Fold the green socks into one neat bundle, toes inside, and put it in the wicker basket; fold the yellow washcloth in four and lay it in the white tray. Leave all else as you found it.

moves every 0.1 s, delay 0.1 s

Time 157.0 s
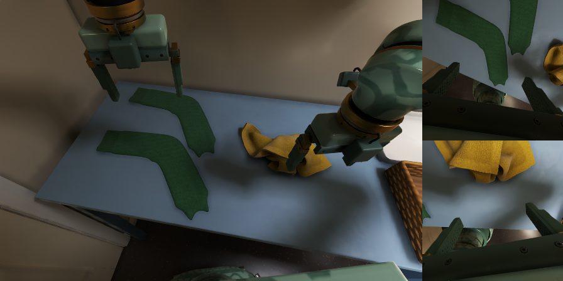C554 R555585297500600500599500512110e625530283 L469563322499600499599501512110e405513289 E494555

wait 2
Re500498499 Le500499500
R500501500e499495499 L500501500e500498499
Re499493498 Le500497499
Re499491497 Le501496498
Re499489497 Le501494498
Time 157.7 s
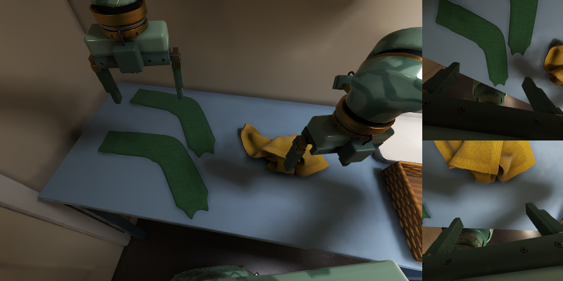C554 R555589299500600499599500512110e625531283 L469566324499600499599501512110e405515290 E494555

Re499489498 Le501495497
Re499490497 L500500500e501495498
Re498488497 Le501494497
Re498487497 Le501494497
Re498487498 Le501493497
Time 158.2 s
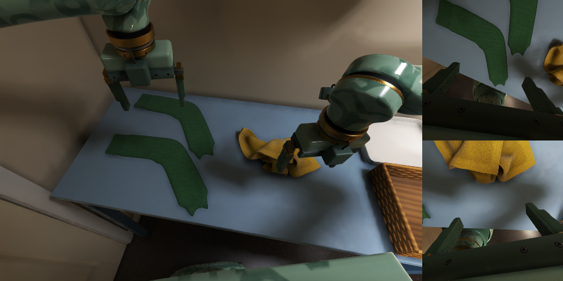C554 R554599303500600499599500512110e624535286 L468576328499600499599501512110e406522293 E494555

Re498489498 L500499500e501494497
R500499500e499492498 Le501495498
Re499494499 Le501496498
L500499499
hold
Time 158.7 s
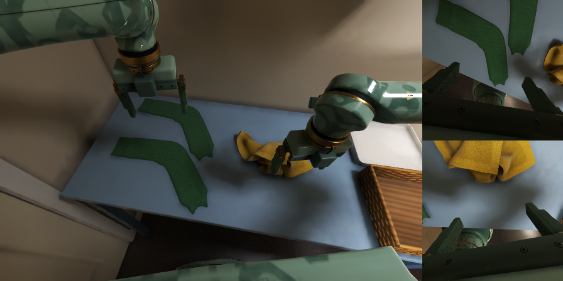C554 R554607306500600499599500512110e622538289 L468585331499600499599501512110e406527295 E494555

hold
hold
L500499499
hold
hold
L502499501501501499500
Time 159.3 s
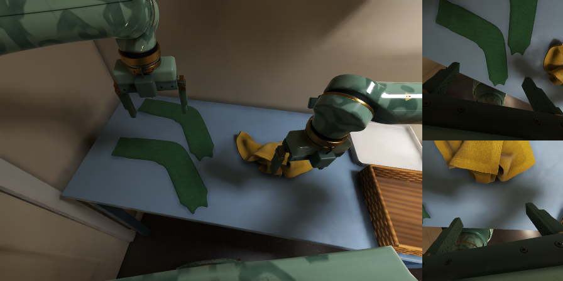C554 R554607306500600499599500512110e622538289 L468585331499600499599501512110e406527295 E494555

L507498503502504498500
L513496504504508497500e503509502
L518494507506511495500e504516503
L522491510508513493500e507518504
L525488512510515492500e508521504
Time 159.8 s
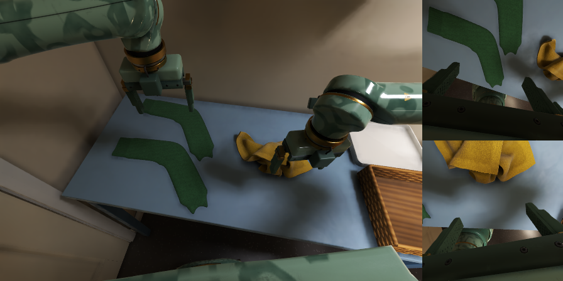C554 R554608306500600500599500512110e622539289 L473584334504600505600496501110e407531296 E494555

L527485514512517491500e508525503
L526482518514516490500e510530503
L523478521516515489500e510534501
L517476524518513489500e511537499
L508475527519510489500e511539496
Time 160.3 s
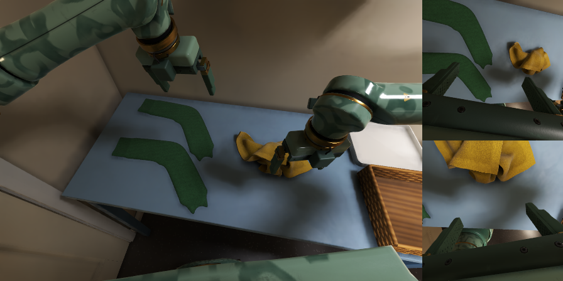C554 R554608306500600499599500512110e622539289 L487575343525594523593483468110e412546298 E494555

R500499499 L497476530518506490500e512541493
L483481533518502492500e512542490
L469489534517498493500e512543486
L455499533514494496500e512543483
L443510529511490498500e512541481
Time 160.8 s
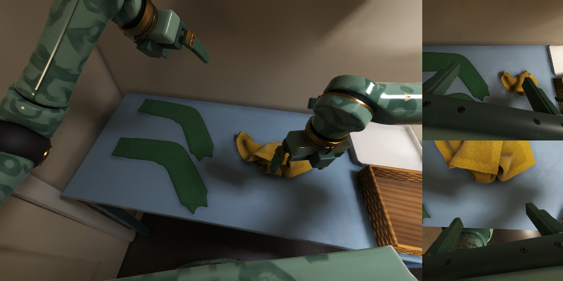C554 R554608306500600499599500512110e622539289 L482565360543577548586481453110e419568293 E494555

L435523523507488500500e512539478
L429535515503487503500e512536476
L426544505500486505500e511533475
L428550496497486506500e510530475
L432553487494487507500e510526476
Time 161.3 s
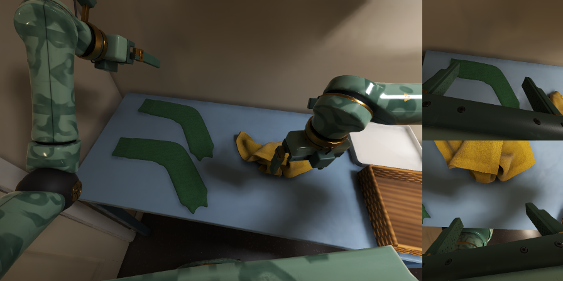C554 R554608306500600499599500512110e622539289 L446580369530572563594487469110e425588281 E494555

L440552480492488506500e509522478
L449548477492490506500e508518480
L459541477492492505500e507514483
L469532479493494504500e505510487
L480521484495496503500e503507491
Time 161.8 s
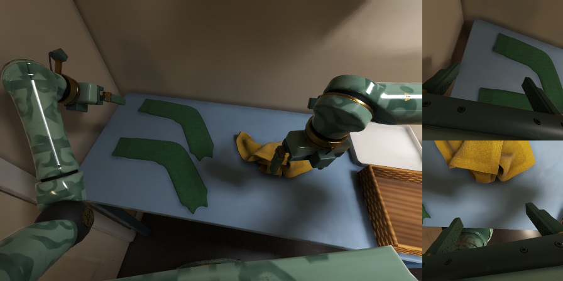C554 R554608306500600500599500512110e622539289 L416607359511582556599494489110e430599270 E494555

L490511491e502504495
hold
hold
L500499500
hold
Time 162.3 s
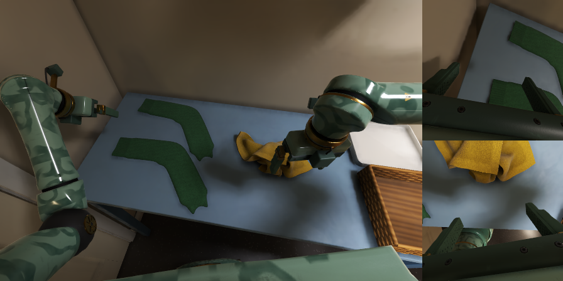C554 R554608306500600500599500512110e622539289 L411613354507585553600496493110e431601267 E494555

B500500497
B501499486
B502497468
B503496454
B503496450
B502497456
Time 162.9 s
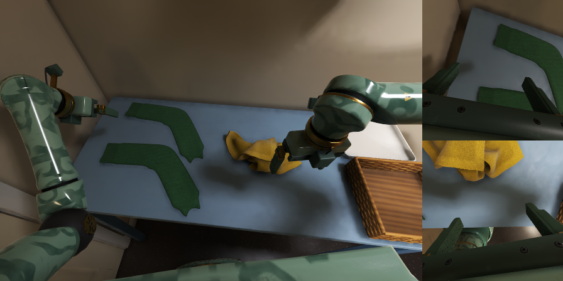C554 R554608306500600499599500512110e622539289 L411613354507585553600496493110e431601267 E494555

B501498471
hold
hold
hold
hold
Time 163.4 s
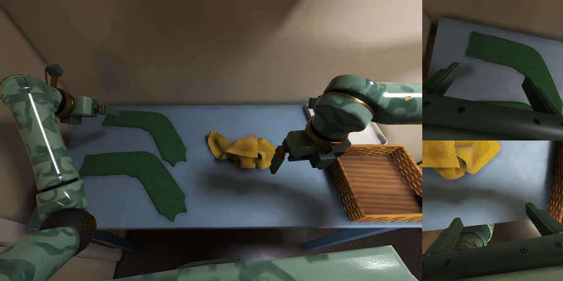C554 R554608306500600500599500512110e622539289 L411613354507585553600496493110e431601267 E494555

hold
hold
R498500499500500501500
R494500499499501502500
R489500498497502504500
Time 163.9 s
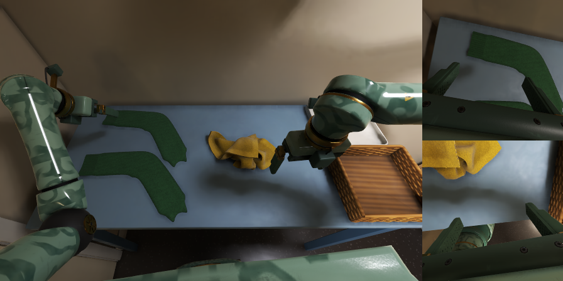C554 R553608306500600499599500512110e622539289 L411613354507585553600496493110e431601267 E494555

R483500497496503507500e495501505
R478499496495503509500e495499506
R472498495493504511500e493501508
R467496495492506512500e492503509
R462494494490508514500e491503510
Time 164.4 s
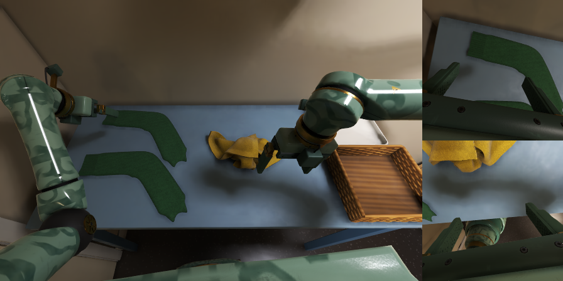C554 R545608305488599492599512507110e619539292 L411612354507585553600496493110e431601267 E494555

R457491494488510517500e490503510
R451486495487512518500e490504511
R447481497485515520500e486505512
R444476499482517521500e486506512
R442470503480519522500e484507512
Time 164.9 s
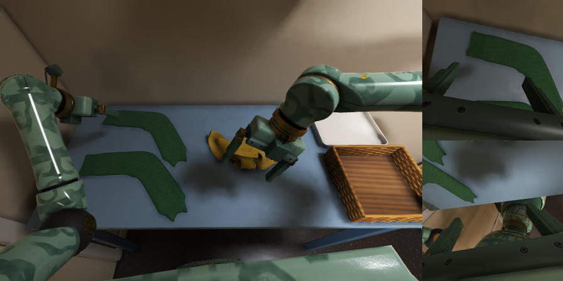C554 R518601302454585475588541478110e613541298 L411613354507585553600496493110e431601267 E494555

R441464509478522522500e484508512
R441460516475524522500e481509513
R442457523472526522500e479510513
R446456532470528522500e479510512
R452456541468530521500e478511511
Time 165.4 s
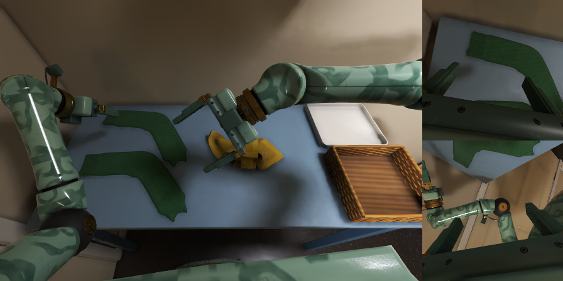C554 R489584306419552472555549432110e602545306 L411613354507585553600496493110e431601267 E494555

R458461549465532520500e477512510
R465468556463533519500
R473478560462533517500
R481489562461534515500
R488501561459534513500e473511507
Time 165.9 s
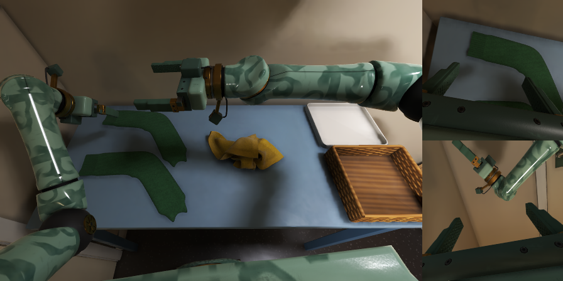C554 R464564335401509512487491401110e588551312 L411613354507585553600496493110e431601267 E494555

R494514556459533511500e473514505
R500527549460533508500e472513504
R504536539460533506500e472511503
R507543527461532503500e472510502
R509548514462530500500e473509500
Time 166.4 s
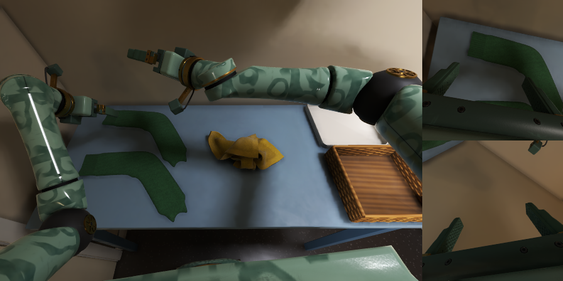C554 R461573364423523559446426459110e573556314 L411612354507585553600496493110e431601267 E494555

R510549502463527498500
R510548490465525496500
R509545480468522494500
R508540473470519493500
R507534468472517492500e477507497
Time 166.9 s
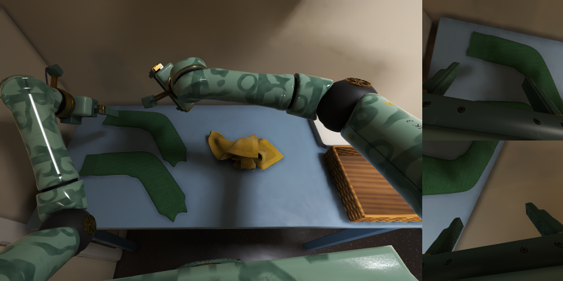C554 R466599364457569559442429540110e559560314 L411613354507585553600496493110e431601267 E494555

R506528465475514491500e478507496
R505523465477511491500e480505496
R504517466480508491500e482503496
R504512467482506491500e484503496
R503508470485505492500e486503496
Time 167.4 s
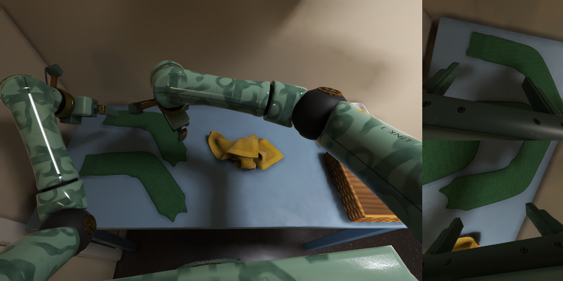C554 R469613348481593531448463577110e548563312 L411613354507585553600496493110e431601267 E494555

R502506474487503493500e488502497
R502504479489502494500e490501497
R502502483492502496500e492501498
R501500487494501497500e494501498
R501500491496500498500
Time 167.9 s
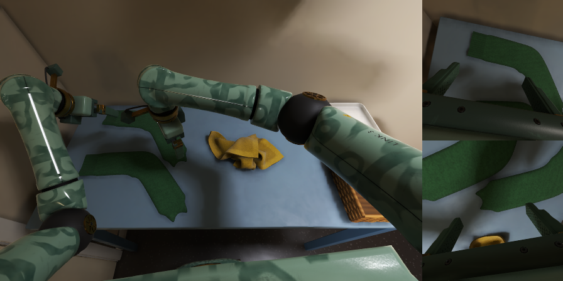C554 R471617333496600507451492587110e543565310 L411613354507585553600496493110e431601267 E494555

R500500496498500499500
R500500499
hold
hold
R500505500500500500460 L496502505500500500481
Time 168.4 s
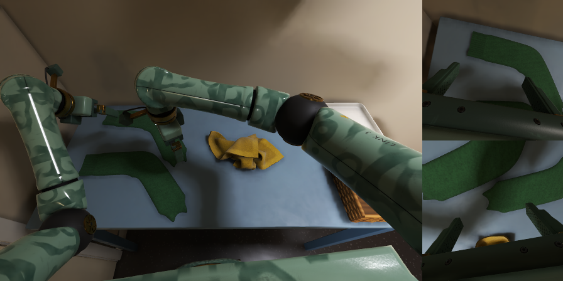C554 R471618330498600503451496587110e541565309 L411613354507585553600496493110e431601267 E494555

R500511499500500500460 L492505512500501500460
R500513499500500500460 L485510521500501500461
R501512500501500500460 L480513529500501500464
R501508500501500500465 L478514532500501500500
L478514531501501501500
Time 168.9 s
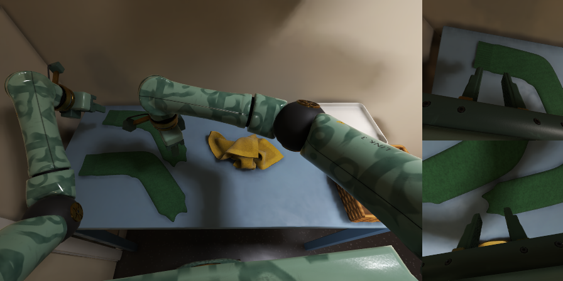C554 R471623330498600504451496587034e541568308 L403618365508585552600496491034e424597272 E494555

R500500500 L483510524501501501500
L489506515
L495502508
hold
hold
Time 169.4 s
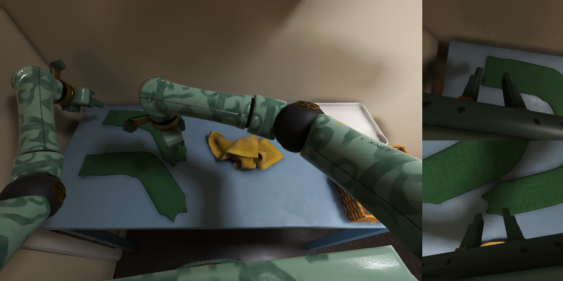C554 R471624330498600504451496587034e541568308 L396623374509585552599496490034e418588279 E494555

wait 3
L501499499
hold
hold
L500499500
hold
hold
R501508500 L500507498
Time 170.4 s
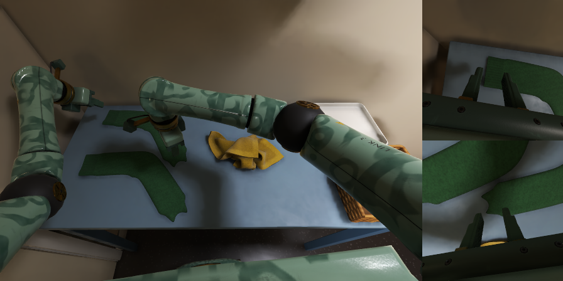C554 R471624330498600504451496587034e541568308 L396622374508585552599496490034e418588279 E494555

R501518501 L501517496
R501529502500499500500 L501529495500499500500
R501536502 L500537494500498500500
R501535501 L500535495
R501527501 L500527497
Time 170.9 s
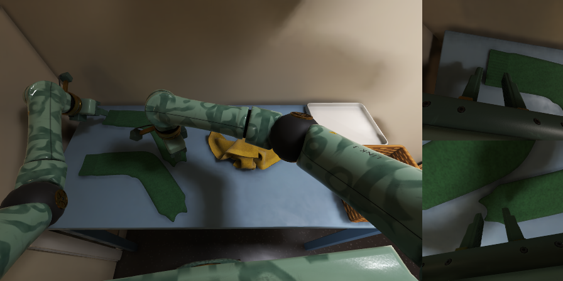C554 R471636331498600504450496586034e540573305 L397634372508585552600496491034e418591276 E494555

R501516500 L501516499
R501511499500500500500 L501508500
L500505501
hold
hold
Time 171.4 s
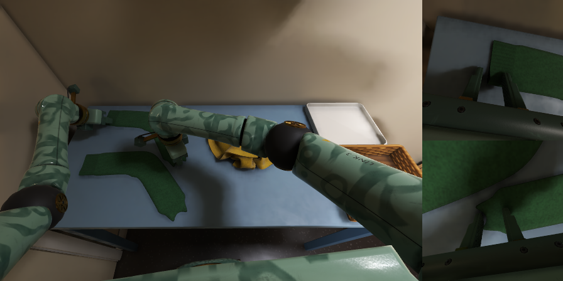C554 R471642333498600504450495586034e538576303 L396642372508585553600496492034e417592276 E494555

R500507501500500500494 L501503500499500499493
R500503502500500500490 L503502500499500499486
R499503504501500501490 L504501500499500499500
R499503504501500501490 L505502500499500498493
R499503503502500501500 L505502499500500498500
R499503503503500501493 L505502499500500497494
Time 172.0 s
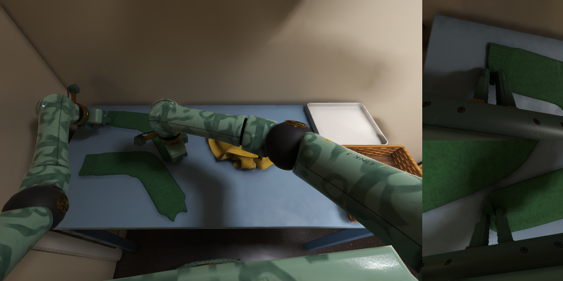C554 R470641333497600505450494586013e538576303 L398642372509585552599494492012e418592275 E494555

R499503504504500502493 L505502499499500495494
R499503504504500502500 L505502500499500494500
R500502503503500502500 L504501500499500496500
hold
hold
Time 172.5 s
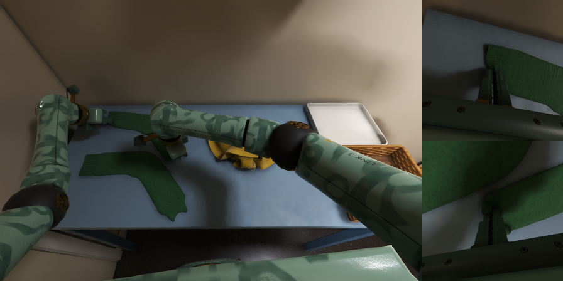C554 R469641335493599512450486585003e540576303 L400642371515584552599487492004e418592276 E494555

R501501501 L501500500
R501497501 L501496500
R501491501 L500491500
R500483500500500500495 L500484499
R500478499 L500480499
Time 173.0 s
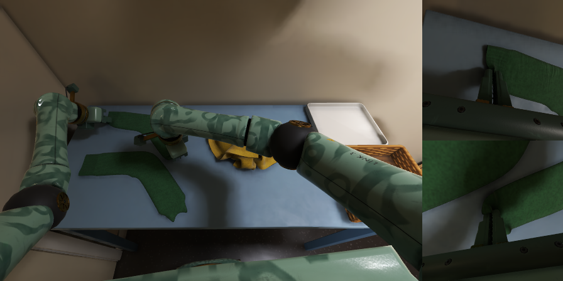C554 R470640335493599512450486585003e541576303 L400640371515584552599487492004e419592275 E494555

R500481499 L501484499
R500487500 L501489500
R500494500 L500494500
R500498499
hold
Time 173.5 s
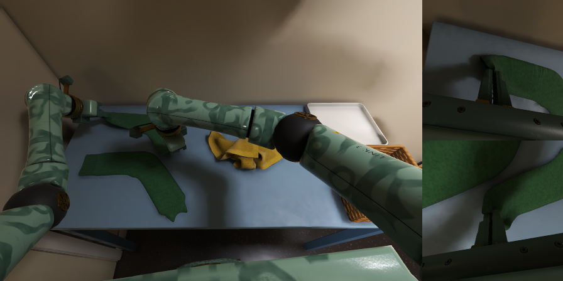C554 R470632335493599512450486585002e542573306 L400633371515584552599487492004e419592276 E494555

hold
hold
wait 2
R502493497 L501493495
R505484493 L503484490
R508472488 L505473483
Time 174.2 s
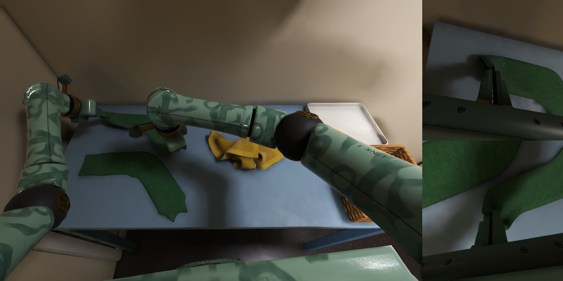C554 R470630334493599512450486585002e543573306 L401631370515584552599487492004e419592275 E494555

R511464484499500499500 L507465477499500500500
R517465483498498498500 L510466475496498501500e514507496
R522471484496496497500 L513472476494496503500
R526480486494495496500 L518481477491495506500
R528489488493493496500 L520489478488494507500
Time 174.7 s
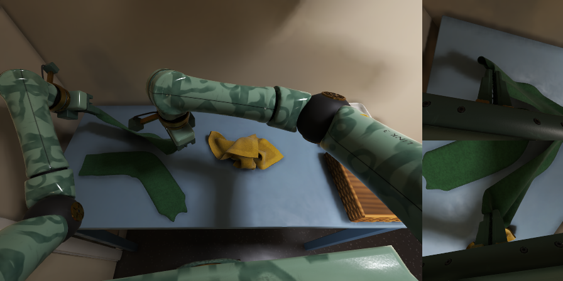C554 R479613326495599509446490584002e552566311 L406614358510587548599490497004e425597272 E494555

R523498486494493496500 L515498478489494507500
R514505483495495497500 L508506476491495505500
R501513477497497498500 L498514473495497503500
R491519472 L490520471498499501500
R486521468500500499500 L485521468
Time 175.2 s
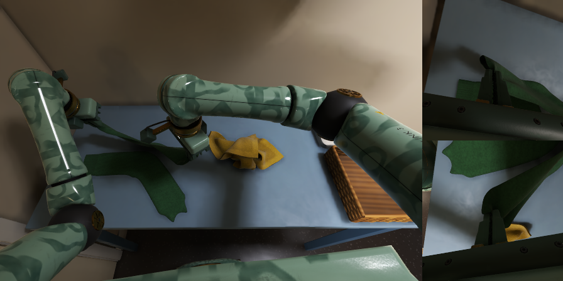C554 R486616316500600500439500579002e558565312 L410617345498594535600500506004e434600269 E494555

R484520467 L484520467499500500500
R485519468 L485520468
R486520470 L486521471
R488522474e488520488 L488522475
R490523478 L490523478
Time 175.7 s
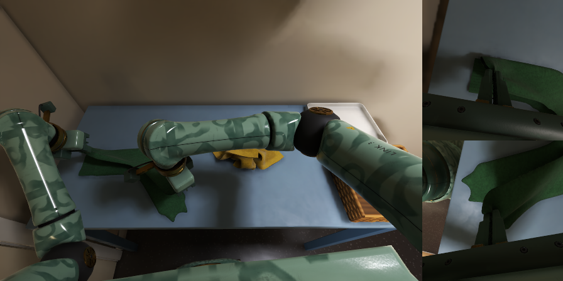C554 R478627299500600500439500579002e550572308 L402628328498594534600500506004e432609253 E494555

R491523481 L491523481
R492521483 L492521483
R494516487 L493516487
R497510491500500500510 L496510492500500501507
R500505494500500500508 L496505496
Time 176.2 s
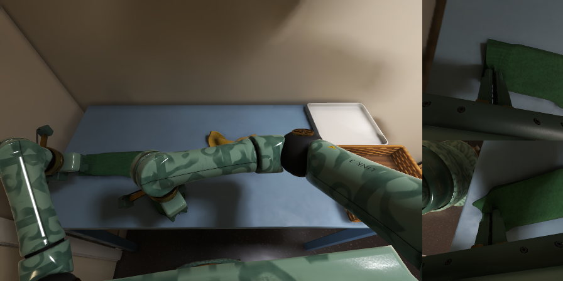C554 R474637291500600500439500579002e545581302 L398639319498594534600499506004e429612240 E494555

R503502495500500500515 L496502499500500500514
R504500495 L495500500
R504500495500500500511 L494499500500500500509
R504500496 L494500499
R503500496 L495500499
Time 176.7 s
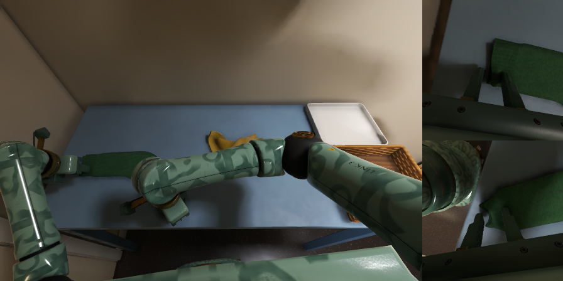C554 R476639288500600500439500579032e546582301 L395640318498594534600500506031e427612239 E494555

hold
hold
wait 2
R501494499 L500495500
R501488499 L499489499
R501480499 L499480499
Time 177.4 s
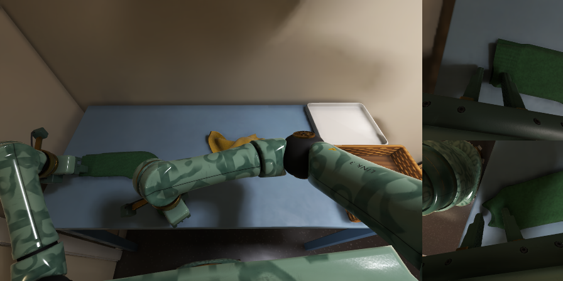C554 R476638287500600500439500579032e547581302 L394639318498594534600500506031e426612239 E494555

R501472498 L499472499
R501465498 L499466500
R500462499e497476512 L500466500
R500462499 L499471499
R500465499 L500478499
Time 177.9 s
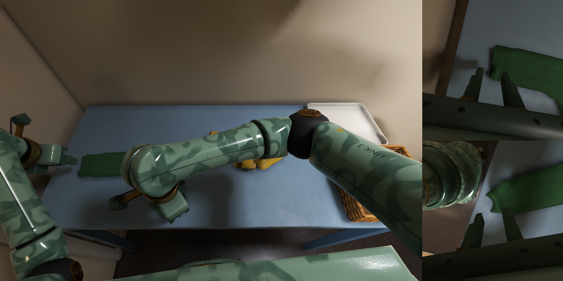C554 R477622286500600500439500579032e545571308 L394624318498594534600500506031e428610247 E494555

R500473500 L500488500
R500483500 L500496500
R500492499
R500497500
hold
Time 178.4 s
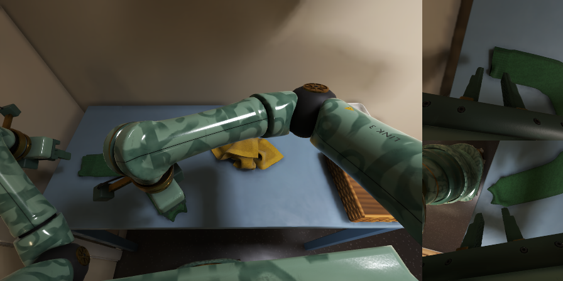C554 R477610286501600500439500579032e544561312 L393619318498594534600500506031e430609252 E494555

hold
hold
R500500499 B500494497
B500483492
R503499500500500501500 B499471486
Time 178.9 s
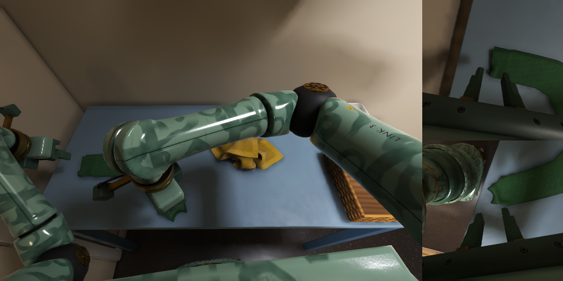C554 R477610286501600500439500579032e545561312 L394619318498594534600500506031e430609252 E494555

R504499500 B498461481
B498453477
B498448474
L501499500 B498444473
B497443472
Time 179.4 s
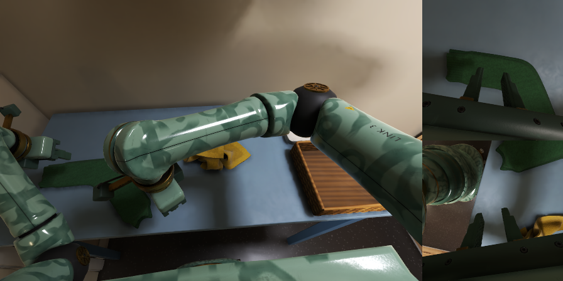C554 R477610286500600500439500579032e544561312 L394619318498594534600500506031e430609252 E494555

B497446473
B498450475
B499457479
B499467484
B499477489
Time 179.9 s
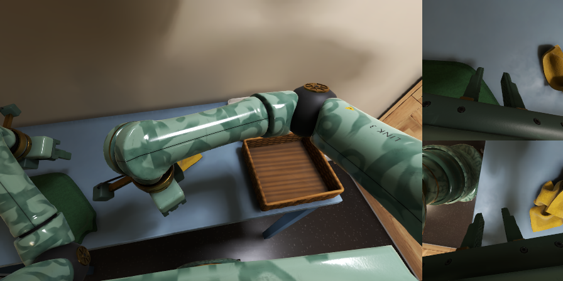C554 R477610286500600500439500579032e543561311 L393618318497594534600501506031e429609252 E494555

B499489495
hold
hold
hold
hold
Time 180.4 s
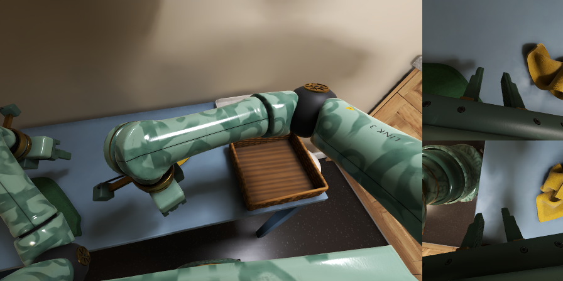C554 R477610286500600500439500579032e544561312 L394619318498594534600500506031e430609252 E494555

hold
hold
hold
E512498
E537493
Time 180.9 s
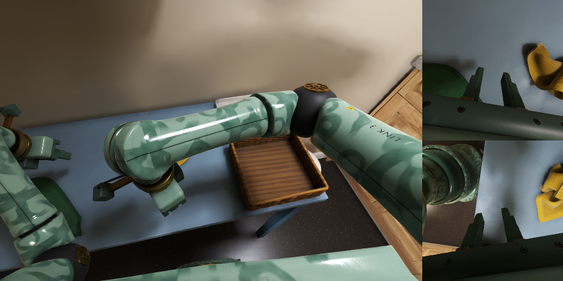C554 R477610286500600500439500579032e544561312 L394619318498594534600500506031e430609252 E494555

E564489
E577486
E568488
hold
hold
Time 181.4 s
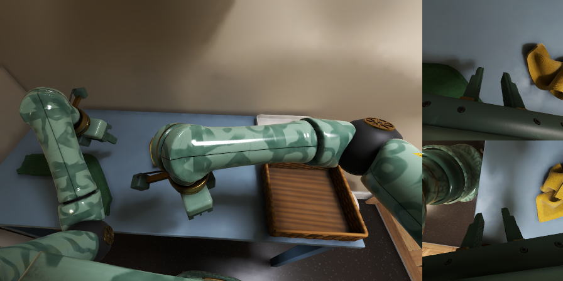C551 R493611290500600500465500594032e565562295 L423619345508594533597500477031e438610271 E511552

hold
hold
hold
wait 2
L500499500
L502495503501501501500
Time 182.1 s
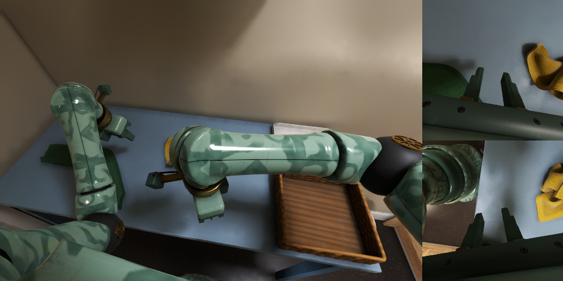C551 R497611291500600500471500596032e569562290 L431620350510594533595500470031e441610275 E515551

L505488508504503501500e494498505
L509479513507505502500e488496508
L513471517509507504500e484494512
L518464519511510505500e480491516
L525460519512513506500e476487519
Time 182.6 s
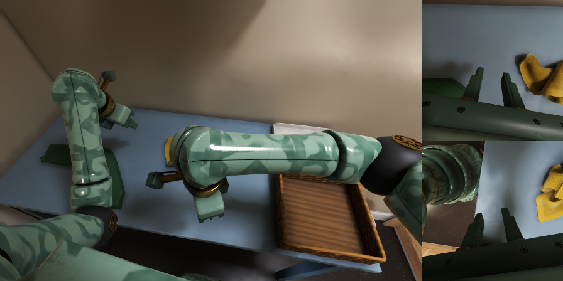C551 R497611291500600500471500596032e569562290 L436609357509590542592509462031e437608279 E515551

L530458516512515507500e472484520
L534460511512517507500e469480521
L536465504511518509500e466477520
L536475496508519510500e464473519
L533486488505520511500e462470517
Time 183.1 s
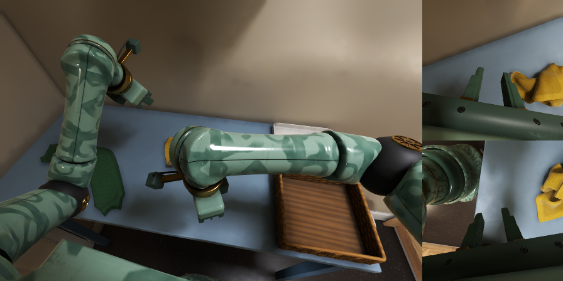C551 R497611291500600500471500596032e569562290 L451590364510582556576530443031e421598290 E515551

L527499480502519512500e460467513
L516513474497517513500e459464509
L504524469493514514500e460462505
L491531464490511514500e461460500
L478536460486508513500e462460494
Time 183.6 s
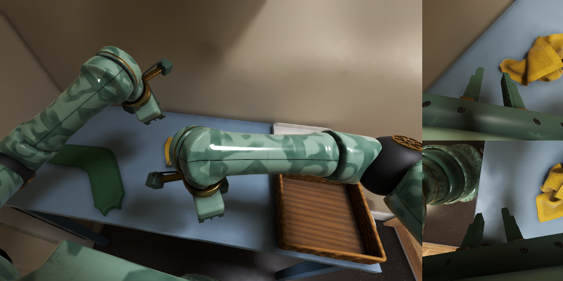C551 R497611291500600500471500596032e569562290 L461594351506586551542544421031e400580297 E515551

L467538457484504512500e464462489
L460536455483500511500e468465486
L457532453482497510500e472466485
L456527453483494509500e475468483
L458522454484493508500e479472482
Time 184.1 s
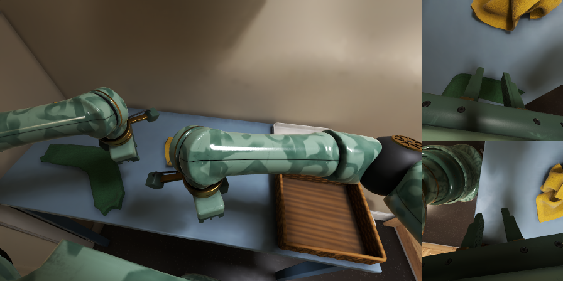C551 R497611291500600500471500596032e569562290 L442613327488596524534526410031e382560290 E515551

L463516457485492506500e483477482
L469511462487492504500e486482482
L476508468490493503500e491486486
L483506476492494502500
L490503485495496501500
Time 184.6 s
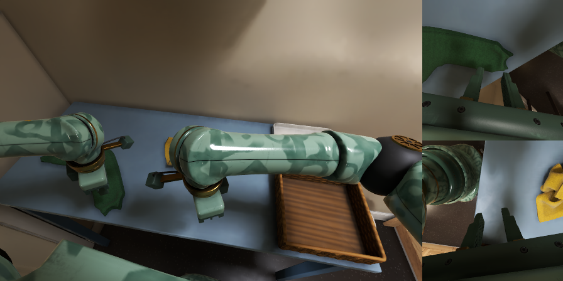C551 R497611291500600500471500596032e569562290 L426620307478598501544510411031e373548281 E515551

L496501493
L499500498499500501500
hold
hold
L501500499500500500506
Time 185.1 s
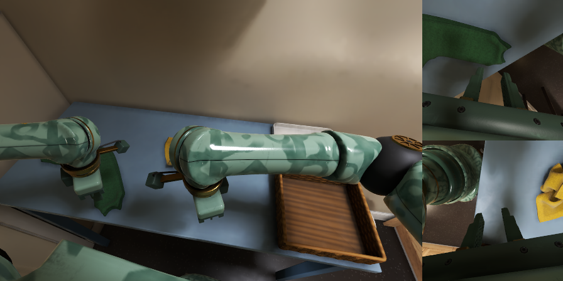C551 R497611291500600500471500596032e569562290 L423621303477597495547507412031e372547279 E515551

L501505499
L501513499500499500509
L501523499500498500500
L501532499500498499500
L501534499501498499500
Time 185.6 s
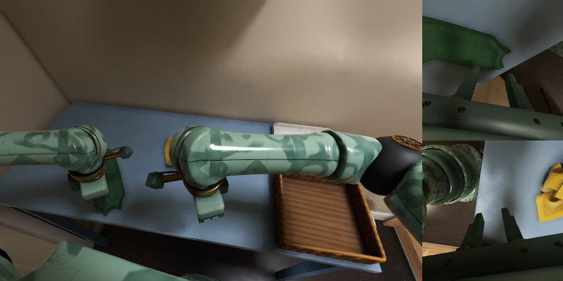C551 R497611291500600500471500596032e569562290 L423629303477597494548506413047e373549280 E515551

L502532499
L501526499500499500500
L501519500
L500511500
L500507500501500500491
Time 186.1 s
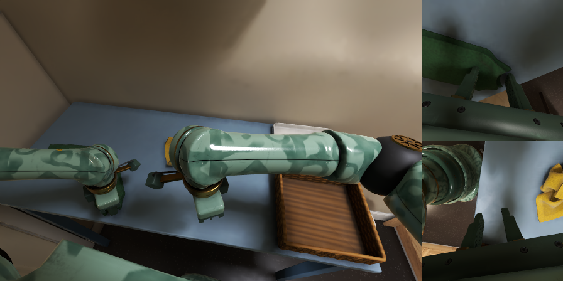C551 R497611291500600500471500596032e569562290 L424643303477597494550506414046e376557283 E515551

L499507502
L496507506502500501487
L495507509503500502500
L495507507504500502490
L494507509506499503500
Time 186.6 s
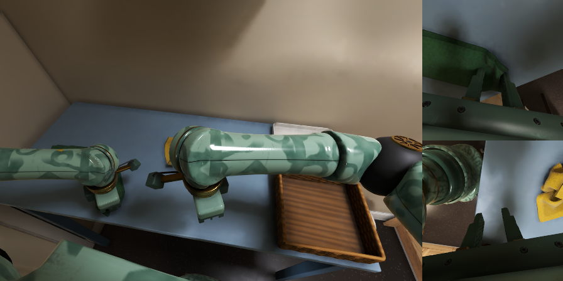C550 R497611291500600500471500596032e569562291 L423643305476597497549509414018e376557283 E515551

L495507507506499504491
L493507509511499506491
L494507508513499507495
L494507508510500506500
L494508507505500503495
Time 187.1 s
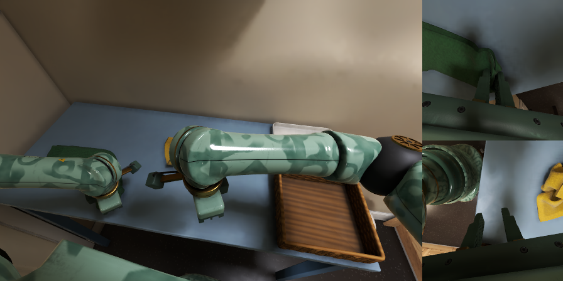C550 R497611291500600500471500596032e568562291 L422642306468594511549526417003e376559284 E515551

hold
hold
hold
hold
R506500503500503500500 L493506508500499500500
R515499504500506500500 L492504509497498498500
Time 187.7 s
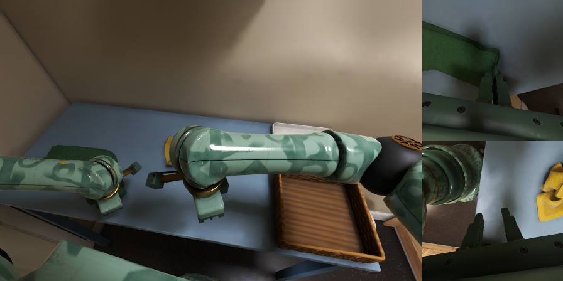C550 R497611291500600500472500596032e569562291 L422642306468594512548527417004e376560283 E515551

R527497505500510500500 L490500511494498496490
R537496506499515500500 L491494510492497492500
R543496505499517500500e542494488 L494489507489496489500
R546496504500518500500e543495484 L495485506488496488500
R548496505500518499500e543493482 L491482510489495488500
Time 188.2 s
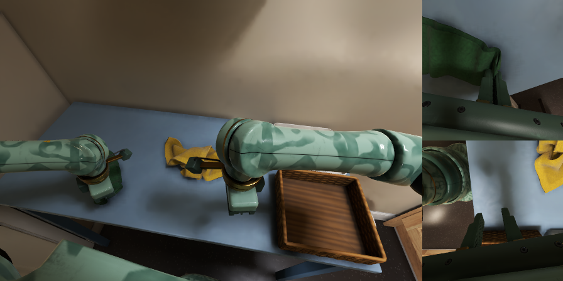C551 R516609293499600500496500600032e586559287 L419639310482598495556506417003e374553280 E515551

R547496506500518499500e541491480 L487481515491493488500
R547495506500518499500e539491477 L483481520494490487500
R547495506500518500500 L479483525496488487500
R547496505499518500500 L476489527496488488500
R547496505499518499500 L476497528495488488500
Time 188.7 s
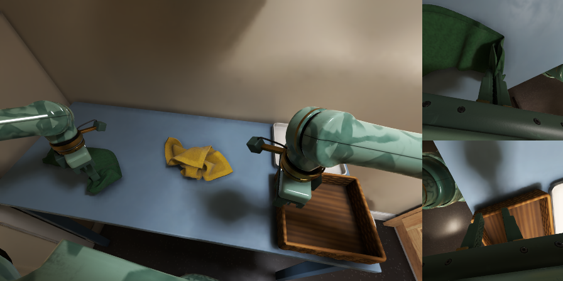C551 R542607297499600500531500595032e609555275 L410630320509598482567481429003e370544276 E515551

R546496505500517499500 L477507527494488488500
R542496505500516500500 L479514524494488489500
R533497504500513500500 L482519520494489491500
R523498503500509499500 L486520515495491492500
R512499502 L491517510496493494500
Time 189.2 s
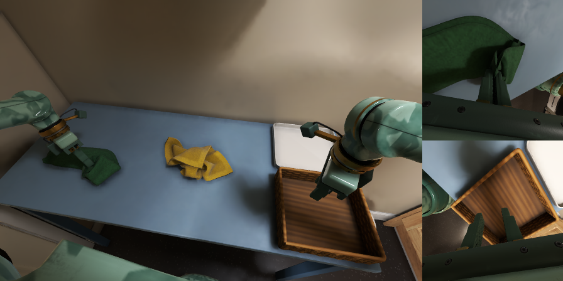C551 R562605299499600500556500583032e623551260 L399635332532592476574460446003e374551281 E515551

R503499500500501500500 L494511506497496497510
L497505503499498499506
R500500499 L498500501500499500506
L498498500
L498499501500500500512
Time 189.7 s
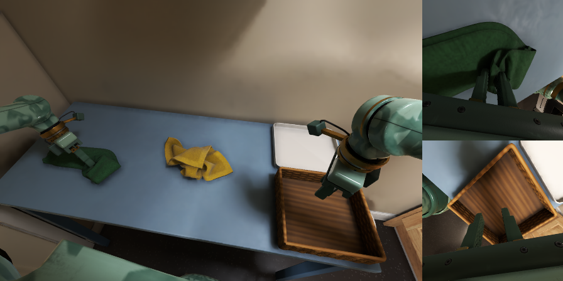C551 R566605300500600500559500581032e625550258 L396639335540588475575453454020e377556286 E515551

L498499501
L498499501
L498499500
hold
hold
hold
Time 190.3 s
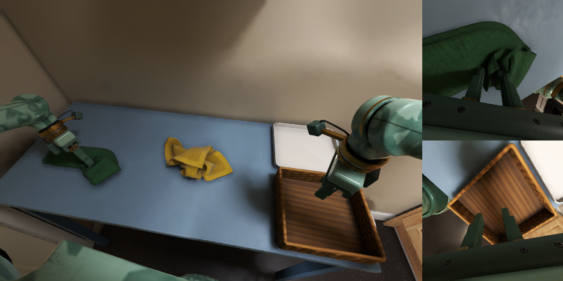C551 R566605300500600500559500581032e625550258 L395639336540588475575453453028e378556286 E515551

hold
R507500498500503500500 L498494501
R515500496500506500500 L494487503
R525499493500510500500 L489478505501499501500
R534499491500514500500 L484470507503497501500
R539500489500516500500 L479465508506494502500
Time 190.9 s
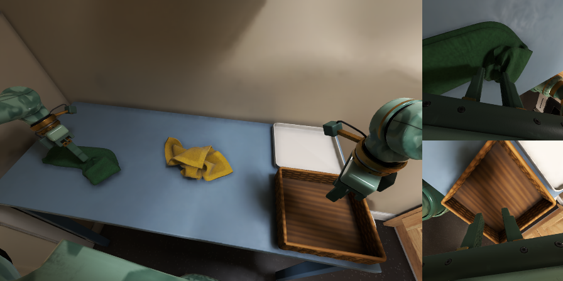C551 R574605298500600500568500573032e628549253 L391632337540589477576454454028e377554285 E515551

R541500488500517500500 L475465508508491504500
R542499488500517500500 L472471508510489505500
R542499489500517499500 L471480507511488505500
R542500489499517499500 L471490507511488505500
R542500489499517500500 L470496508511488505500
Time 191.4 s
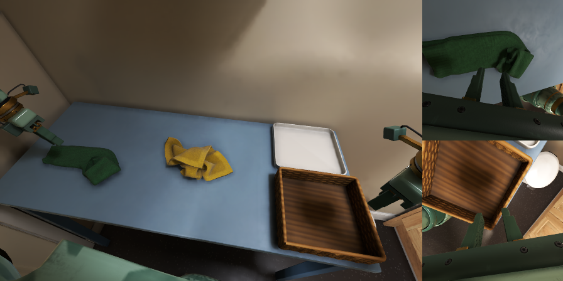C551 R597605292500600500588500548032e636546234 L377617342534594500587468463028e370543276 E515551

R542500489500517500500 L470499508511488505500
R542499489500518500500 L470500508511488505505
R542499488500518499500 L470504507511488505500
R541500489500516499500 L471509508511487505507
R535500491500514500500 L471516507511488505500
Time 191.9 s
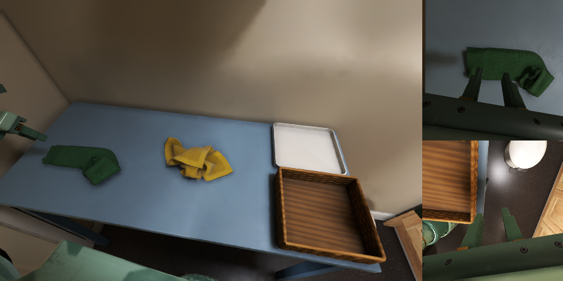C551 R618604287500600500598500519032e638542218 L362618346523594523596482477033e368537269 E515551

R527500493500511500500 L474520507510489505500
R516499495500507499500 L481518505508492504500
R507499498 L487513503505495503500
R503500499500501500500 L493507501502497501500
hold
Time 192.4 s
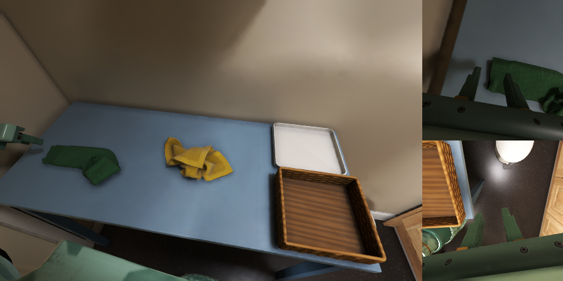C551 R630604284500600500600500502032e638541213 L349627349510591541599493492040e368539269 E515551

R500500500
hold
L501501499
L503506498
L505513497
L507523496
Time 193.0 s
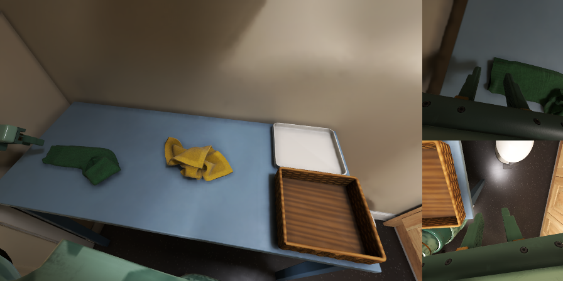C551 R630605284500600500600500501032e638541213 L349628348510590542599493493040e368539269 E515551

L507530496
L505528497
L503523497
L501515499
L500508499
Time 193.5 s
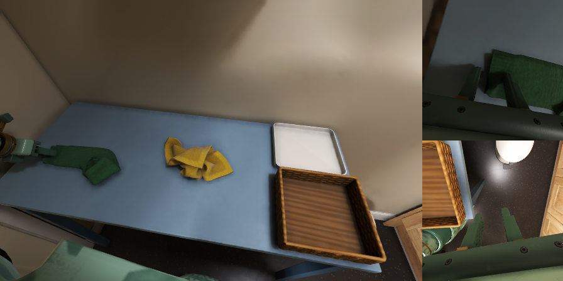C551 R630605284500600500600500501032e638541213 L352642347510590542599493493040e369546273 E515551

hold
L501507500499500500500
hold
hold
L503506499499500498492
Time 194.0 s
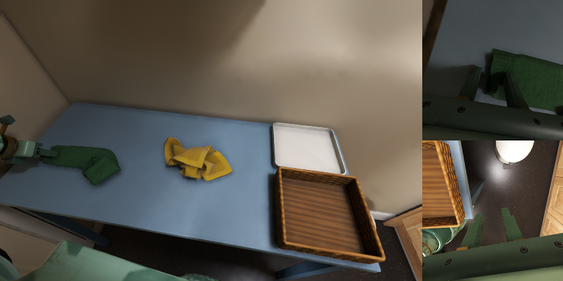C551 R630605284500600500600500501032e637541213 L352642347509590543600494493040e369546273 E515551

L505505499499500497483
L507505499499501497500
L506505500499501497492
L508505499498501495500
L507506499498500494493
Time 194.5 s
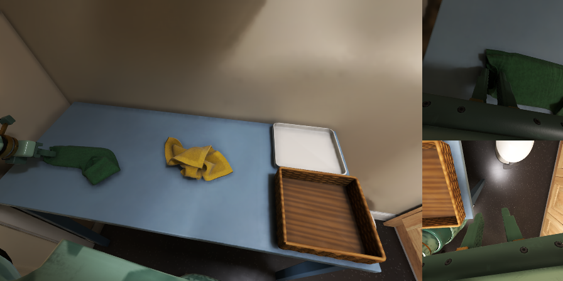C551 R630605284500600500600500501032e638541213 L354642347512590542599490493015e369546273 E515551

L506506499499500492493
L506505501499501490500
L506505500498501490500e504517501
L506506499498501493500e503515499
hold
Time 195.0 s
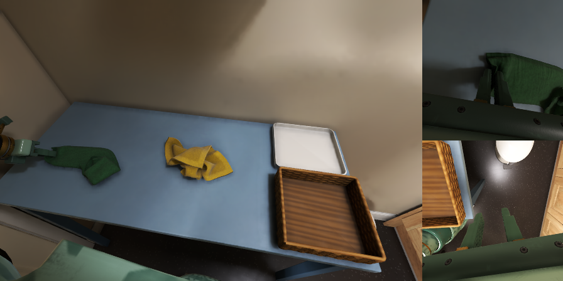C551 R630605284500600500600500501032e638541213 L355642347524588541597477493007e370550274 E515551

hold
hold
hold
hold
L507504499500501501500
L509501498500502505500
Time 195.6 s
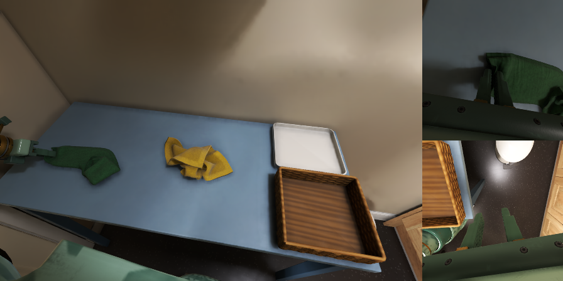C551 R630605284500600500600500501032e638541213 L355641347527587541596474493007e370551274 E515551

L512495496500503509500
L513488495502503513500
L514483494503503515495
L516480493503504515500
L522478492503506512500
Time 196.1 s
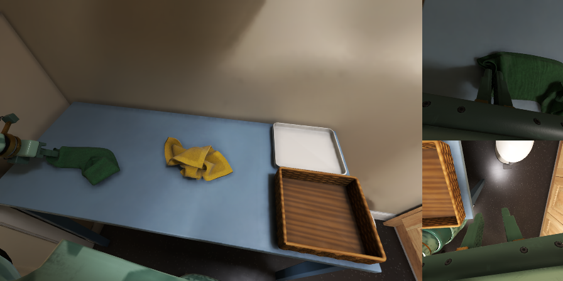C551 R630604284500600500600500501032e638541213 L361637344510590542599494489004e368539269 E515551

L528477490503507509500
L535479488502507507500
L540482485502507506500e502477495
L541487483502507505500
L542493483502508505500
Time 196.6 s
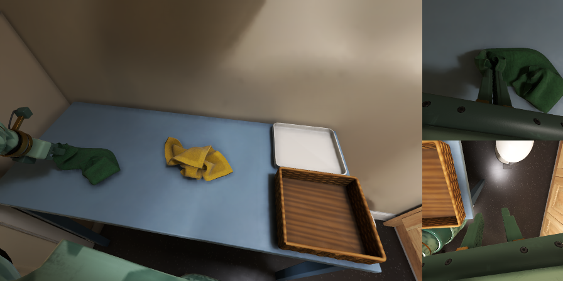C551 R630604284500600500600500501032e638541213 L377626339499589546597513477004e368523266 E515551

L541501484502508506500
L541508484502507506500
L538515485503507506500
L534519487502507506500
L528520490502506505500
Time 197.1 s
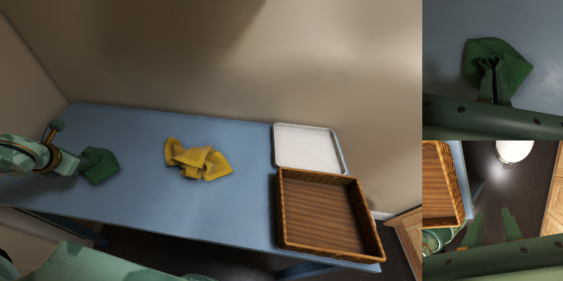C551 R630605284500600500600500501032e638541213 L400628331496587550590525465004e367529266 E515551

L522520491502505505500
L515516494501504504500
L509511496500503503510
L504504498500502501507
L500498499500501500509
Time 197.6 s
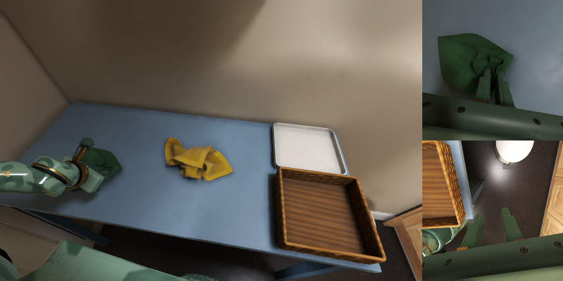C551 R630605284500600500600500501032e638541213 L411637327494585552584533457014e368543270 E515551

L499495500500500500500
L499494500500500500526
L499495500495500501500
L499496500490499501539
L500496500486499501500
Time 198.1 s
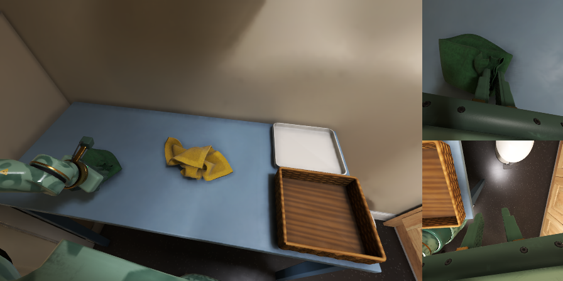C551 R630605284500600500600500501032e638541213 L411635327493586550584532456011e368541270 E515551

L501496500483499501535
L501496500482499501500
L501496499482499502511
L501496499483499502500
L502496498485499501500
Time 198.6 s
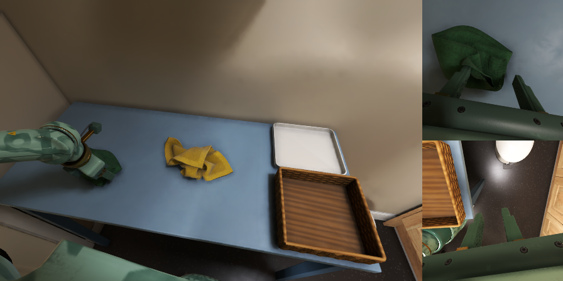C551 R630605284500600500600500501032e638541213 L411633327491597521584519450074e369544273 E515551

L501497498490500500500
L500499499496500500500
hold
L500500500
hold
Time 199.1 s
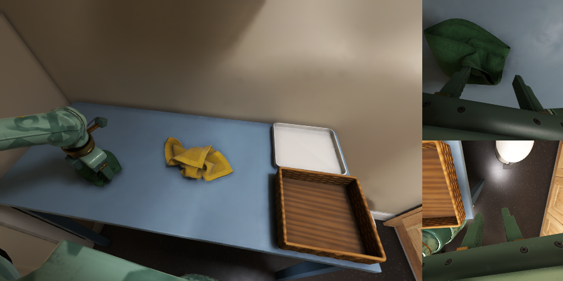C551 R630605284500600500600500501032e638541213 L412632326491599506585511448074e371548276 E515551

L500500500500500500508
hold
L499500500500500500518
L498499501
L497499501500500500512
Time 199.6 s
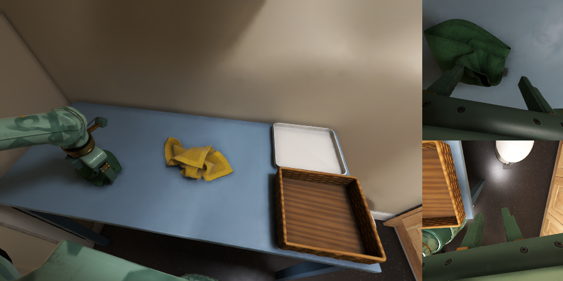C551 R630605284500600500600500501032e638541213 L412632327491599506585511448096e371548276 E515551

L497499501
L497500501
L498500501
L498499501
hold
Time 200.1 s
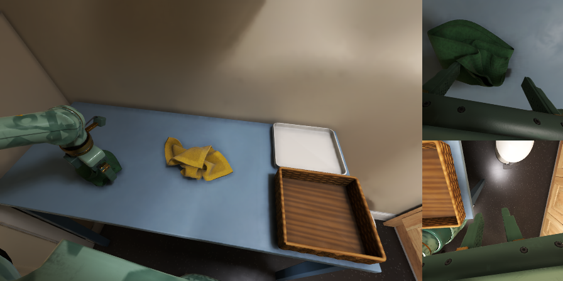C551 R630605284500600500600500501032e638541213 L410632327491599506585511448108e371548276 E515551

hold
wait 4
L500504500
L500508500500500500493
L501512499
L503513498500500500488
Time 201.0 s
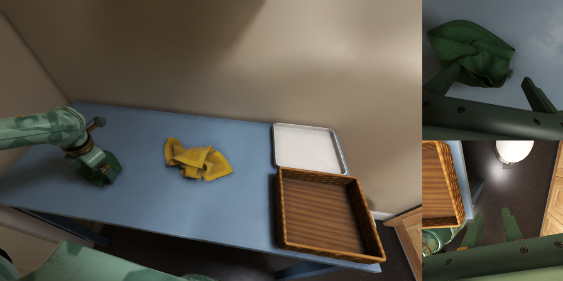C551 R630605284500600500600500501032e638541213 L410634327490599506585511448100e371549276 E515551

L504510497
L505505497501500500491
L506503496
L506502496500500500492
L505501496
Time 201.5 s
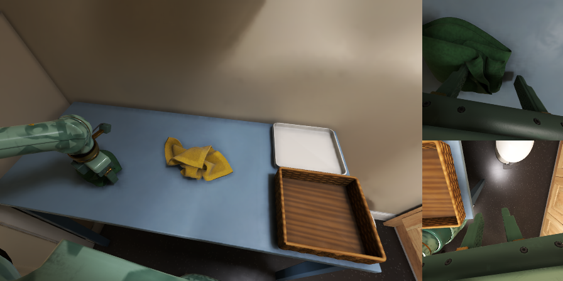C551 R630605284500600500600500501032e638541213 L412638326490599506585511448080e372552277 E515551

L504501497
L503501498
L502500498
hold
hold
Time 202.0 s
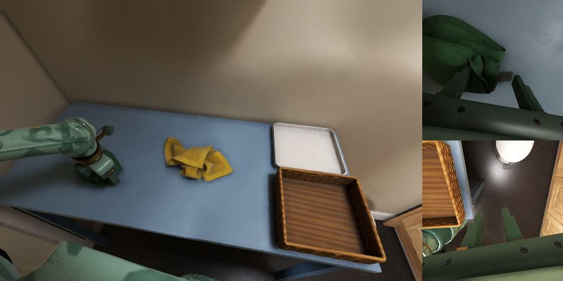C551 R630605284500600500600500501032e638541213 L414639325490599506585511448072e372553277 E515551

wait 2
L500503500500500500503
L500506500
L500509500
L500510500
L500508499
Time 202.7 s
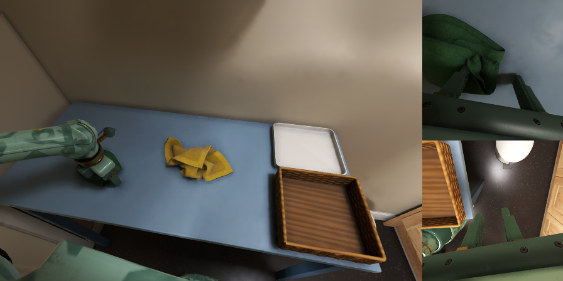C551 R630605284500600500600500501032e638541213 L414641325490599506585512448075e373554277 E515551

L500507499500500499487
L498507501500500500500
L497507501499500500488
L495507502500500501500
L495507502500500501487
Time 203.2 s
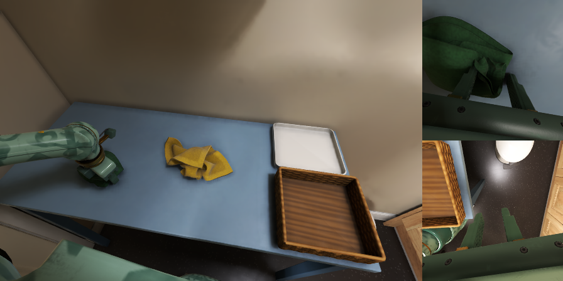C551 R630605284500600500600500501032e638541213 L413642326488599508584515448051e373555278 E515551

L494507503501500502500
L495508502501500503490
L493507503502500505490
L494507503503500506490
L493507503503500505490
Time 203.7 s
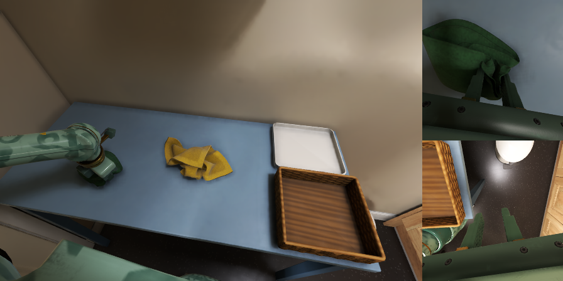C551 R630605284500600500600500501032e637541213 L410642328480597513583524449028e373556278 E515551

L494507502501500502490
L494507502499500501490
L496507501499499500493
L497507500499499499493
L498507499499500499494
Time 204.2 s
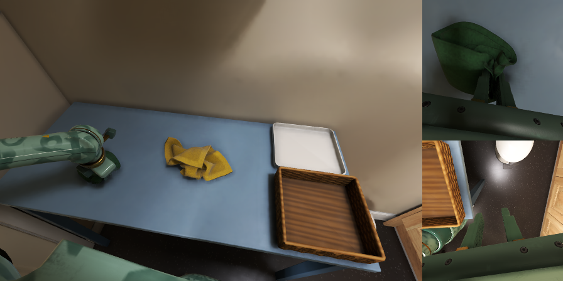C551 R630605284500600500600500501032e637541213 L408642329474595517581531450012e373557278 E515551

L498507499499500500494
L498506500499500500495
L497502500
L496497500
L496488501
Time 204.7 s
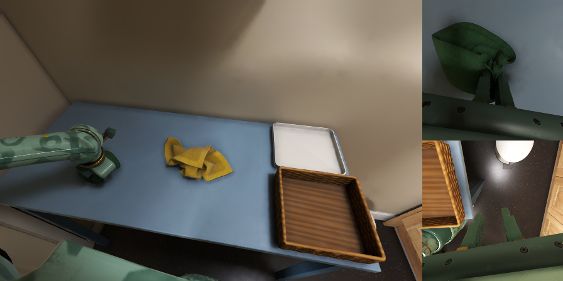C551 R630605284500600500600500501032e638541213 L408641329474595517581531450010e373556278 E515551

L496477501499500500500
L496469501
L496465501
L497462501
L498462501
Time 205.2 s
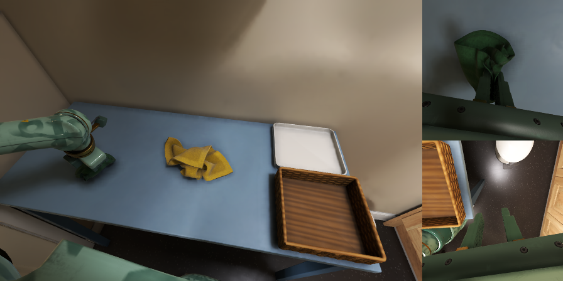C551 R630604284500600500600500501032e638541213 L406628330475595516581530450009e371548276 E515551

L499469501
L499480500
L499491500
hold
hold
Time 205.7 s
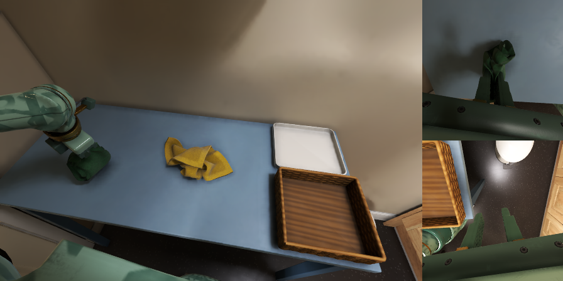C551 R630605284500600500600500501032e638541213 L406614330475596516581530450009e369542274 E515551

hold
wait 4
L507497498500502500500
L517492497500504499500
L530486495501506498500
L540482493501507497500
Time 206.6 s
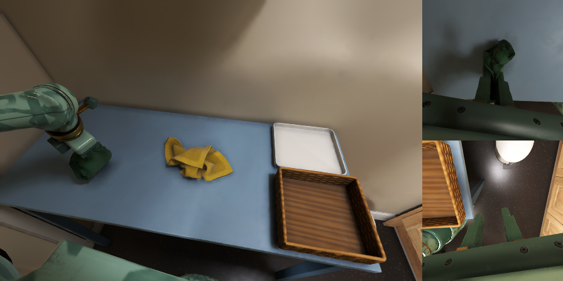C551 R630605284500600500600500501032e638541213 L409613330476596517580529448009e370543274 E515551

L546479492501509497500
L549478491501510497500
L550479491500510497500e520518530
L550480492500510497500
L551482492501511496500
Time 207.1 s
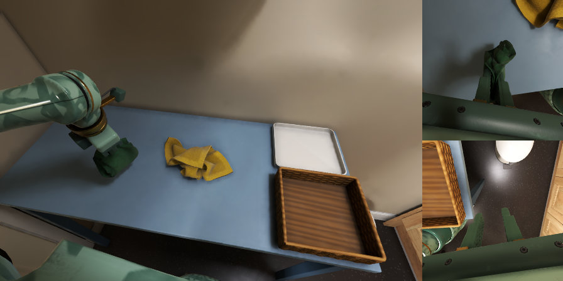C551 R630605284500600500600500501032e638541213 L435602326485596522572526436009e377552286 E515551

L552487491501511496500
L553493490500511496500
L554497491500511496500
L555499491501511496500e545514529
L555499491501512496500e547515525
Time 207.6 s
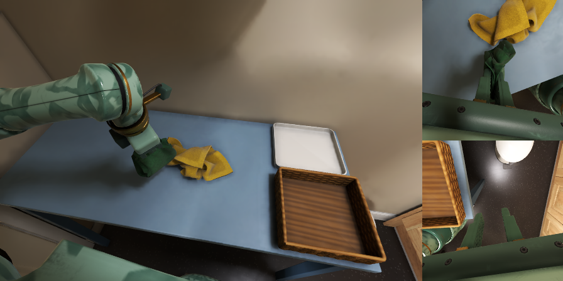C551 R630605284500600500600500501032e638541213 L461596322495597525560523424009e396558306 E515551

L555500491501512496500e548513520
L555500491501511496500e548512516
L555499491501511495500e549513511
L555499491501512495500e549514507
L555500491501512496500e549515502
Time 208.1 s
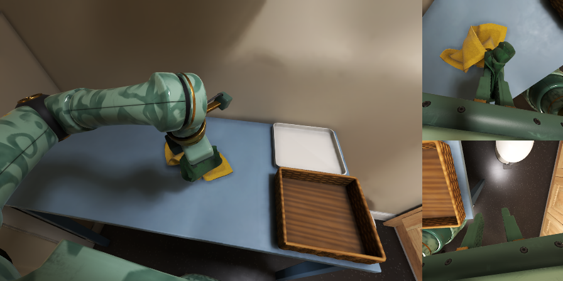C551 R630605284500600500600500501032e638541213 L495596318508596527543521412009e423565317 E515551

L555500491502511496500e548516498
L555499491502511495500e547518493
L555499491501512495500e546519488
L555499491501512495500e545518484
L555499491501511495500e545517481
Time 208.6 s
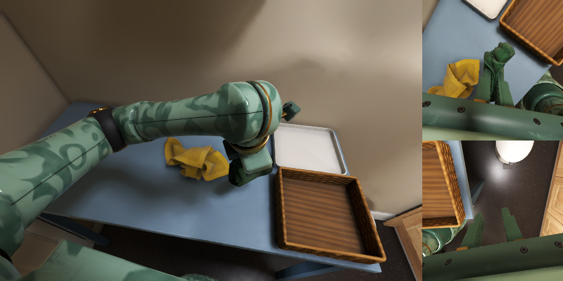C551 R630605284500600500600500501032e638541213 L526596313520594526524521405009e450573316 E515551

L555500492502511495500e543515478
L555501492502511495500e541512476
L554504492502511495500e538508476
L553507492502511495500e534504478
L549512493501511496500
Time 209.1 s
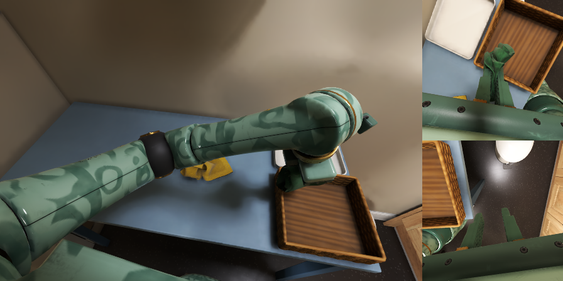C551 R630605284500600500600500501032e638541213 L556597309532592522505522403008e475578305 E515551

L542519495501509496500
L528529497501506496500
L515537498
L505540496501502499500
L499540493
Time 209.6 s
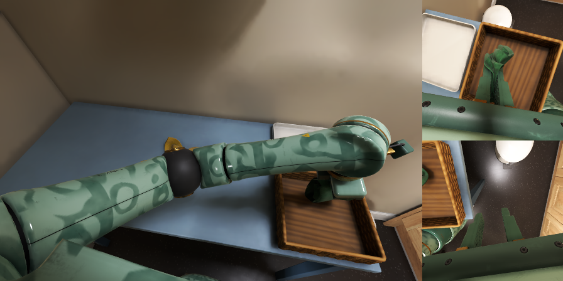C551 R630605284500600500600500501032e638541213 L576609306539590518493523403008e485580296 E515551

L497536488
L496531484
L496527483
L497525484499500500500
L497524485
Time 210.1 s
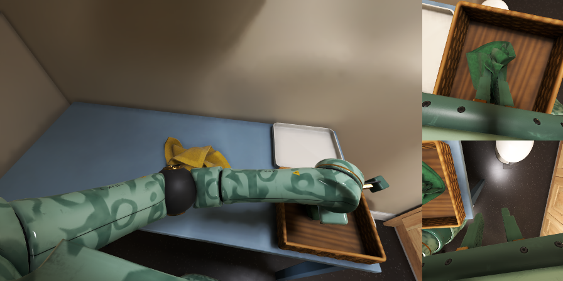C551 R630605284500600500600500501032e638541213 L575628298540590519492524403008e482588291 E515551

L497522487
L498516490
L499510493500500500510
L499505494500500500507
L498502495500500500520
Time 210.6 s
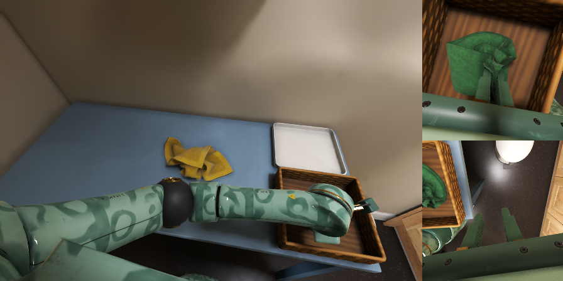C551 R630605284500600500600500501032e638541213 L575638292540590518492523403011e481592287 E515551

L498500495
L499500494500500500514
L499500493
L499500494
hold
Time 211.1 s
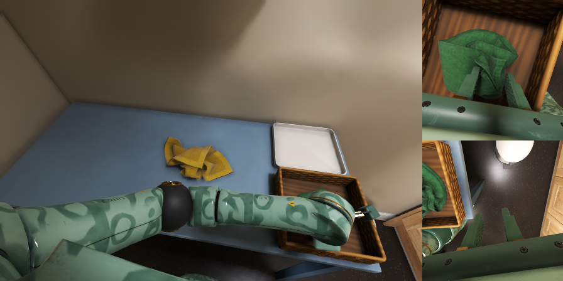C551 R630605284500600500600500501032e638541213 L574639289540590518492523403044e480594285 E515551

hold
hold
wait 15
L499494499
L499487499
L500476499
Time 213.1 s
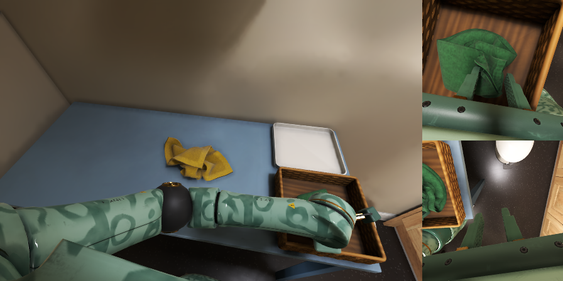C551 R630605284500600500600500501032e638541213 L574638288540590518492523403044e480594285 E515551

L500466499
L498460501
L496458504500498501500e507489507
L490465509501495503500
L483475514502491504500
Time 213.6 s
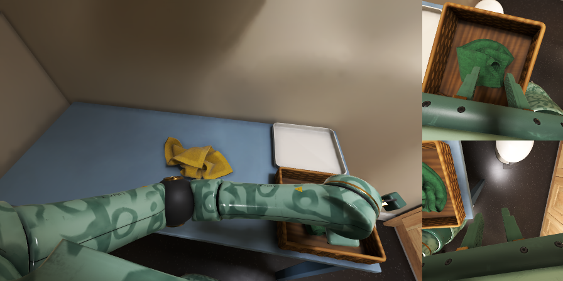C551 R630605284500600500600500501032e638541213 L573619289539590519493523403044e483590288 E515551

L475487518503487506500
L470496521504485507500
L468500523504484508500e492504503
L467501523504483508500e491498511
L467501523504483508500e489491519
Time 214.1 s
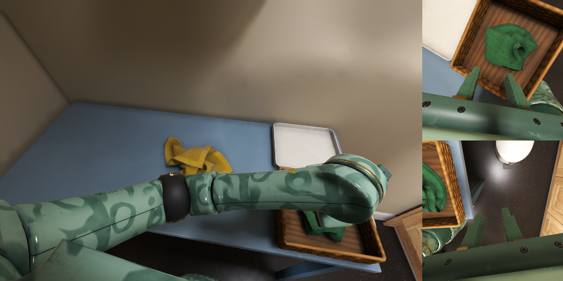C551 R630605284500600500600500501032e638541213 L560612299524592531513529405044e481590289 E515551

L467501522504484508500e488486524
L467502522503484508500e488480529
L467502522503483508500e488471533
L466501522504483508500e488462535
L466501522504483508500e489457533
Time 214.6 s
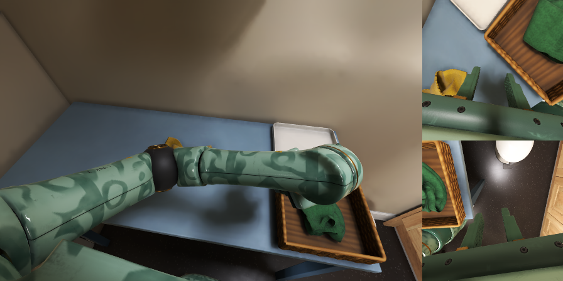C551 R630605284500600500600500501032e638541213 L542612311500591542536539415044e474581303 E515551

L466501522503483508500e491455529
L466500522503483508500e492456523
L465500522503483508500e494458518
L466500521503483508500e494466513
L466500521503483508500
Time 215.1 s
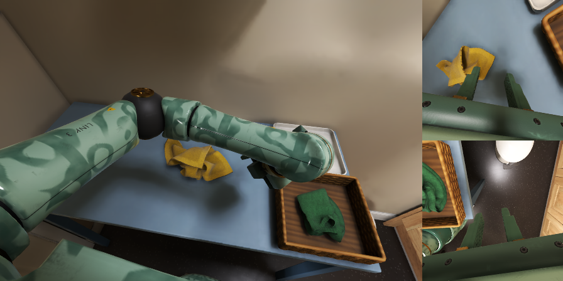C551 R630605284500600500600500501032e638541213 L523613323474585545553552433044e468559317 E515551

L467500520503484508497
L468501520503484508500
L468504520504484508493
L469511519504485507500
L472517518503486506500
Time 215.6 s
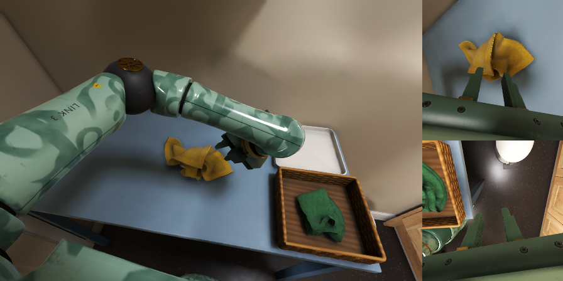C551 R630605284500600500600500501032e638541213 L505613334449577538562564455033e465549321 E515551

L479516514502489505500
L486511509502493503500
L493506504
hold
L500500499500500500500
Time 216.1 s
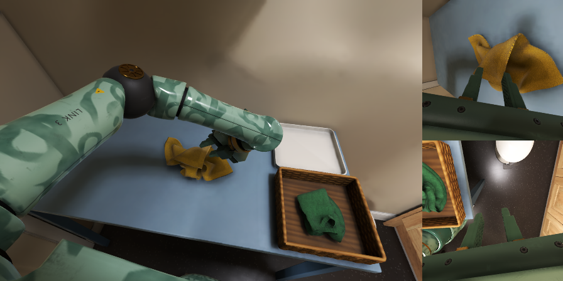C551 R630605284500600500600500501032e638541213 L495620340437571531564570469033e463552320 E515551

hold
L500500500
L500506500
L500513500
L499521500
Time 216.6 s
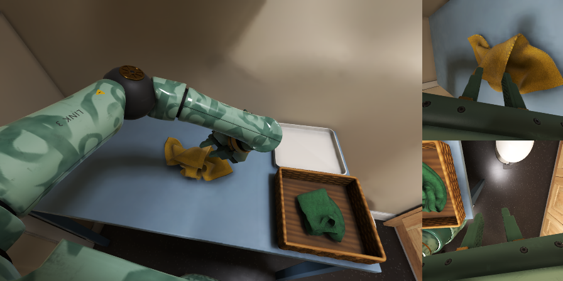C551 R630605284500600500600500501032e638541213 L495621340437571531564571469033e464553320 E515551

L498525500500501500500e498525493
L496522501
L494515503
L492508504
L490504505
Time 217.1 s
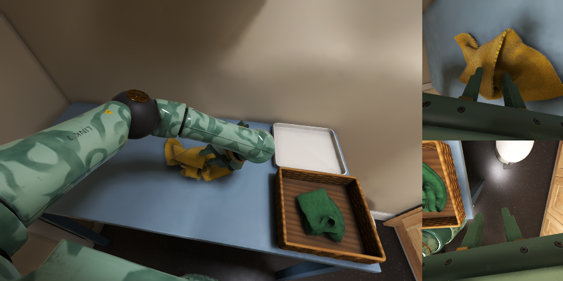C551 R630605284500600500600500501032e638541213 L493633341436571531563571469033e463563317 E515551

L491501504
L494500503500500500491
L496498502
L496497501500500500486
L496496501
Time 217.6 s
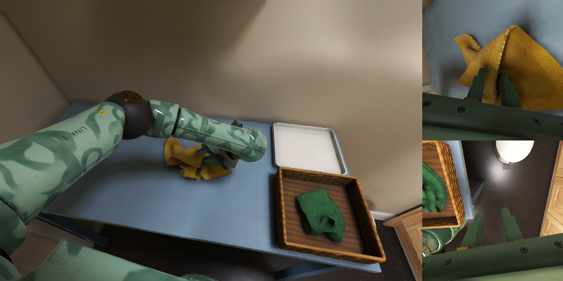C551 R630605284500600500600500501032e638541213 L489634343437571531563571468024e459564318 E515551

L496495502500500500492
L497495502
L497496501500500500495
L497497500
hold
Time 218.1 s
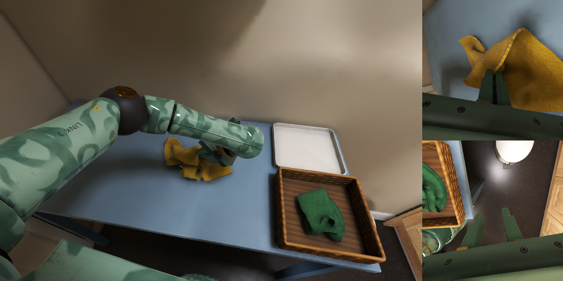C551 R630605284500600500600500501032e638541213 L488632344437571531563571468003e457562319 E515551

hold
hold
R493500503 L499497501499502499500
R484500507500500500503 L498495502496504498500
R472501512 L497492503493508496500
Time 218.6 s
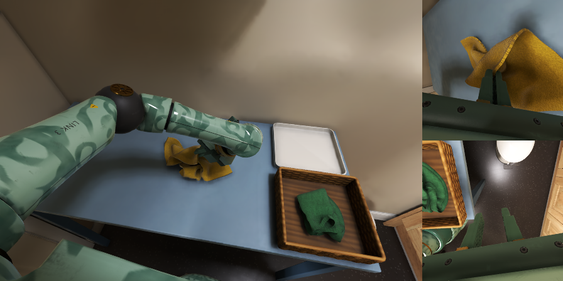C551 R628605285500600500600500501032e638541214 L487631344438572532563569466003e456561320 E515551

R462502517500501500500 L496490504490511495500
R457502519500501501500 L495489505489512495500
R455502520500501501503 L495488504488512495500
R454503521500501501500 L495487504488513495500
R454503521500501501500 L495487504488513495500
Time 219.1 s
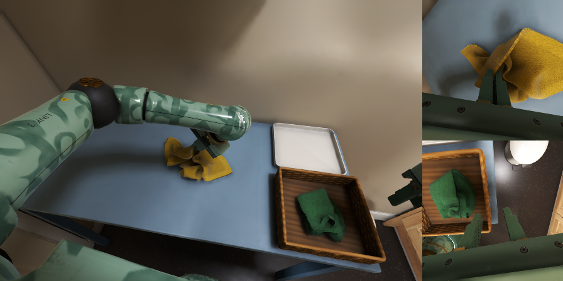C551 R609606293499600499600501500038e637545227 L485626346450582528561556443003e444559321 E515551

R454502521501501501500 L495488504488513494500
R454502521501501501503 L495488504488513494500e477503498
R454503520500501501500 L494490503489514494500
R454503520500501501500 L493494503491515493500
R454502521500501501500 L493497503493515492500
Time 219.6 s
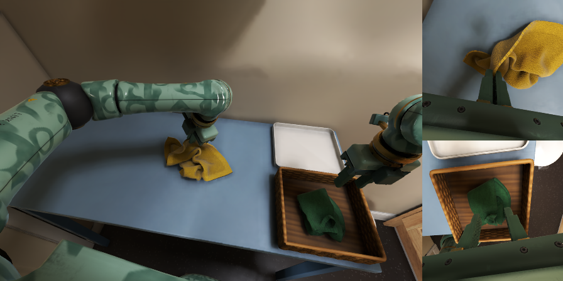C551 R584608305498600500600502498041e630549249 L482619348466592518548534419003e431559321 E515551

R454502520500501501504 L493500502494515492500
R455502520501501501500 L493500502495515491500
R455503520501501501500 L493501501495516490500
R454503521501501501500 L492501501495516491500
R454503521500501501500 L492501502495515491500
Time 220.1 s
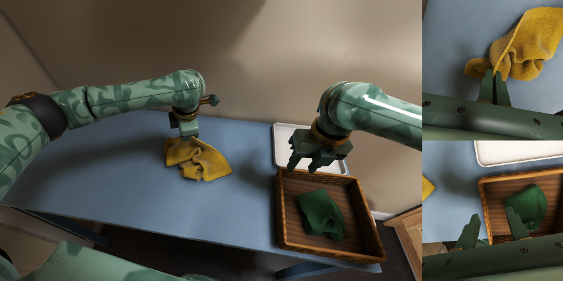C551 R556610317497600500600503496045e616552270 L478619349490599513524515404003e418563316 E515551

R455506520500501501500 L492501502495515491500
R455510520501501501500 L492500501495516491500
R454515520501501501500 L492500500495516491500
R454519520501501502500 L492500501495515491500
R457520520501501501500 L494500501495512492500
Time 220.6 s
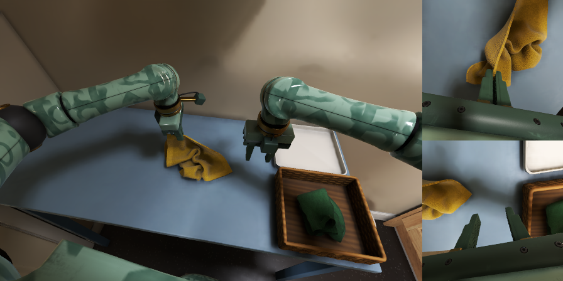C551 R531615328495600499600504494045e594555285 L473620350510599503497504400003e408566310 E515551

R461518518501501501500 L496500500496509494500
R470514513501501501500 L497500499498506497500
R481508508
R492504504
hold
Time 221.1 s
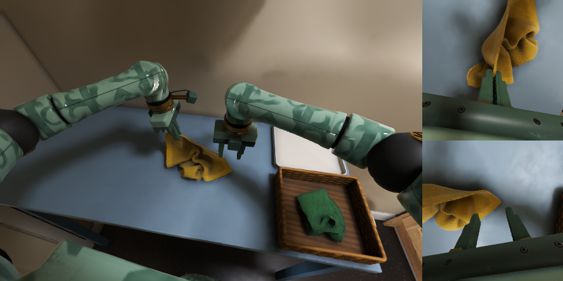C551 R514623335495600500600505492045e574560290 L472620350517598497486500401003e405567308 E515551

hold
hold
hold
L500499500
R500502499500501500500
R501506498500504500500
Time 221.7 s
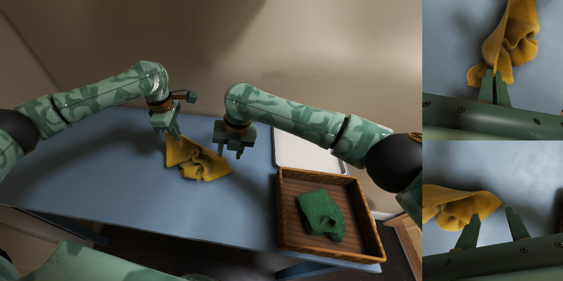C551 R514623336494600500599506492045e573560290 L472620350517598497486499401003e405567308 E515551

R502512497500507500500
R504519496500511500500
R505525495500512500500
R504528495500511500500
R503527497500508500500
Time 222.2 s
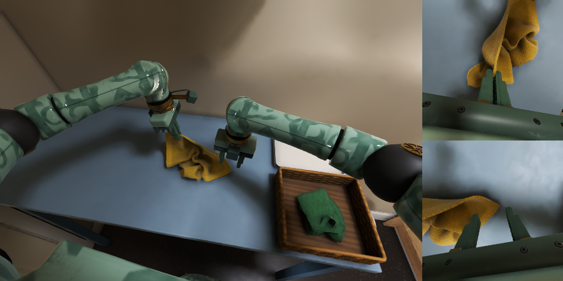C551 R516633334494600501597506475045e574565289 L472620350517598497486499401003e405567308 E515551

R501523498500504500500
R500516499
R500509499
R499504500501500501491
R497502501
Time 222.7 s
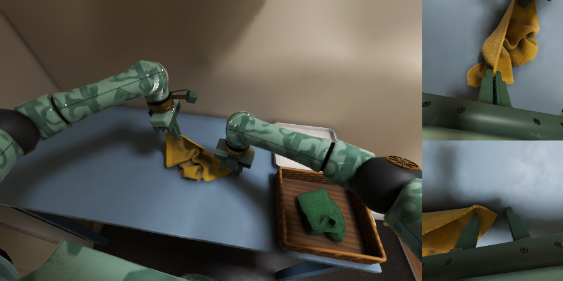C551 R516642333494600501595506470045e572570287 L472620350517598497486500401003e405567308 E515551

R495502501500500502490
R494502502501500503500
R495502502501500503490
R494502502502500505500
R494502502503500508492
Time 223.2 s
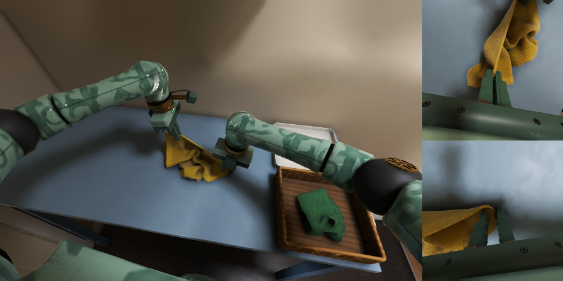C551 R514642334490599503595511469016e572571286 L472620350517598497486500401003e405567308 E515551

R493502502504500513491
R495502501504500512500
R497503501502500507495
hold
hold
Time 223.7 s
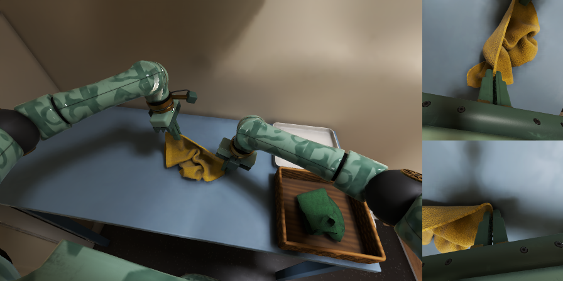C551 R512642335474596508591527470004e578575283 L471620351517598497486500401003e404567309 E515551

hold
hold
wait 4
R497499500501497500500 L499498500
R498495499501493499500 L499496499
R501487498500489497500 L499492497500501501500
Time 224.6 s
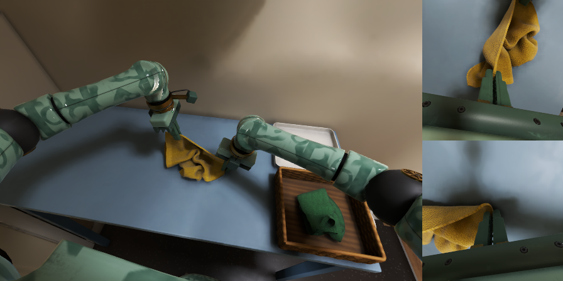C551 R511642335474596508592527471004e578575283 L471619350517598497486500401003e404566308 E515551

R503479496501486496500 L499488496501501502500
R503476496501484495500 L498486496501501502500
R503476496500482494500 L498486496500500502500
R502476496500482494500 L498486496500500502500
R502475496501482495500 L498485495500501502500
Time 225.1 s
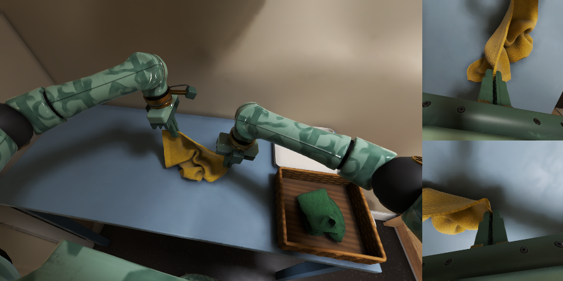C551 R513633333480598504598521494004e579568286 L471614349515599498485500401003e403563309 E515551

R503475496501482495500 L498485495500501502500
R504475496500482494500 L498486496500500502500
R503476496500483494500 L499486496500500502500
R503476496501482494500 L498486495500500502500
R503475496501482495500 L498486495500501502500
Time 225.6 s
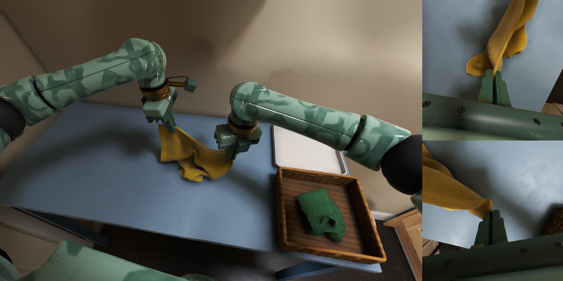C551 R514620331490599500596510528003e578559290 L470606347511599498485500401003e402558310 E515551

R503475496500482495500 L498485495500501503500
R503474494500482496500 L498484493499500503500
R503474492499482497500 L499483489498500502500
R504473489498482499500 L499480484497501502500
R504471486497482501500 L498478481497501502500
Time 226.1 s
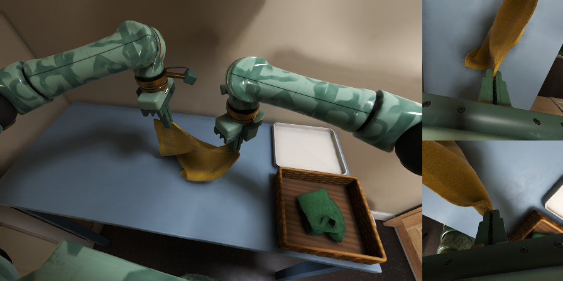C551 R516604328499600499579502562003e579549292 L469597343507600497485499401003e402552311 E515551

R505470485496482502500 L498477480496500503500
R505471485496483502500 L498477479495500503500
R504472485496482502500 L498477479496500502500
R504471485496482502500 L498477479496500502500
R504470484496482502500 L498477479495501503500
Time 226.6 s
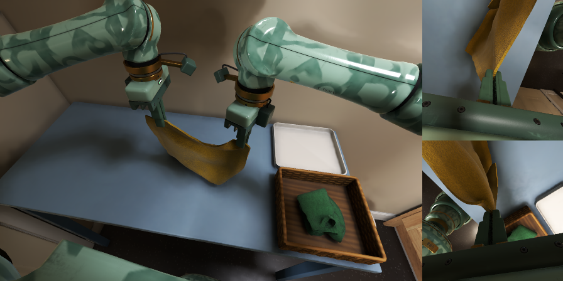C551 R519589321497600492553508584003e584541291 L468585333503600492485492401003e400542312 E515551

R505471484496482502500 L499477480495501503500
R505472486496483502500e504487498 L499478480496500503500
R504475487497484502500 L498480482497500502500
R503481489498488501500 L499485486497500501500
R502487493498492501500 L499490491497500501500
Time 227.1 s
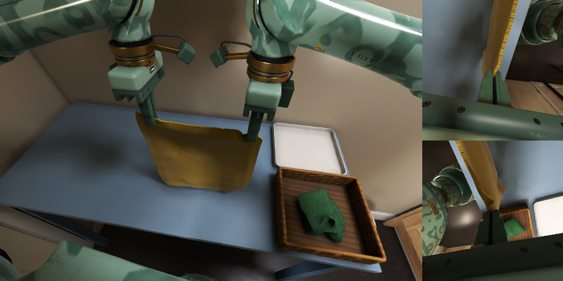C551 R521573313497599485523515596003e587532290 L468573322498599485485485402003e400532312 E515551

R501494497 L499495495
R501498499
hold
hold
hold
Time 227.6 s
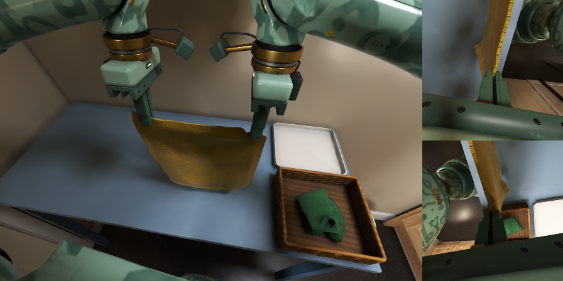C551 R522570311497598483516517597003e587530290 L467570320498598482485482403003e400530312 E515551

hold
hold
hold
hold
hold
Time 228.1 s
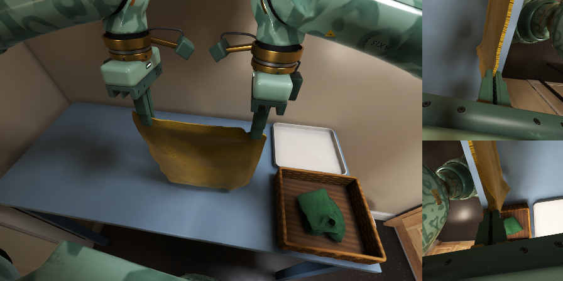C551 R522570311497598483516517597003e587530290 L468570320498598482485482403003e400530312 E515551

L500500500500500501500
R500500499500499500500
L500499499
hold
R500499500
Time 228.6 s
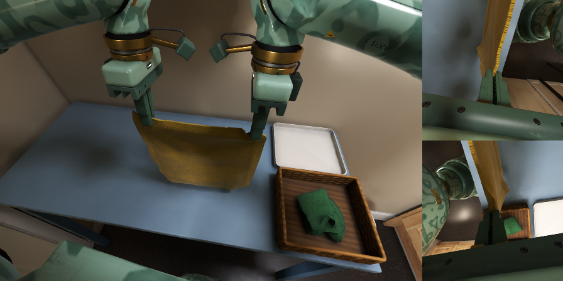C551 R522570311497598483515517597003e587530290 L468570320497598482485482403003e400530312 E515551

hold
hold
hold
hold
hold
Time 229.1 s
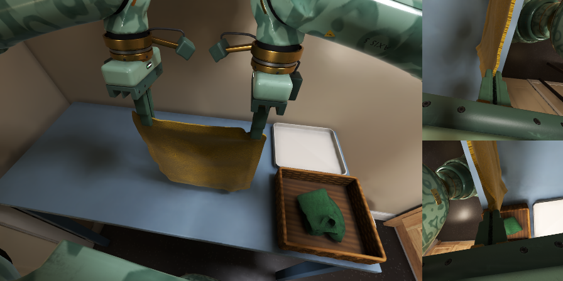C551 R522570311497598483515517597003e587530290 L468570320497598482485482403003e400530312 E515551

hold
hold
hold
hold
hold
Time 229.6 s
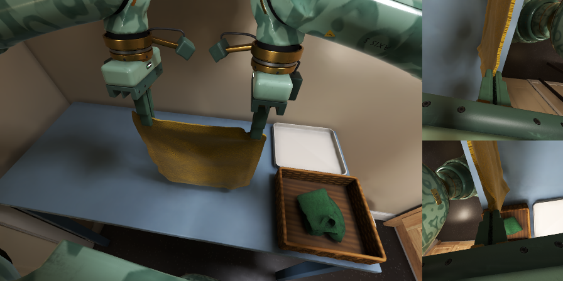C551 R522570311497598483515517597003e587530290 L468570320497598482485482403003e400530312 E515551

hold
hold
hold
hold
hold
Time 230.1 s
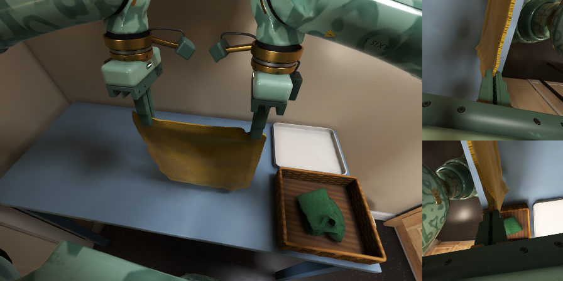C551 R522570311497598483515517597003e587530290 L468570320497598482485482403003e400530312 E515551

R501506502499500500500 L501506503
R502513507 L502513508499500500500
R503521518500500499500 L503520518500500500500e504518504
R505525528503500499500 L505524528503500499500e507523505
R506526536507500499500 L507526536507500499500e508524505
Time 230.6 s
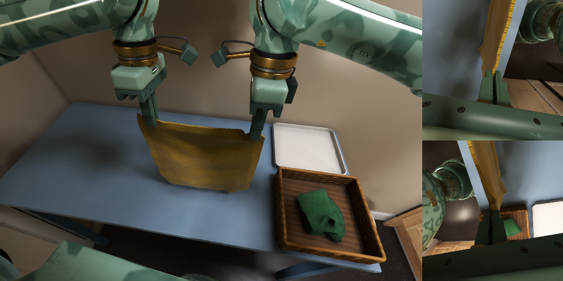C551 R523575315497598482516518597003e586535291 L468575324497598482485482403003e402534313 E515551

R507527540511500498500 L508526541511500498500e509525504
R507530540514499498500 L508528542513500497500
R507532539515499497500 L507531540515500497500
R507535537515500497500 L507534538515500497500
R506537535515500498500 L506536536515500497500
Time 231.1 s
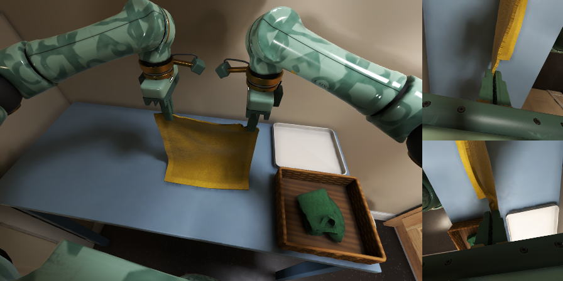C551 R526592336501600500515500599003e581550291 L472592345500600500485500401003e407549315 E515551

R506539533514500498500 L506538533515500497500
R505539531514500498500 L506538531514500498500
R505538529513500498500 L505537530513500498500
R505535526512500498500 L505534527513500498500
R503526520510500498500 L504526520510500498500
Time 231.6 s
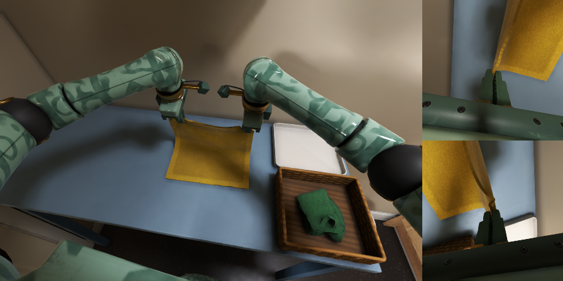C551 R529613354504597524515476596003e575566288 L474613363504597523485523404003e411565312 E515551

R502517513507500499500 L503516513507500498500
R501508506 L502507506
L501501502
L500499500501500500500
hold
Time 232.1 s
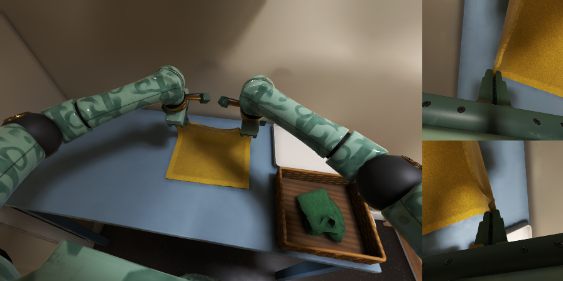C551 R530621361505594533515466593003e573570287 L475622369505594533485533407003e413571310 E515551

hold
hold
hold
R500498499 L500498500
hold
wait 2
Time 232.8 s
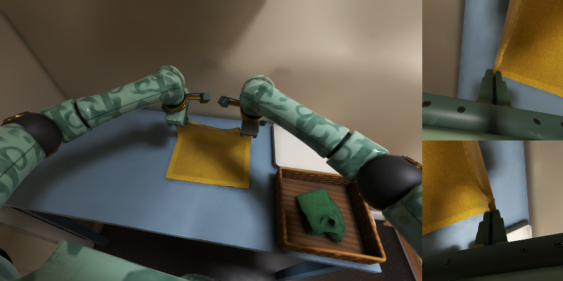C551 R530621360505594533515466593003e573570287 L475621369505594533485534407003e413571310 E515551

R500497495502500500500 L500496493502499500500
R501493489503499499500 L501492486503498499500
R502489480505498499500 L500489476504498499500
R501487472506498499500 L499489467506498499500
R498493465507499499500 L498494461508498499500
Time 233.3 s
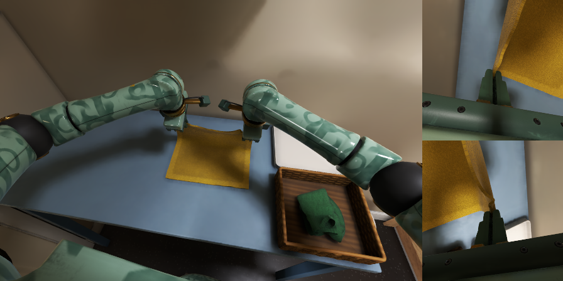C551 R530618356505592538513462592003e579571284 L476618363506593537488538408003e409570309 E515551

R496501462508499499500 L496501460508499499500
R495510462508500498500 L495510461507500499500
R495517464506500498500 L495517463506500499500
R496522469505500499500 L495522469505500499500
R497524475504500500500 L496524474504500500500
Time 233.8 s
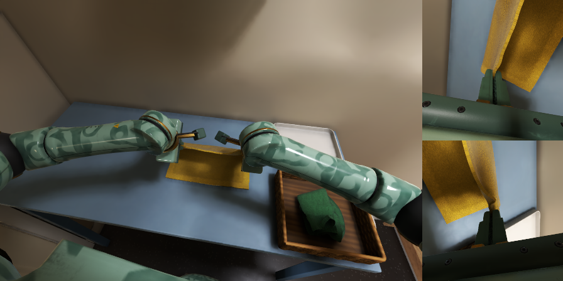C551 R528622334507586551511448585003e589579276 L474622341507586551490551415003e400574301 E515551

R497525480502500500500 L497524480
R498525485501500499500 L499524485502500500500
R499524487502500499500 L499524487
R499521489 L498522488501500499500
R499516491501500500500 L498516491
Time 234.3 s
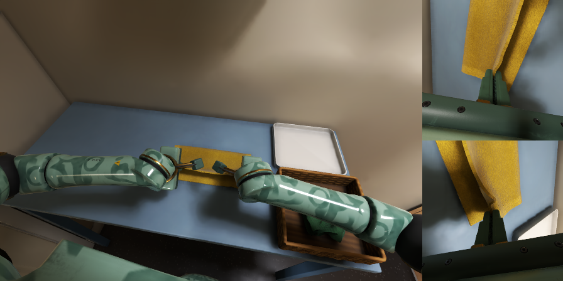C551 R527636325507583555511445583003e590587268 L473635331507584554490555417003e398581293 E515551

R499510494501500500510 L499510494501500500510
R499504497501500500506 L500504497501500500506
R500499499500500500506 L500499499500500500509
R500497500 L500497500
R500496500500500500506 L500497500500500500511
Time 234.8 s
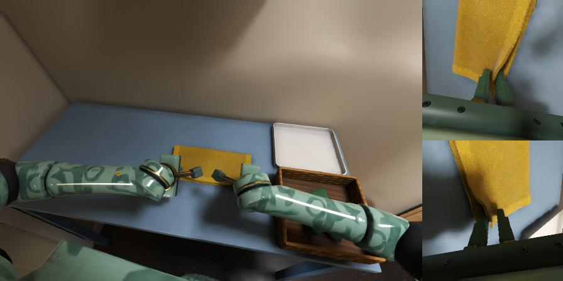C551 R527639323507583555511444582016e590590266 L472639329507583555490556418017e397583291 E515551

R500496500 L500497499
R500497500 L500497499
L499498500
hold
hold
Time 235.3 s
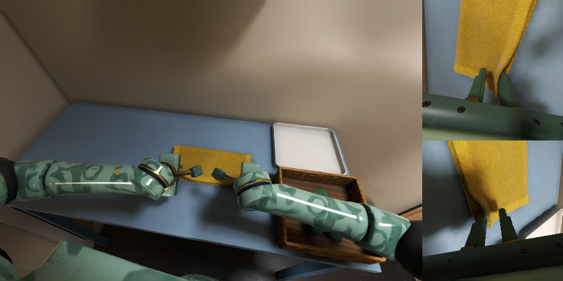C551 R527638323507583555511444582023e590589266 L472638329507583555490556417022e397582291 E515551

hold
R499497495498500500500 L500497495499500500500
R499494490496500501500 L499494490496500501500
R498488486493500501500 L498489486492500501500
R498483485489500501500 L498484485489500502500
R500478488486500502500 L498479489486501503500
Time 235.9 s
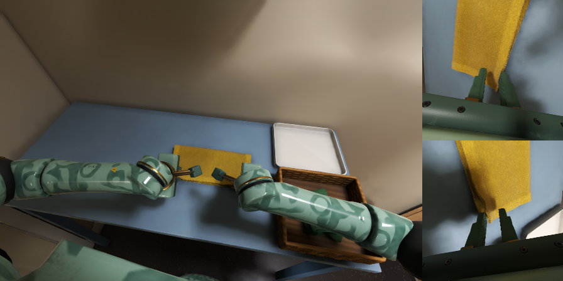C551 R527635319506586550511449586023e591589266 L472635325507587550490550414022e396581292 E515551

R505474493484502503500 L499478494485503503503
R516472495486506503500 L500482500488507503500
R528471496489509503500 L499488503492511503504
R538471495492513503500 L499494505495514503500
R544472495493515503516 L499499507498517502500
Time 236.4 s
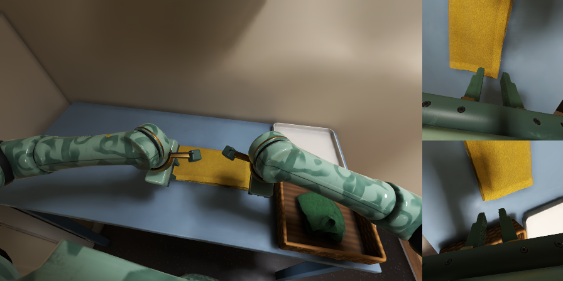C551 R533621315505596527520472594023e596581271 L471625323506596529479529407029e397575297 E515551

R547475496494516503500 L499500508499518502500
R548479497494517504540 L499500507499518502505
R548484498494517504500 L499500507499519502500
R548489499494517503524 L499501507499519503500
R547492499493517503500e521487481 L498501508499518503500
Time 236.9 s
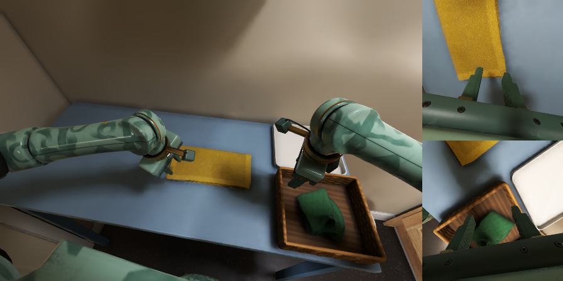C551 R558609313504599515549485586064e614568264 L471625327511597522447524418034e395572298 E515551

R546492500494517503521 L499501507499518502505
R544493500494517503500 L498500507499518502500
R540494500495515503500 L498500507499518502500
R530496500496511502500 L498500507499519502500
R519497500497507501500 L498500508499519502505
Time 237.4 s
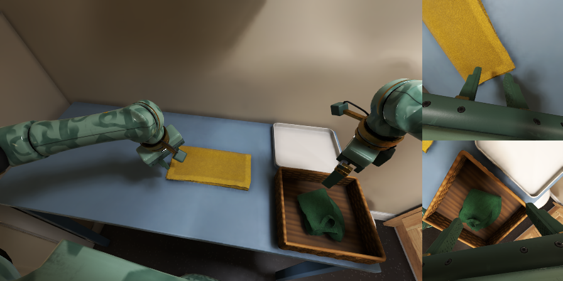C551 R583605314501600502574498568110e624561255 L470626331513598515422519441039e395570299 E515551

R508498499499504500500 L498501508499518502500
R502499499 L498501507499518502503
L498500506499518502500
L498500507499518503500
L498501508499518503500
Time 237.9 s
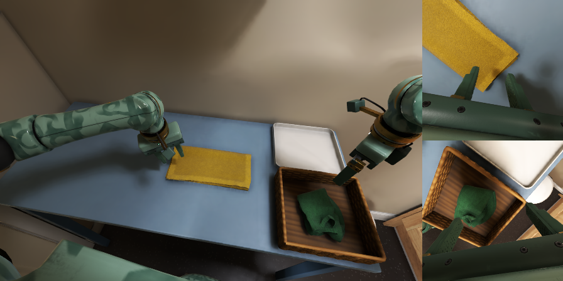C551 R588604314500600500578500562110e626559253 L469627335513599507405515472047e396569301 E515551

L498501507499518502505
L498500506499518502500
L498500506499516502500
L498500505499512502500
L499500503500508501500
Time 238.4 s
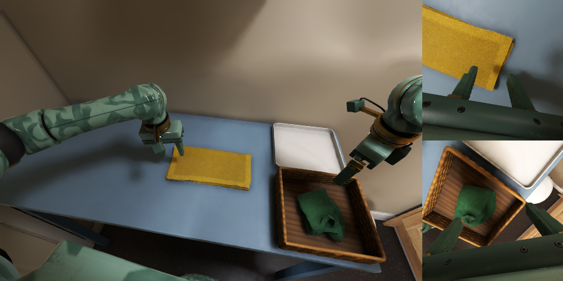C551 R588604314500600500578500562110e626559253 L467627339510599500401510505052e399569303 E515551

L499500501500504500500
hold
hold
hold
L499506500
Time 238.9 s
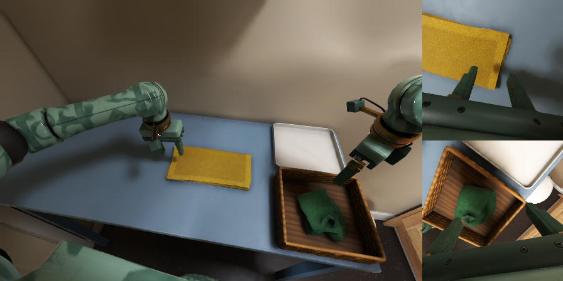C551 R588604314500600500578500562110e626559253 L467627340510600499401510512052e400569304 E515551

L499515501
L498524502
L498530502
L499529501
L499523501
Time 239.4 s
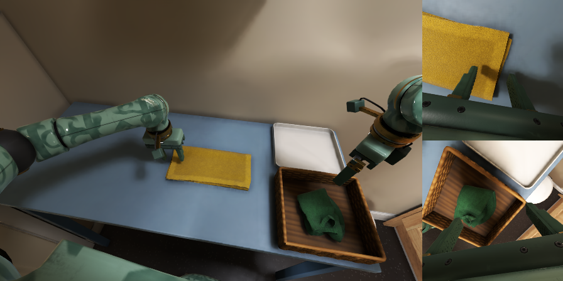C551 R588605314500600500578500562110e626559253 L466637341509600498401510512052e401574302 E515551

L500514500
L501507500501500500490
L502505499500500499500
L505504499500500497490
L507504499500500496500
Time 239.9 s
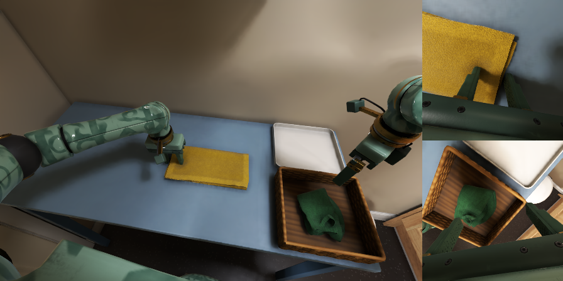C551 R588605314500600500578500562110e626559253 L466644342510599498401510512033e403577302 E515551

L507504499499500495490
L509504499499500494500
L508504499499500493490
L510504498499500489500
L507504498499500488493
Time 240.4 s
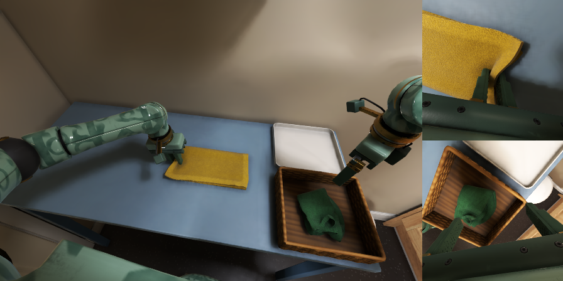C551 R588604314500600500578500562110e626559253 L469643341520598497403520511014e402577300 E515551

L506504499499500491493
L506504499499500496494
L506504499500500498494
R501500501 L506504499500500499495
L505501499501500501495
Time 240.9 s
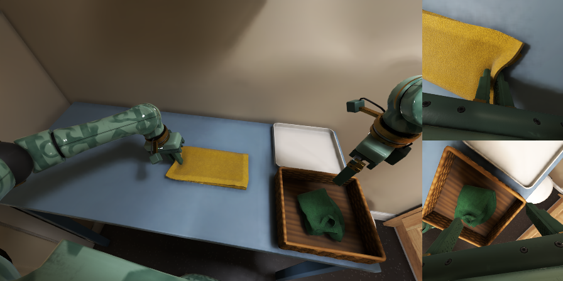C551 R588604314500600500578500562110e626559253 L470643341529596496405529511009e400578298 E515551

L507499499501500503495
L508493499502500507495
L508488498503500511500
L508486497504500513500
L508485498504500514500
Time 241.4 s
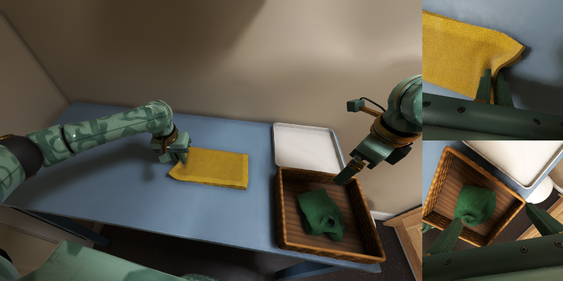C551 R588604314500600500578500562110e626559253 L473640340516599500402515512008e404577301 E515551

L507484498503500513500
L506485498503499512500
L505489499503499510500
L503493500502500507500
hold
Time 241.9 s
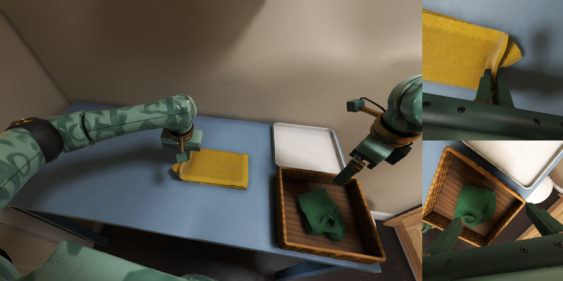C551 R588604314500600500578500562110e625559253 L477633340494600506401493511008e413573309 E515551

L500499499
L500499499
hold
hold
L500500500
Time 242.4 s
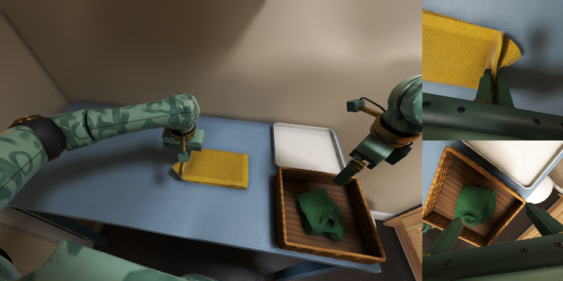C551 R588604314500600500578500562110e625559253 L477632340492600506401492512008e414573310 E515551

L501499500
L505495499501500501500
L510489497502500503500
L520482496504500505500
L528477495505500507500
L535478494506500508500
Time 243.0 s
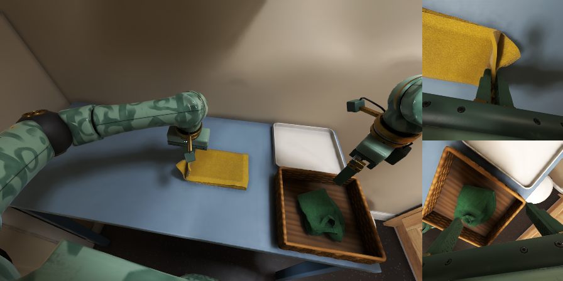C551 R588604314500600500578500562110e626559253 L482628339489599510401488511008e419570313 E515551

L539483493506500508500
L541491493507500508500e553492508
L542499493507500508500
L541509493507500508500
L539516494507500507500
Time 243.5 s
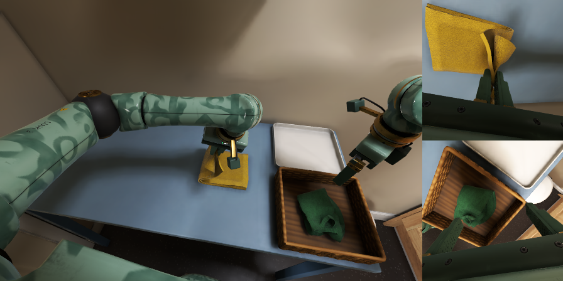C551 R588604314500600500578500562110e626559253 L504621337473594521405471509008e447564320 E515551

L534522494507501507500
L528525495506501506500
L521526497505500505500
L516524497505500504500
L511518498504501503500
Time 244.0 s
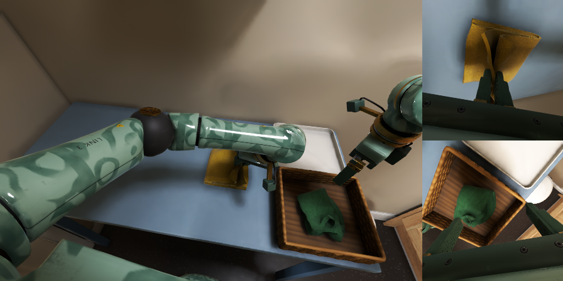C551 R588604314500600500578500562110e625559253 L521632334460586531410457504007e472570311 E515551

L506512499502501502510
L503506499
L502501499
L502500499
L502500499500500500510
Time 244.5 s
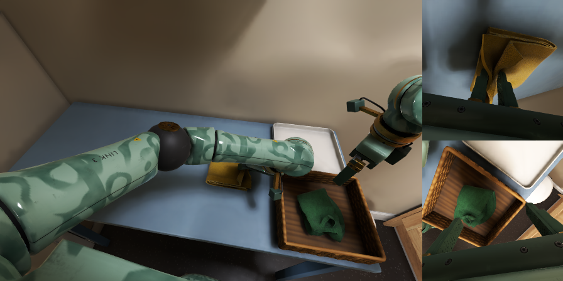C551 R588604314500600500578500562110e625559253 L525638334458584535411454503017e479572306 E515551

L502499499
L502499499
hold
hold
L500499500
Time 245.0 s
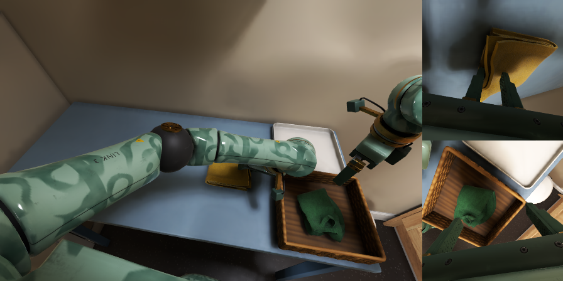C551 R588604314500600500578500562110e625559253 L526638334458584535411454503027e480572305 E515551

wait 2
L503497499
L507492498
L510484498
L509475499
L499468500
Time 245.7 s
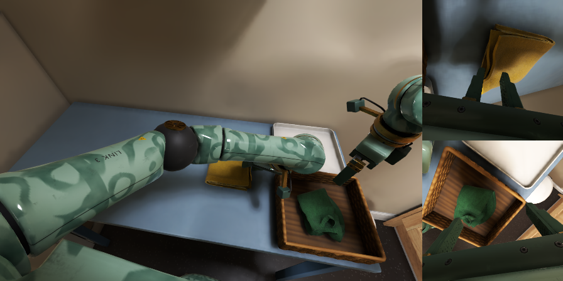C551 R588604314500600500578500562110e625559253 L529632333458584535411454503027e482570305 E515551

L486465501
L473467503
L463470505500500500503e465469529
R497500500 L457475506499500499500e458467528
R491501500 L454480506496500498504e452478522
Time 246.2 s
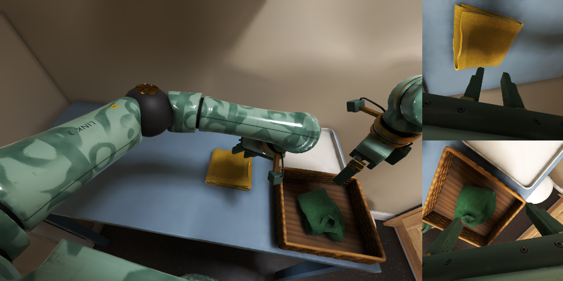C551 R588604314500600500578500562110e625559253 L518615335459584536411455504030e471559316 E515551

R480503500 L453487506493500495500e443493515
R468504501 L452492507491501492505e436504508
R458506501 L451496507490502490500
R451507501 L451497507490502489504
R449508502e476510527 L453498507490501489500
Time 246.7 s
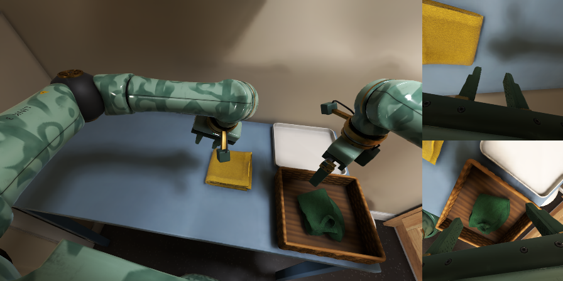C551 R572607314500600500578500562110e621561259 L492610338473593524405470512044e439556322 E515551

R450508502e473511526 L453497507489502490505
R451509502e471509525 L453497507489502489500
R452510505e468509524 L455497506490502489500
R454515508e465512522 L462498505492502491500
R457518512e463514519 L471498504494501494500
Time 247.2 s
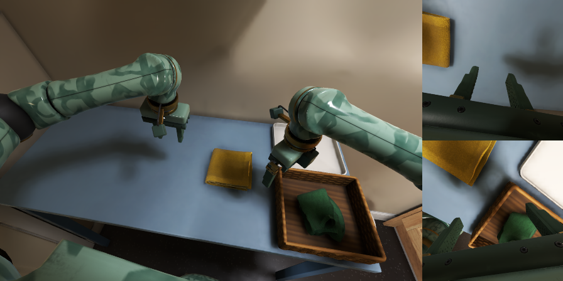C551 R547612316500600500578500562110e605566274 L469609341493600507402492518049e406560312 E515551

R460520515e462514516 L483498502496501497500
R464520515e463513513 L494499500
R473515511e471510508 L499499500499500500500
R483509507e482507504
R492504503
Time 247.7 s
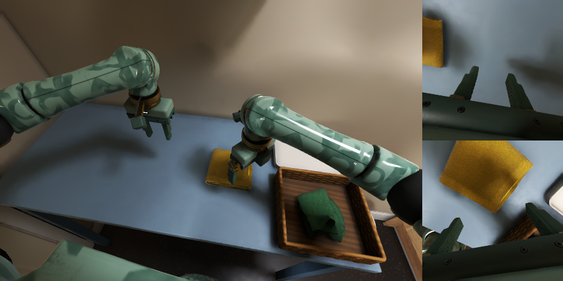C551 R527622322500600499578500562110e586572282 L460608342500600500402500520049e398560307 E515551

R498501501
R501500500500500500500
hold
R500501500
R501507500
R502515499500499500500
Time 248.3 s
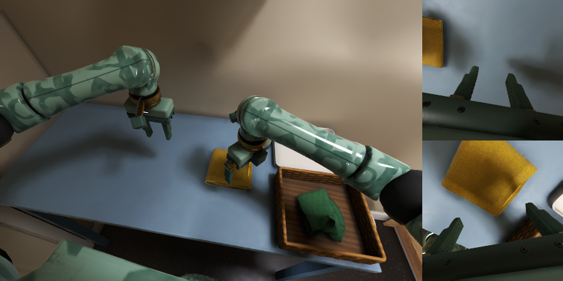C551 R524624323500600500578500562110e583573282 L461608342499600500402499520049e398560307 E515551

R503527499
R503536499500499500500
R502534498
R501526499501499500500
R501516499
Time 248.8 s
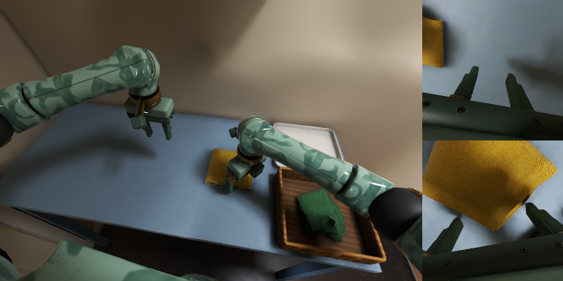C551 R526640323500600499577500564110e581581278 L461608342499600500402499520049e398560307 E515551

R500508499
R500503500
hold
R500500500
R500500500500500500472
hold
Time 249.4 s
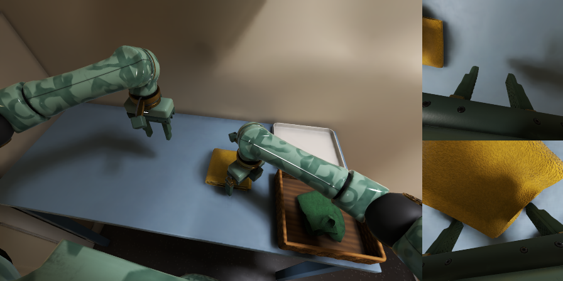C551 R526643323500600500577500564110e580583276 L461608342499600500402499520049e398560307 E515551

hold
hold
R499500500500500500490
R499500500500500500490
R499500500500500500490
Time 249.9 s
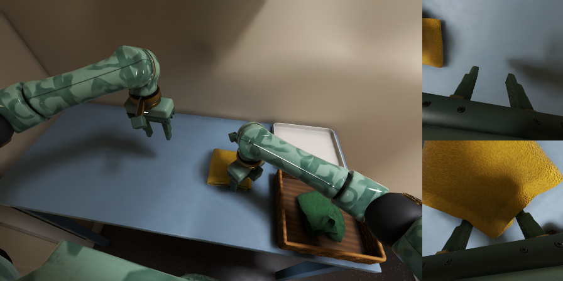C551 R526643323500600500577500564072e580583277 L461608342499600500402499520049e398560307 E515551

R499500500500500500490
R499500500500500500490
R500500500500500500493
hold
hold
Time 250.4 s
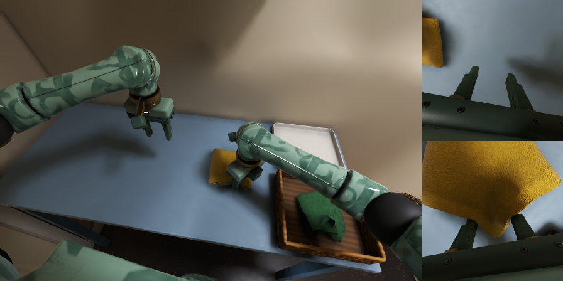C551 R526643323500600500577500564055e580583277 L461608342499600500402499520049e398560307 E515551

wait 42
R500500500500500500490
R500500500500500500490
R499500500500500500490
R499500500500500500490
R500500500500500500490
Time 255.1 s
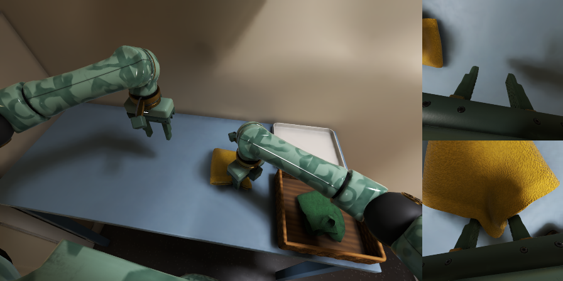C551 R526643323500600500577500564044e580583277 L461608342499600500402499520049e398560307 E515551

R500500500500500501492
hold
R500500500500500500500
hold
R500500500500500500490
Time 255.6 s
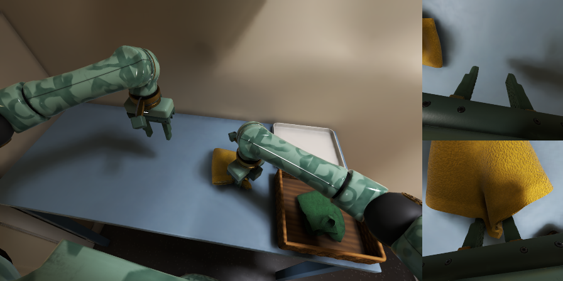C551 R525643324500600500577500564028e580583277 L461608342499600500402499520049e398560307 E515551

R500500500500500500490
R500500500500500500490
R500500500500500500490
R499500500500500500491
R499500500500500500491
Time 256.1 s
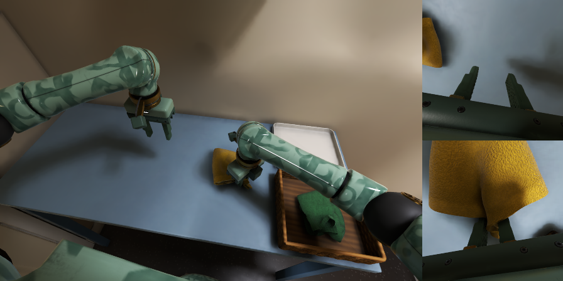C551 R525643324500600500577500564017e580583277 L461608342499600500402499520049e398560307 E515551

R500500500500500500492
R500499500500500500492
R500497500500500500492
R499493501
R498486502
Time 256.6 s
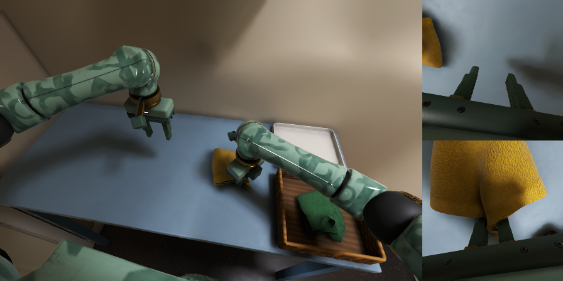C551 R525642324501600500577500564016e580583277 L461608342499600500402499520049e398560307 E515551

R497478503
R496473504
R496471504
R495469505
R494468507
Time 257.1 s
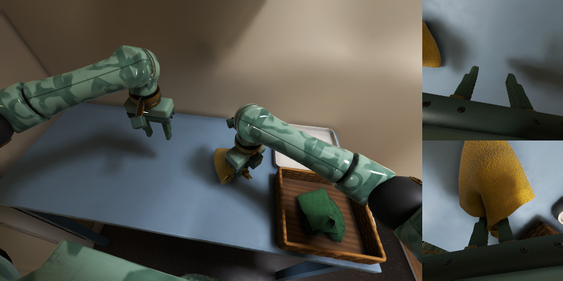C551 R523629326500600500577500564016e580577281 L461608342499600500402499520049e398560307 E515551

R494471507
R495479505e496490506
R497488503
R499495501
hold
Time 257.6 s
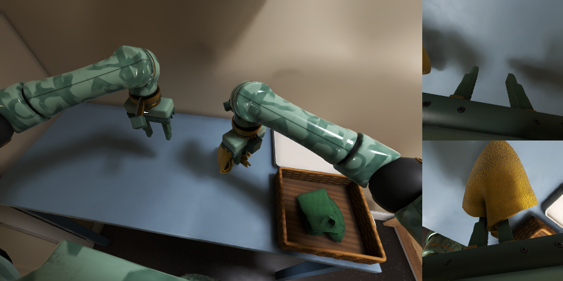C551 R521618329501600500577500564016e578570286 L461608342499600500402499520049e398560307 E515551

hold
hold
hold
hold
R500500499500500501500
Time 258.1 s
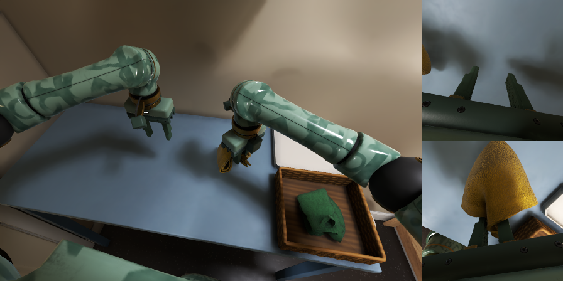C551 R521618329501600500577500564016e578569286 L461608342499600500402499520049e398560307 E515551

hold
hold
hold
hold
hold
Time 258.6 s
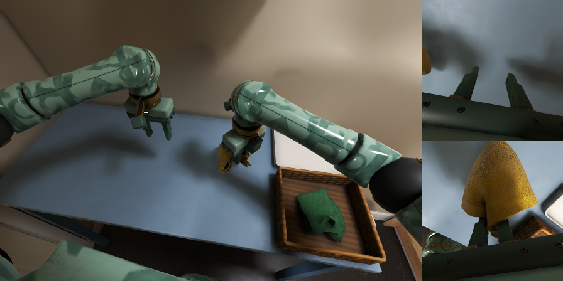C551 R521618329500600500577500564016e578570285 L461608342499600500402499520049e398560307 E515551

R500499500
hold
hold
hold
hold
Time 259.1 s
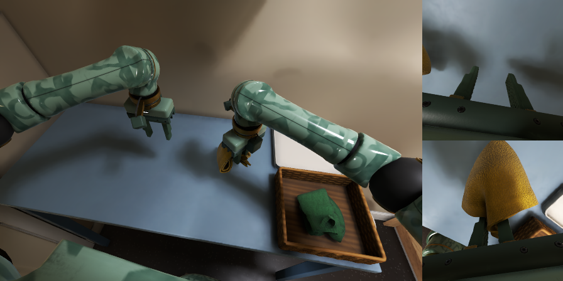C551 R521618329500600500577500564016e578570286 L461608342499600500402499520049e398560307 E515551

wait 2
R506494502
R513488505
R524481509
R533477513
R540480517501501501500
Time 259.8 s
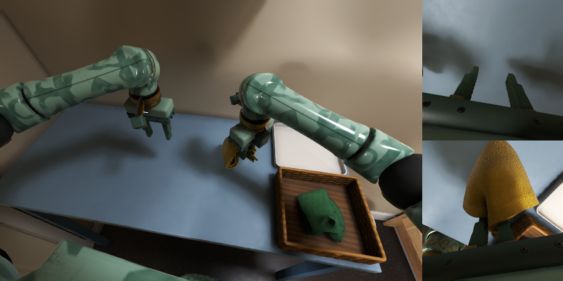C551 R525614331500600500577500564016e582566286 L461608342499600500402500520049e398560307 E515551

R545487519
R548493520502501501500
R549499521502502502500
R549502521503502502500e513505491
R549501521
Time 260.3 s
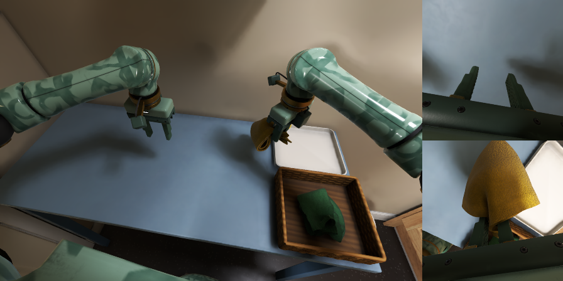C551 R551607342497600502578501563015e593562283 L461608342499600500402500520049e398560307 E515551

R549501521503501501500
R548502521503502502500
R545505518503502501500
R539510514503501501500
R528519507
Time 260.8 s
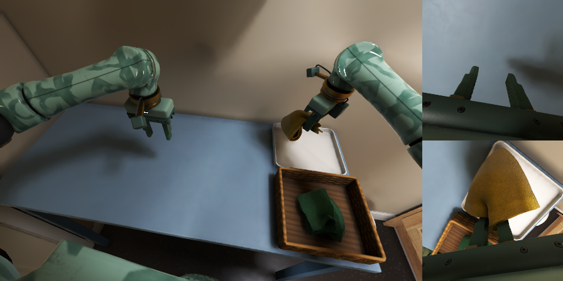C551 R578609354494600506579501561015e597562281 L461608342499600500402499520049e398560307 E515551

R517527500501501500500
R511531494
R509532489
R510529486
R511525485
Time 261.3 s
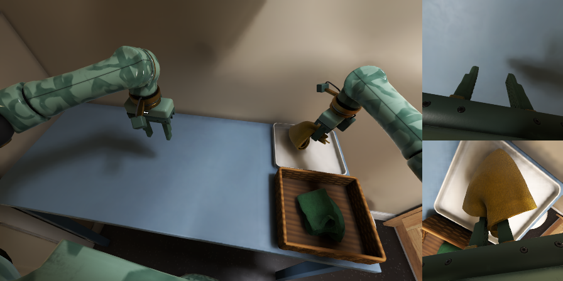C551 R588623354493600508579501561015e598568278 L461608342499600500402500520049e398560307 E515551

R510522485
R510520486
R509517487
R507515489
R505511492
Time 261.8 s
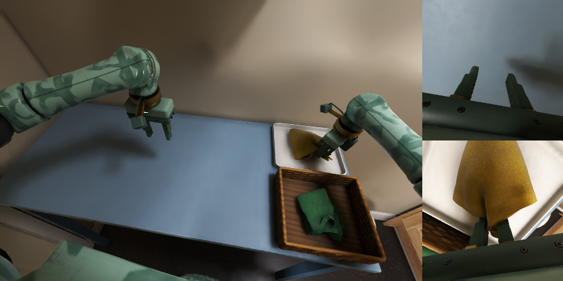C551 R594635346493599508579501561015e603574270 L461608342499600500402500520049e398560307 E515551

R504506495500500500510
R502502497
R500499499500501500519
hold
R500497500500500500536
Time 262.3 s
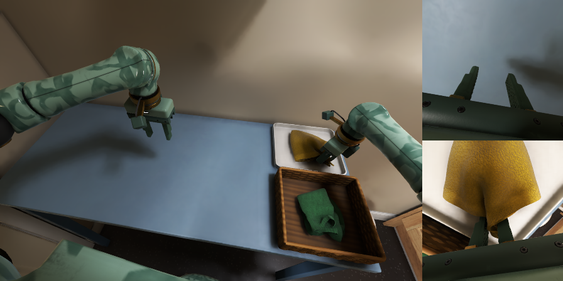C551 R596639344493599508579500561015e604576268 L461608342499600500402499520049e398560307 E515551

R500497500
R500497500500500500516
hold
R500498499
hold
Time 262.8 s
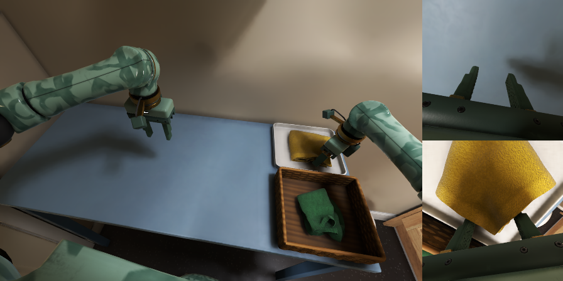C551 R596638344493599508579501561065e604576268 L461608342499600500402499520049e398560307 E515551

hold
hold
hold
R500491500
R500482500
R499469501
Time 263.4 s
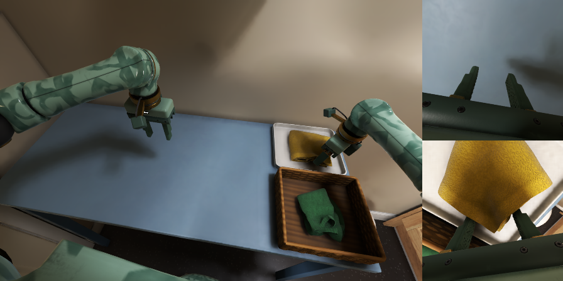C551 R596635344494599508579500561065e605575268 L461608342499600500402499520049e398560307 E515551

R498459502
R497454503
R497456503500500500500
R497466503
R498478502
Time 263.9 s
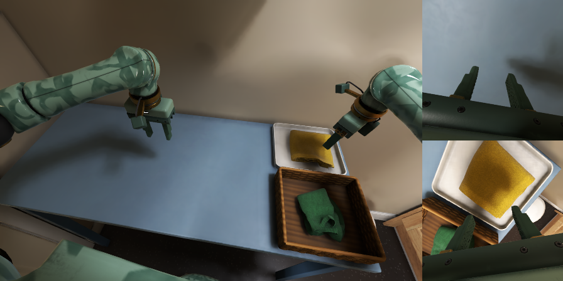C551 R594613346494599508579500561065e609567270 L461608342499600500402499520049e398560307 E515551

R499490501
hold
hold
hold
hold
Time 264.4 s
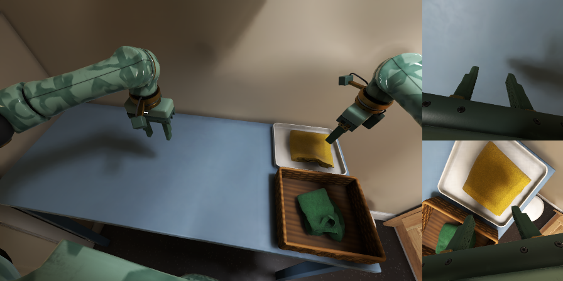C551 R594609346494599508579500561065e609564271 L461608342499600500402499520049e398560307 E515551

hold
hold
hold
hold
hold
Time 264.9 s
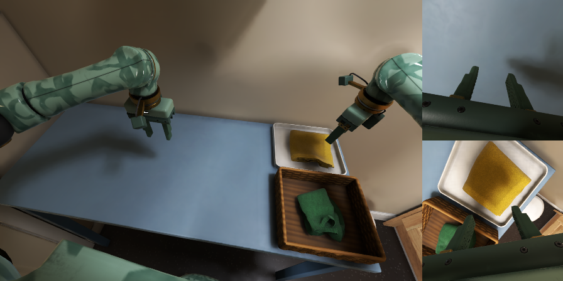C551 R594609346494599508579500561065e609564271 L461608342499600500402499520049e398560307 E515551

done
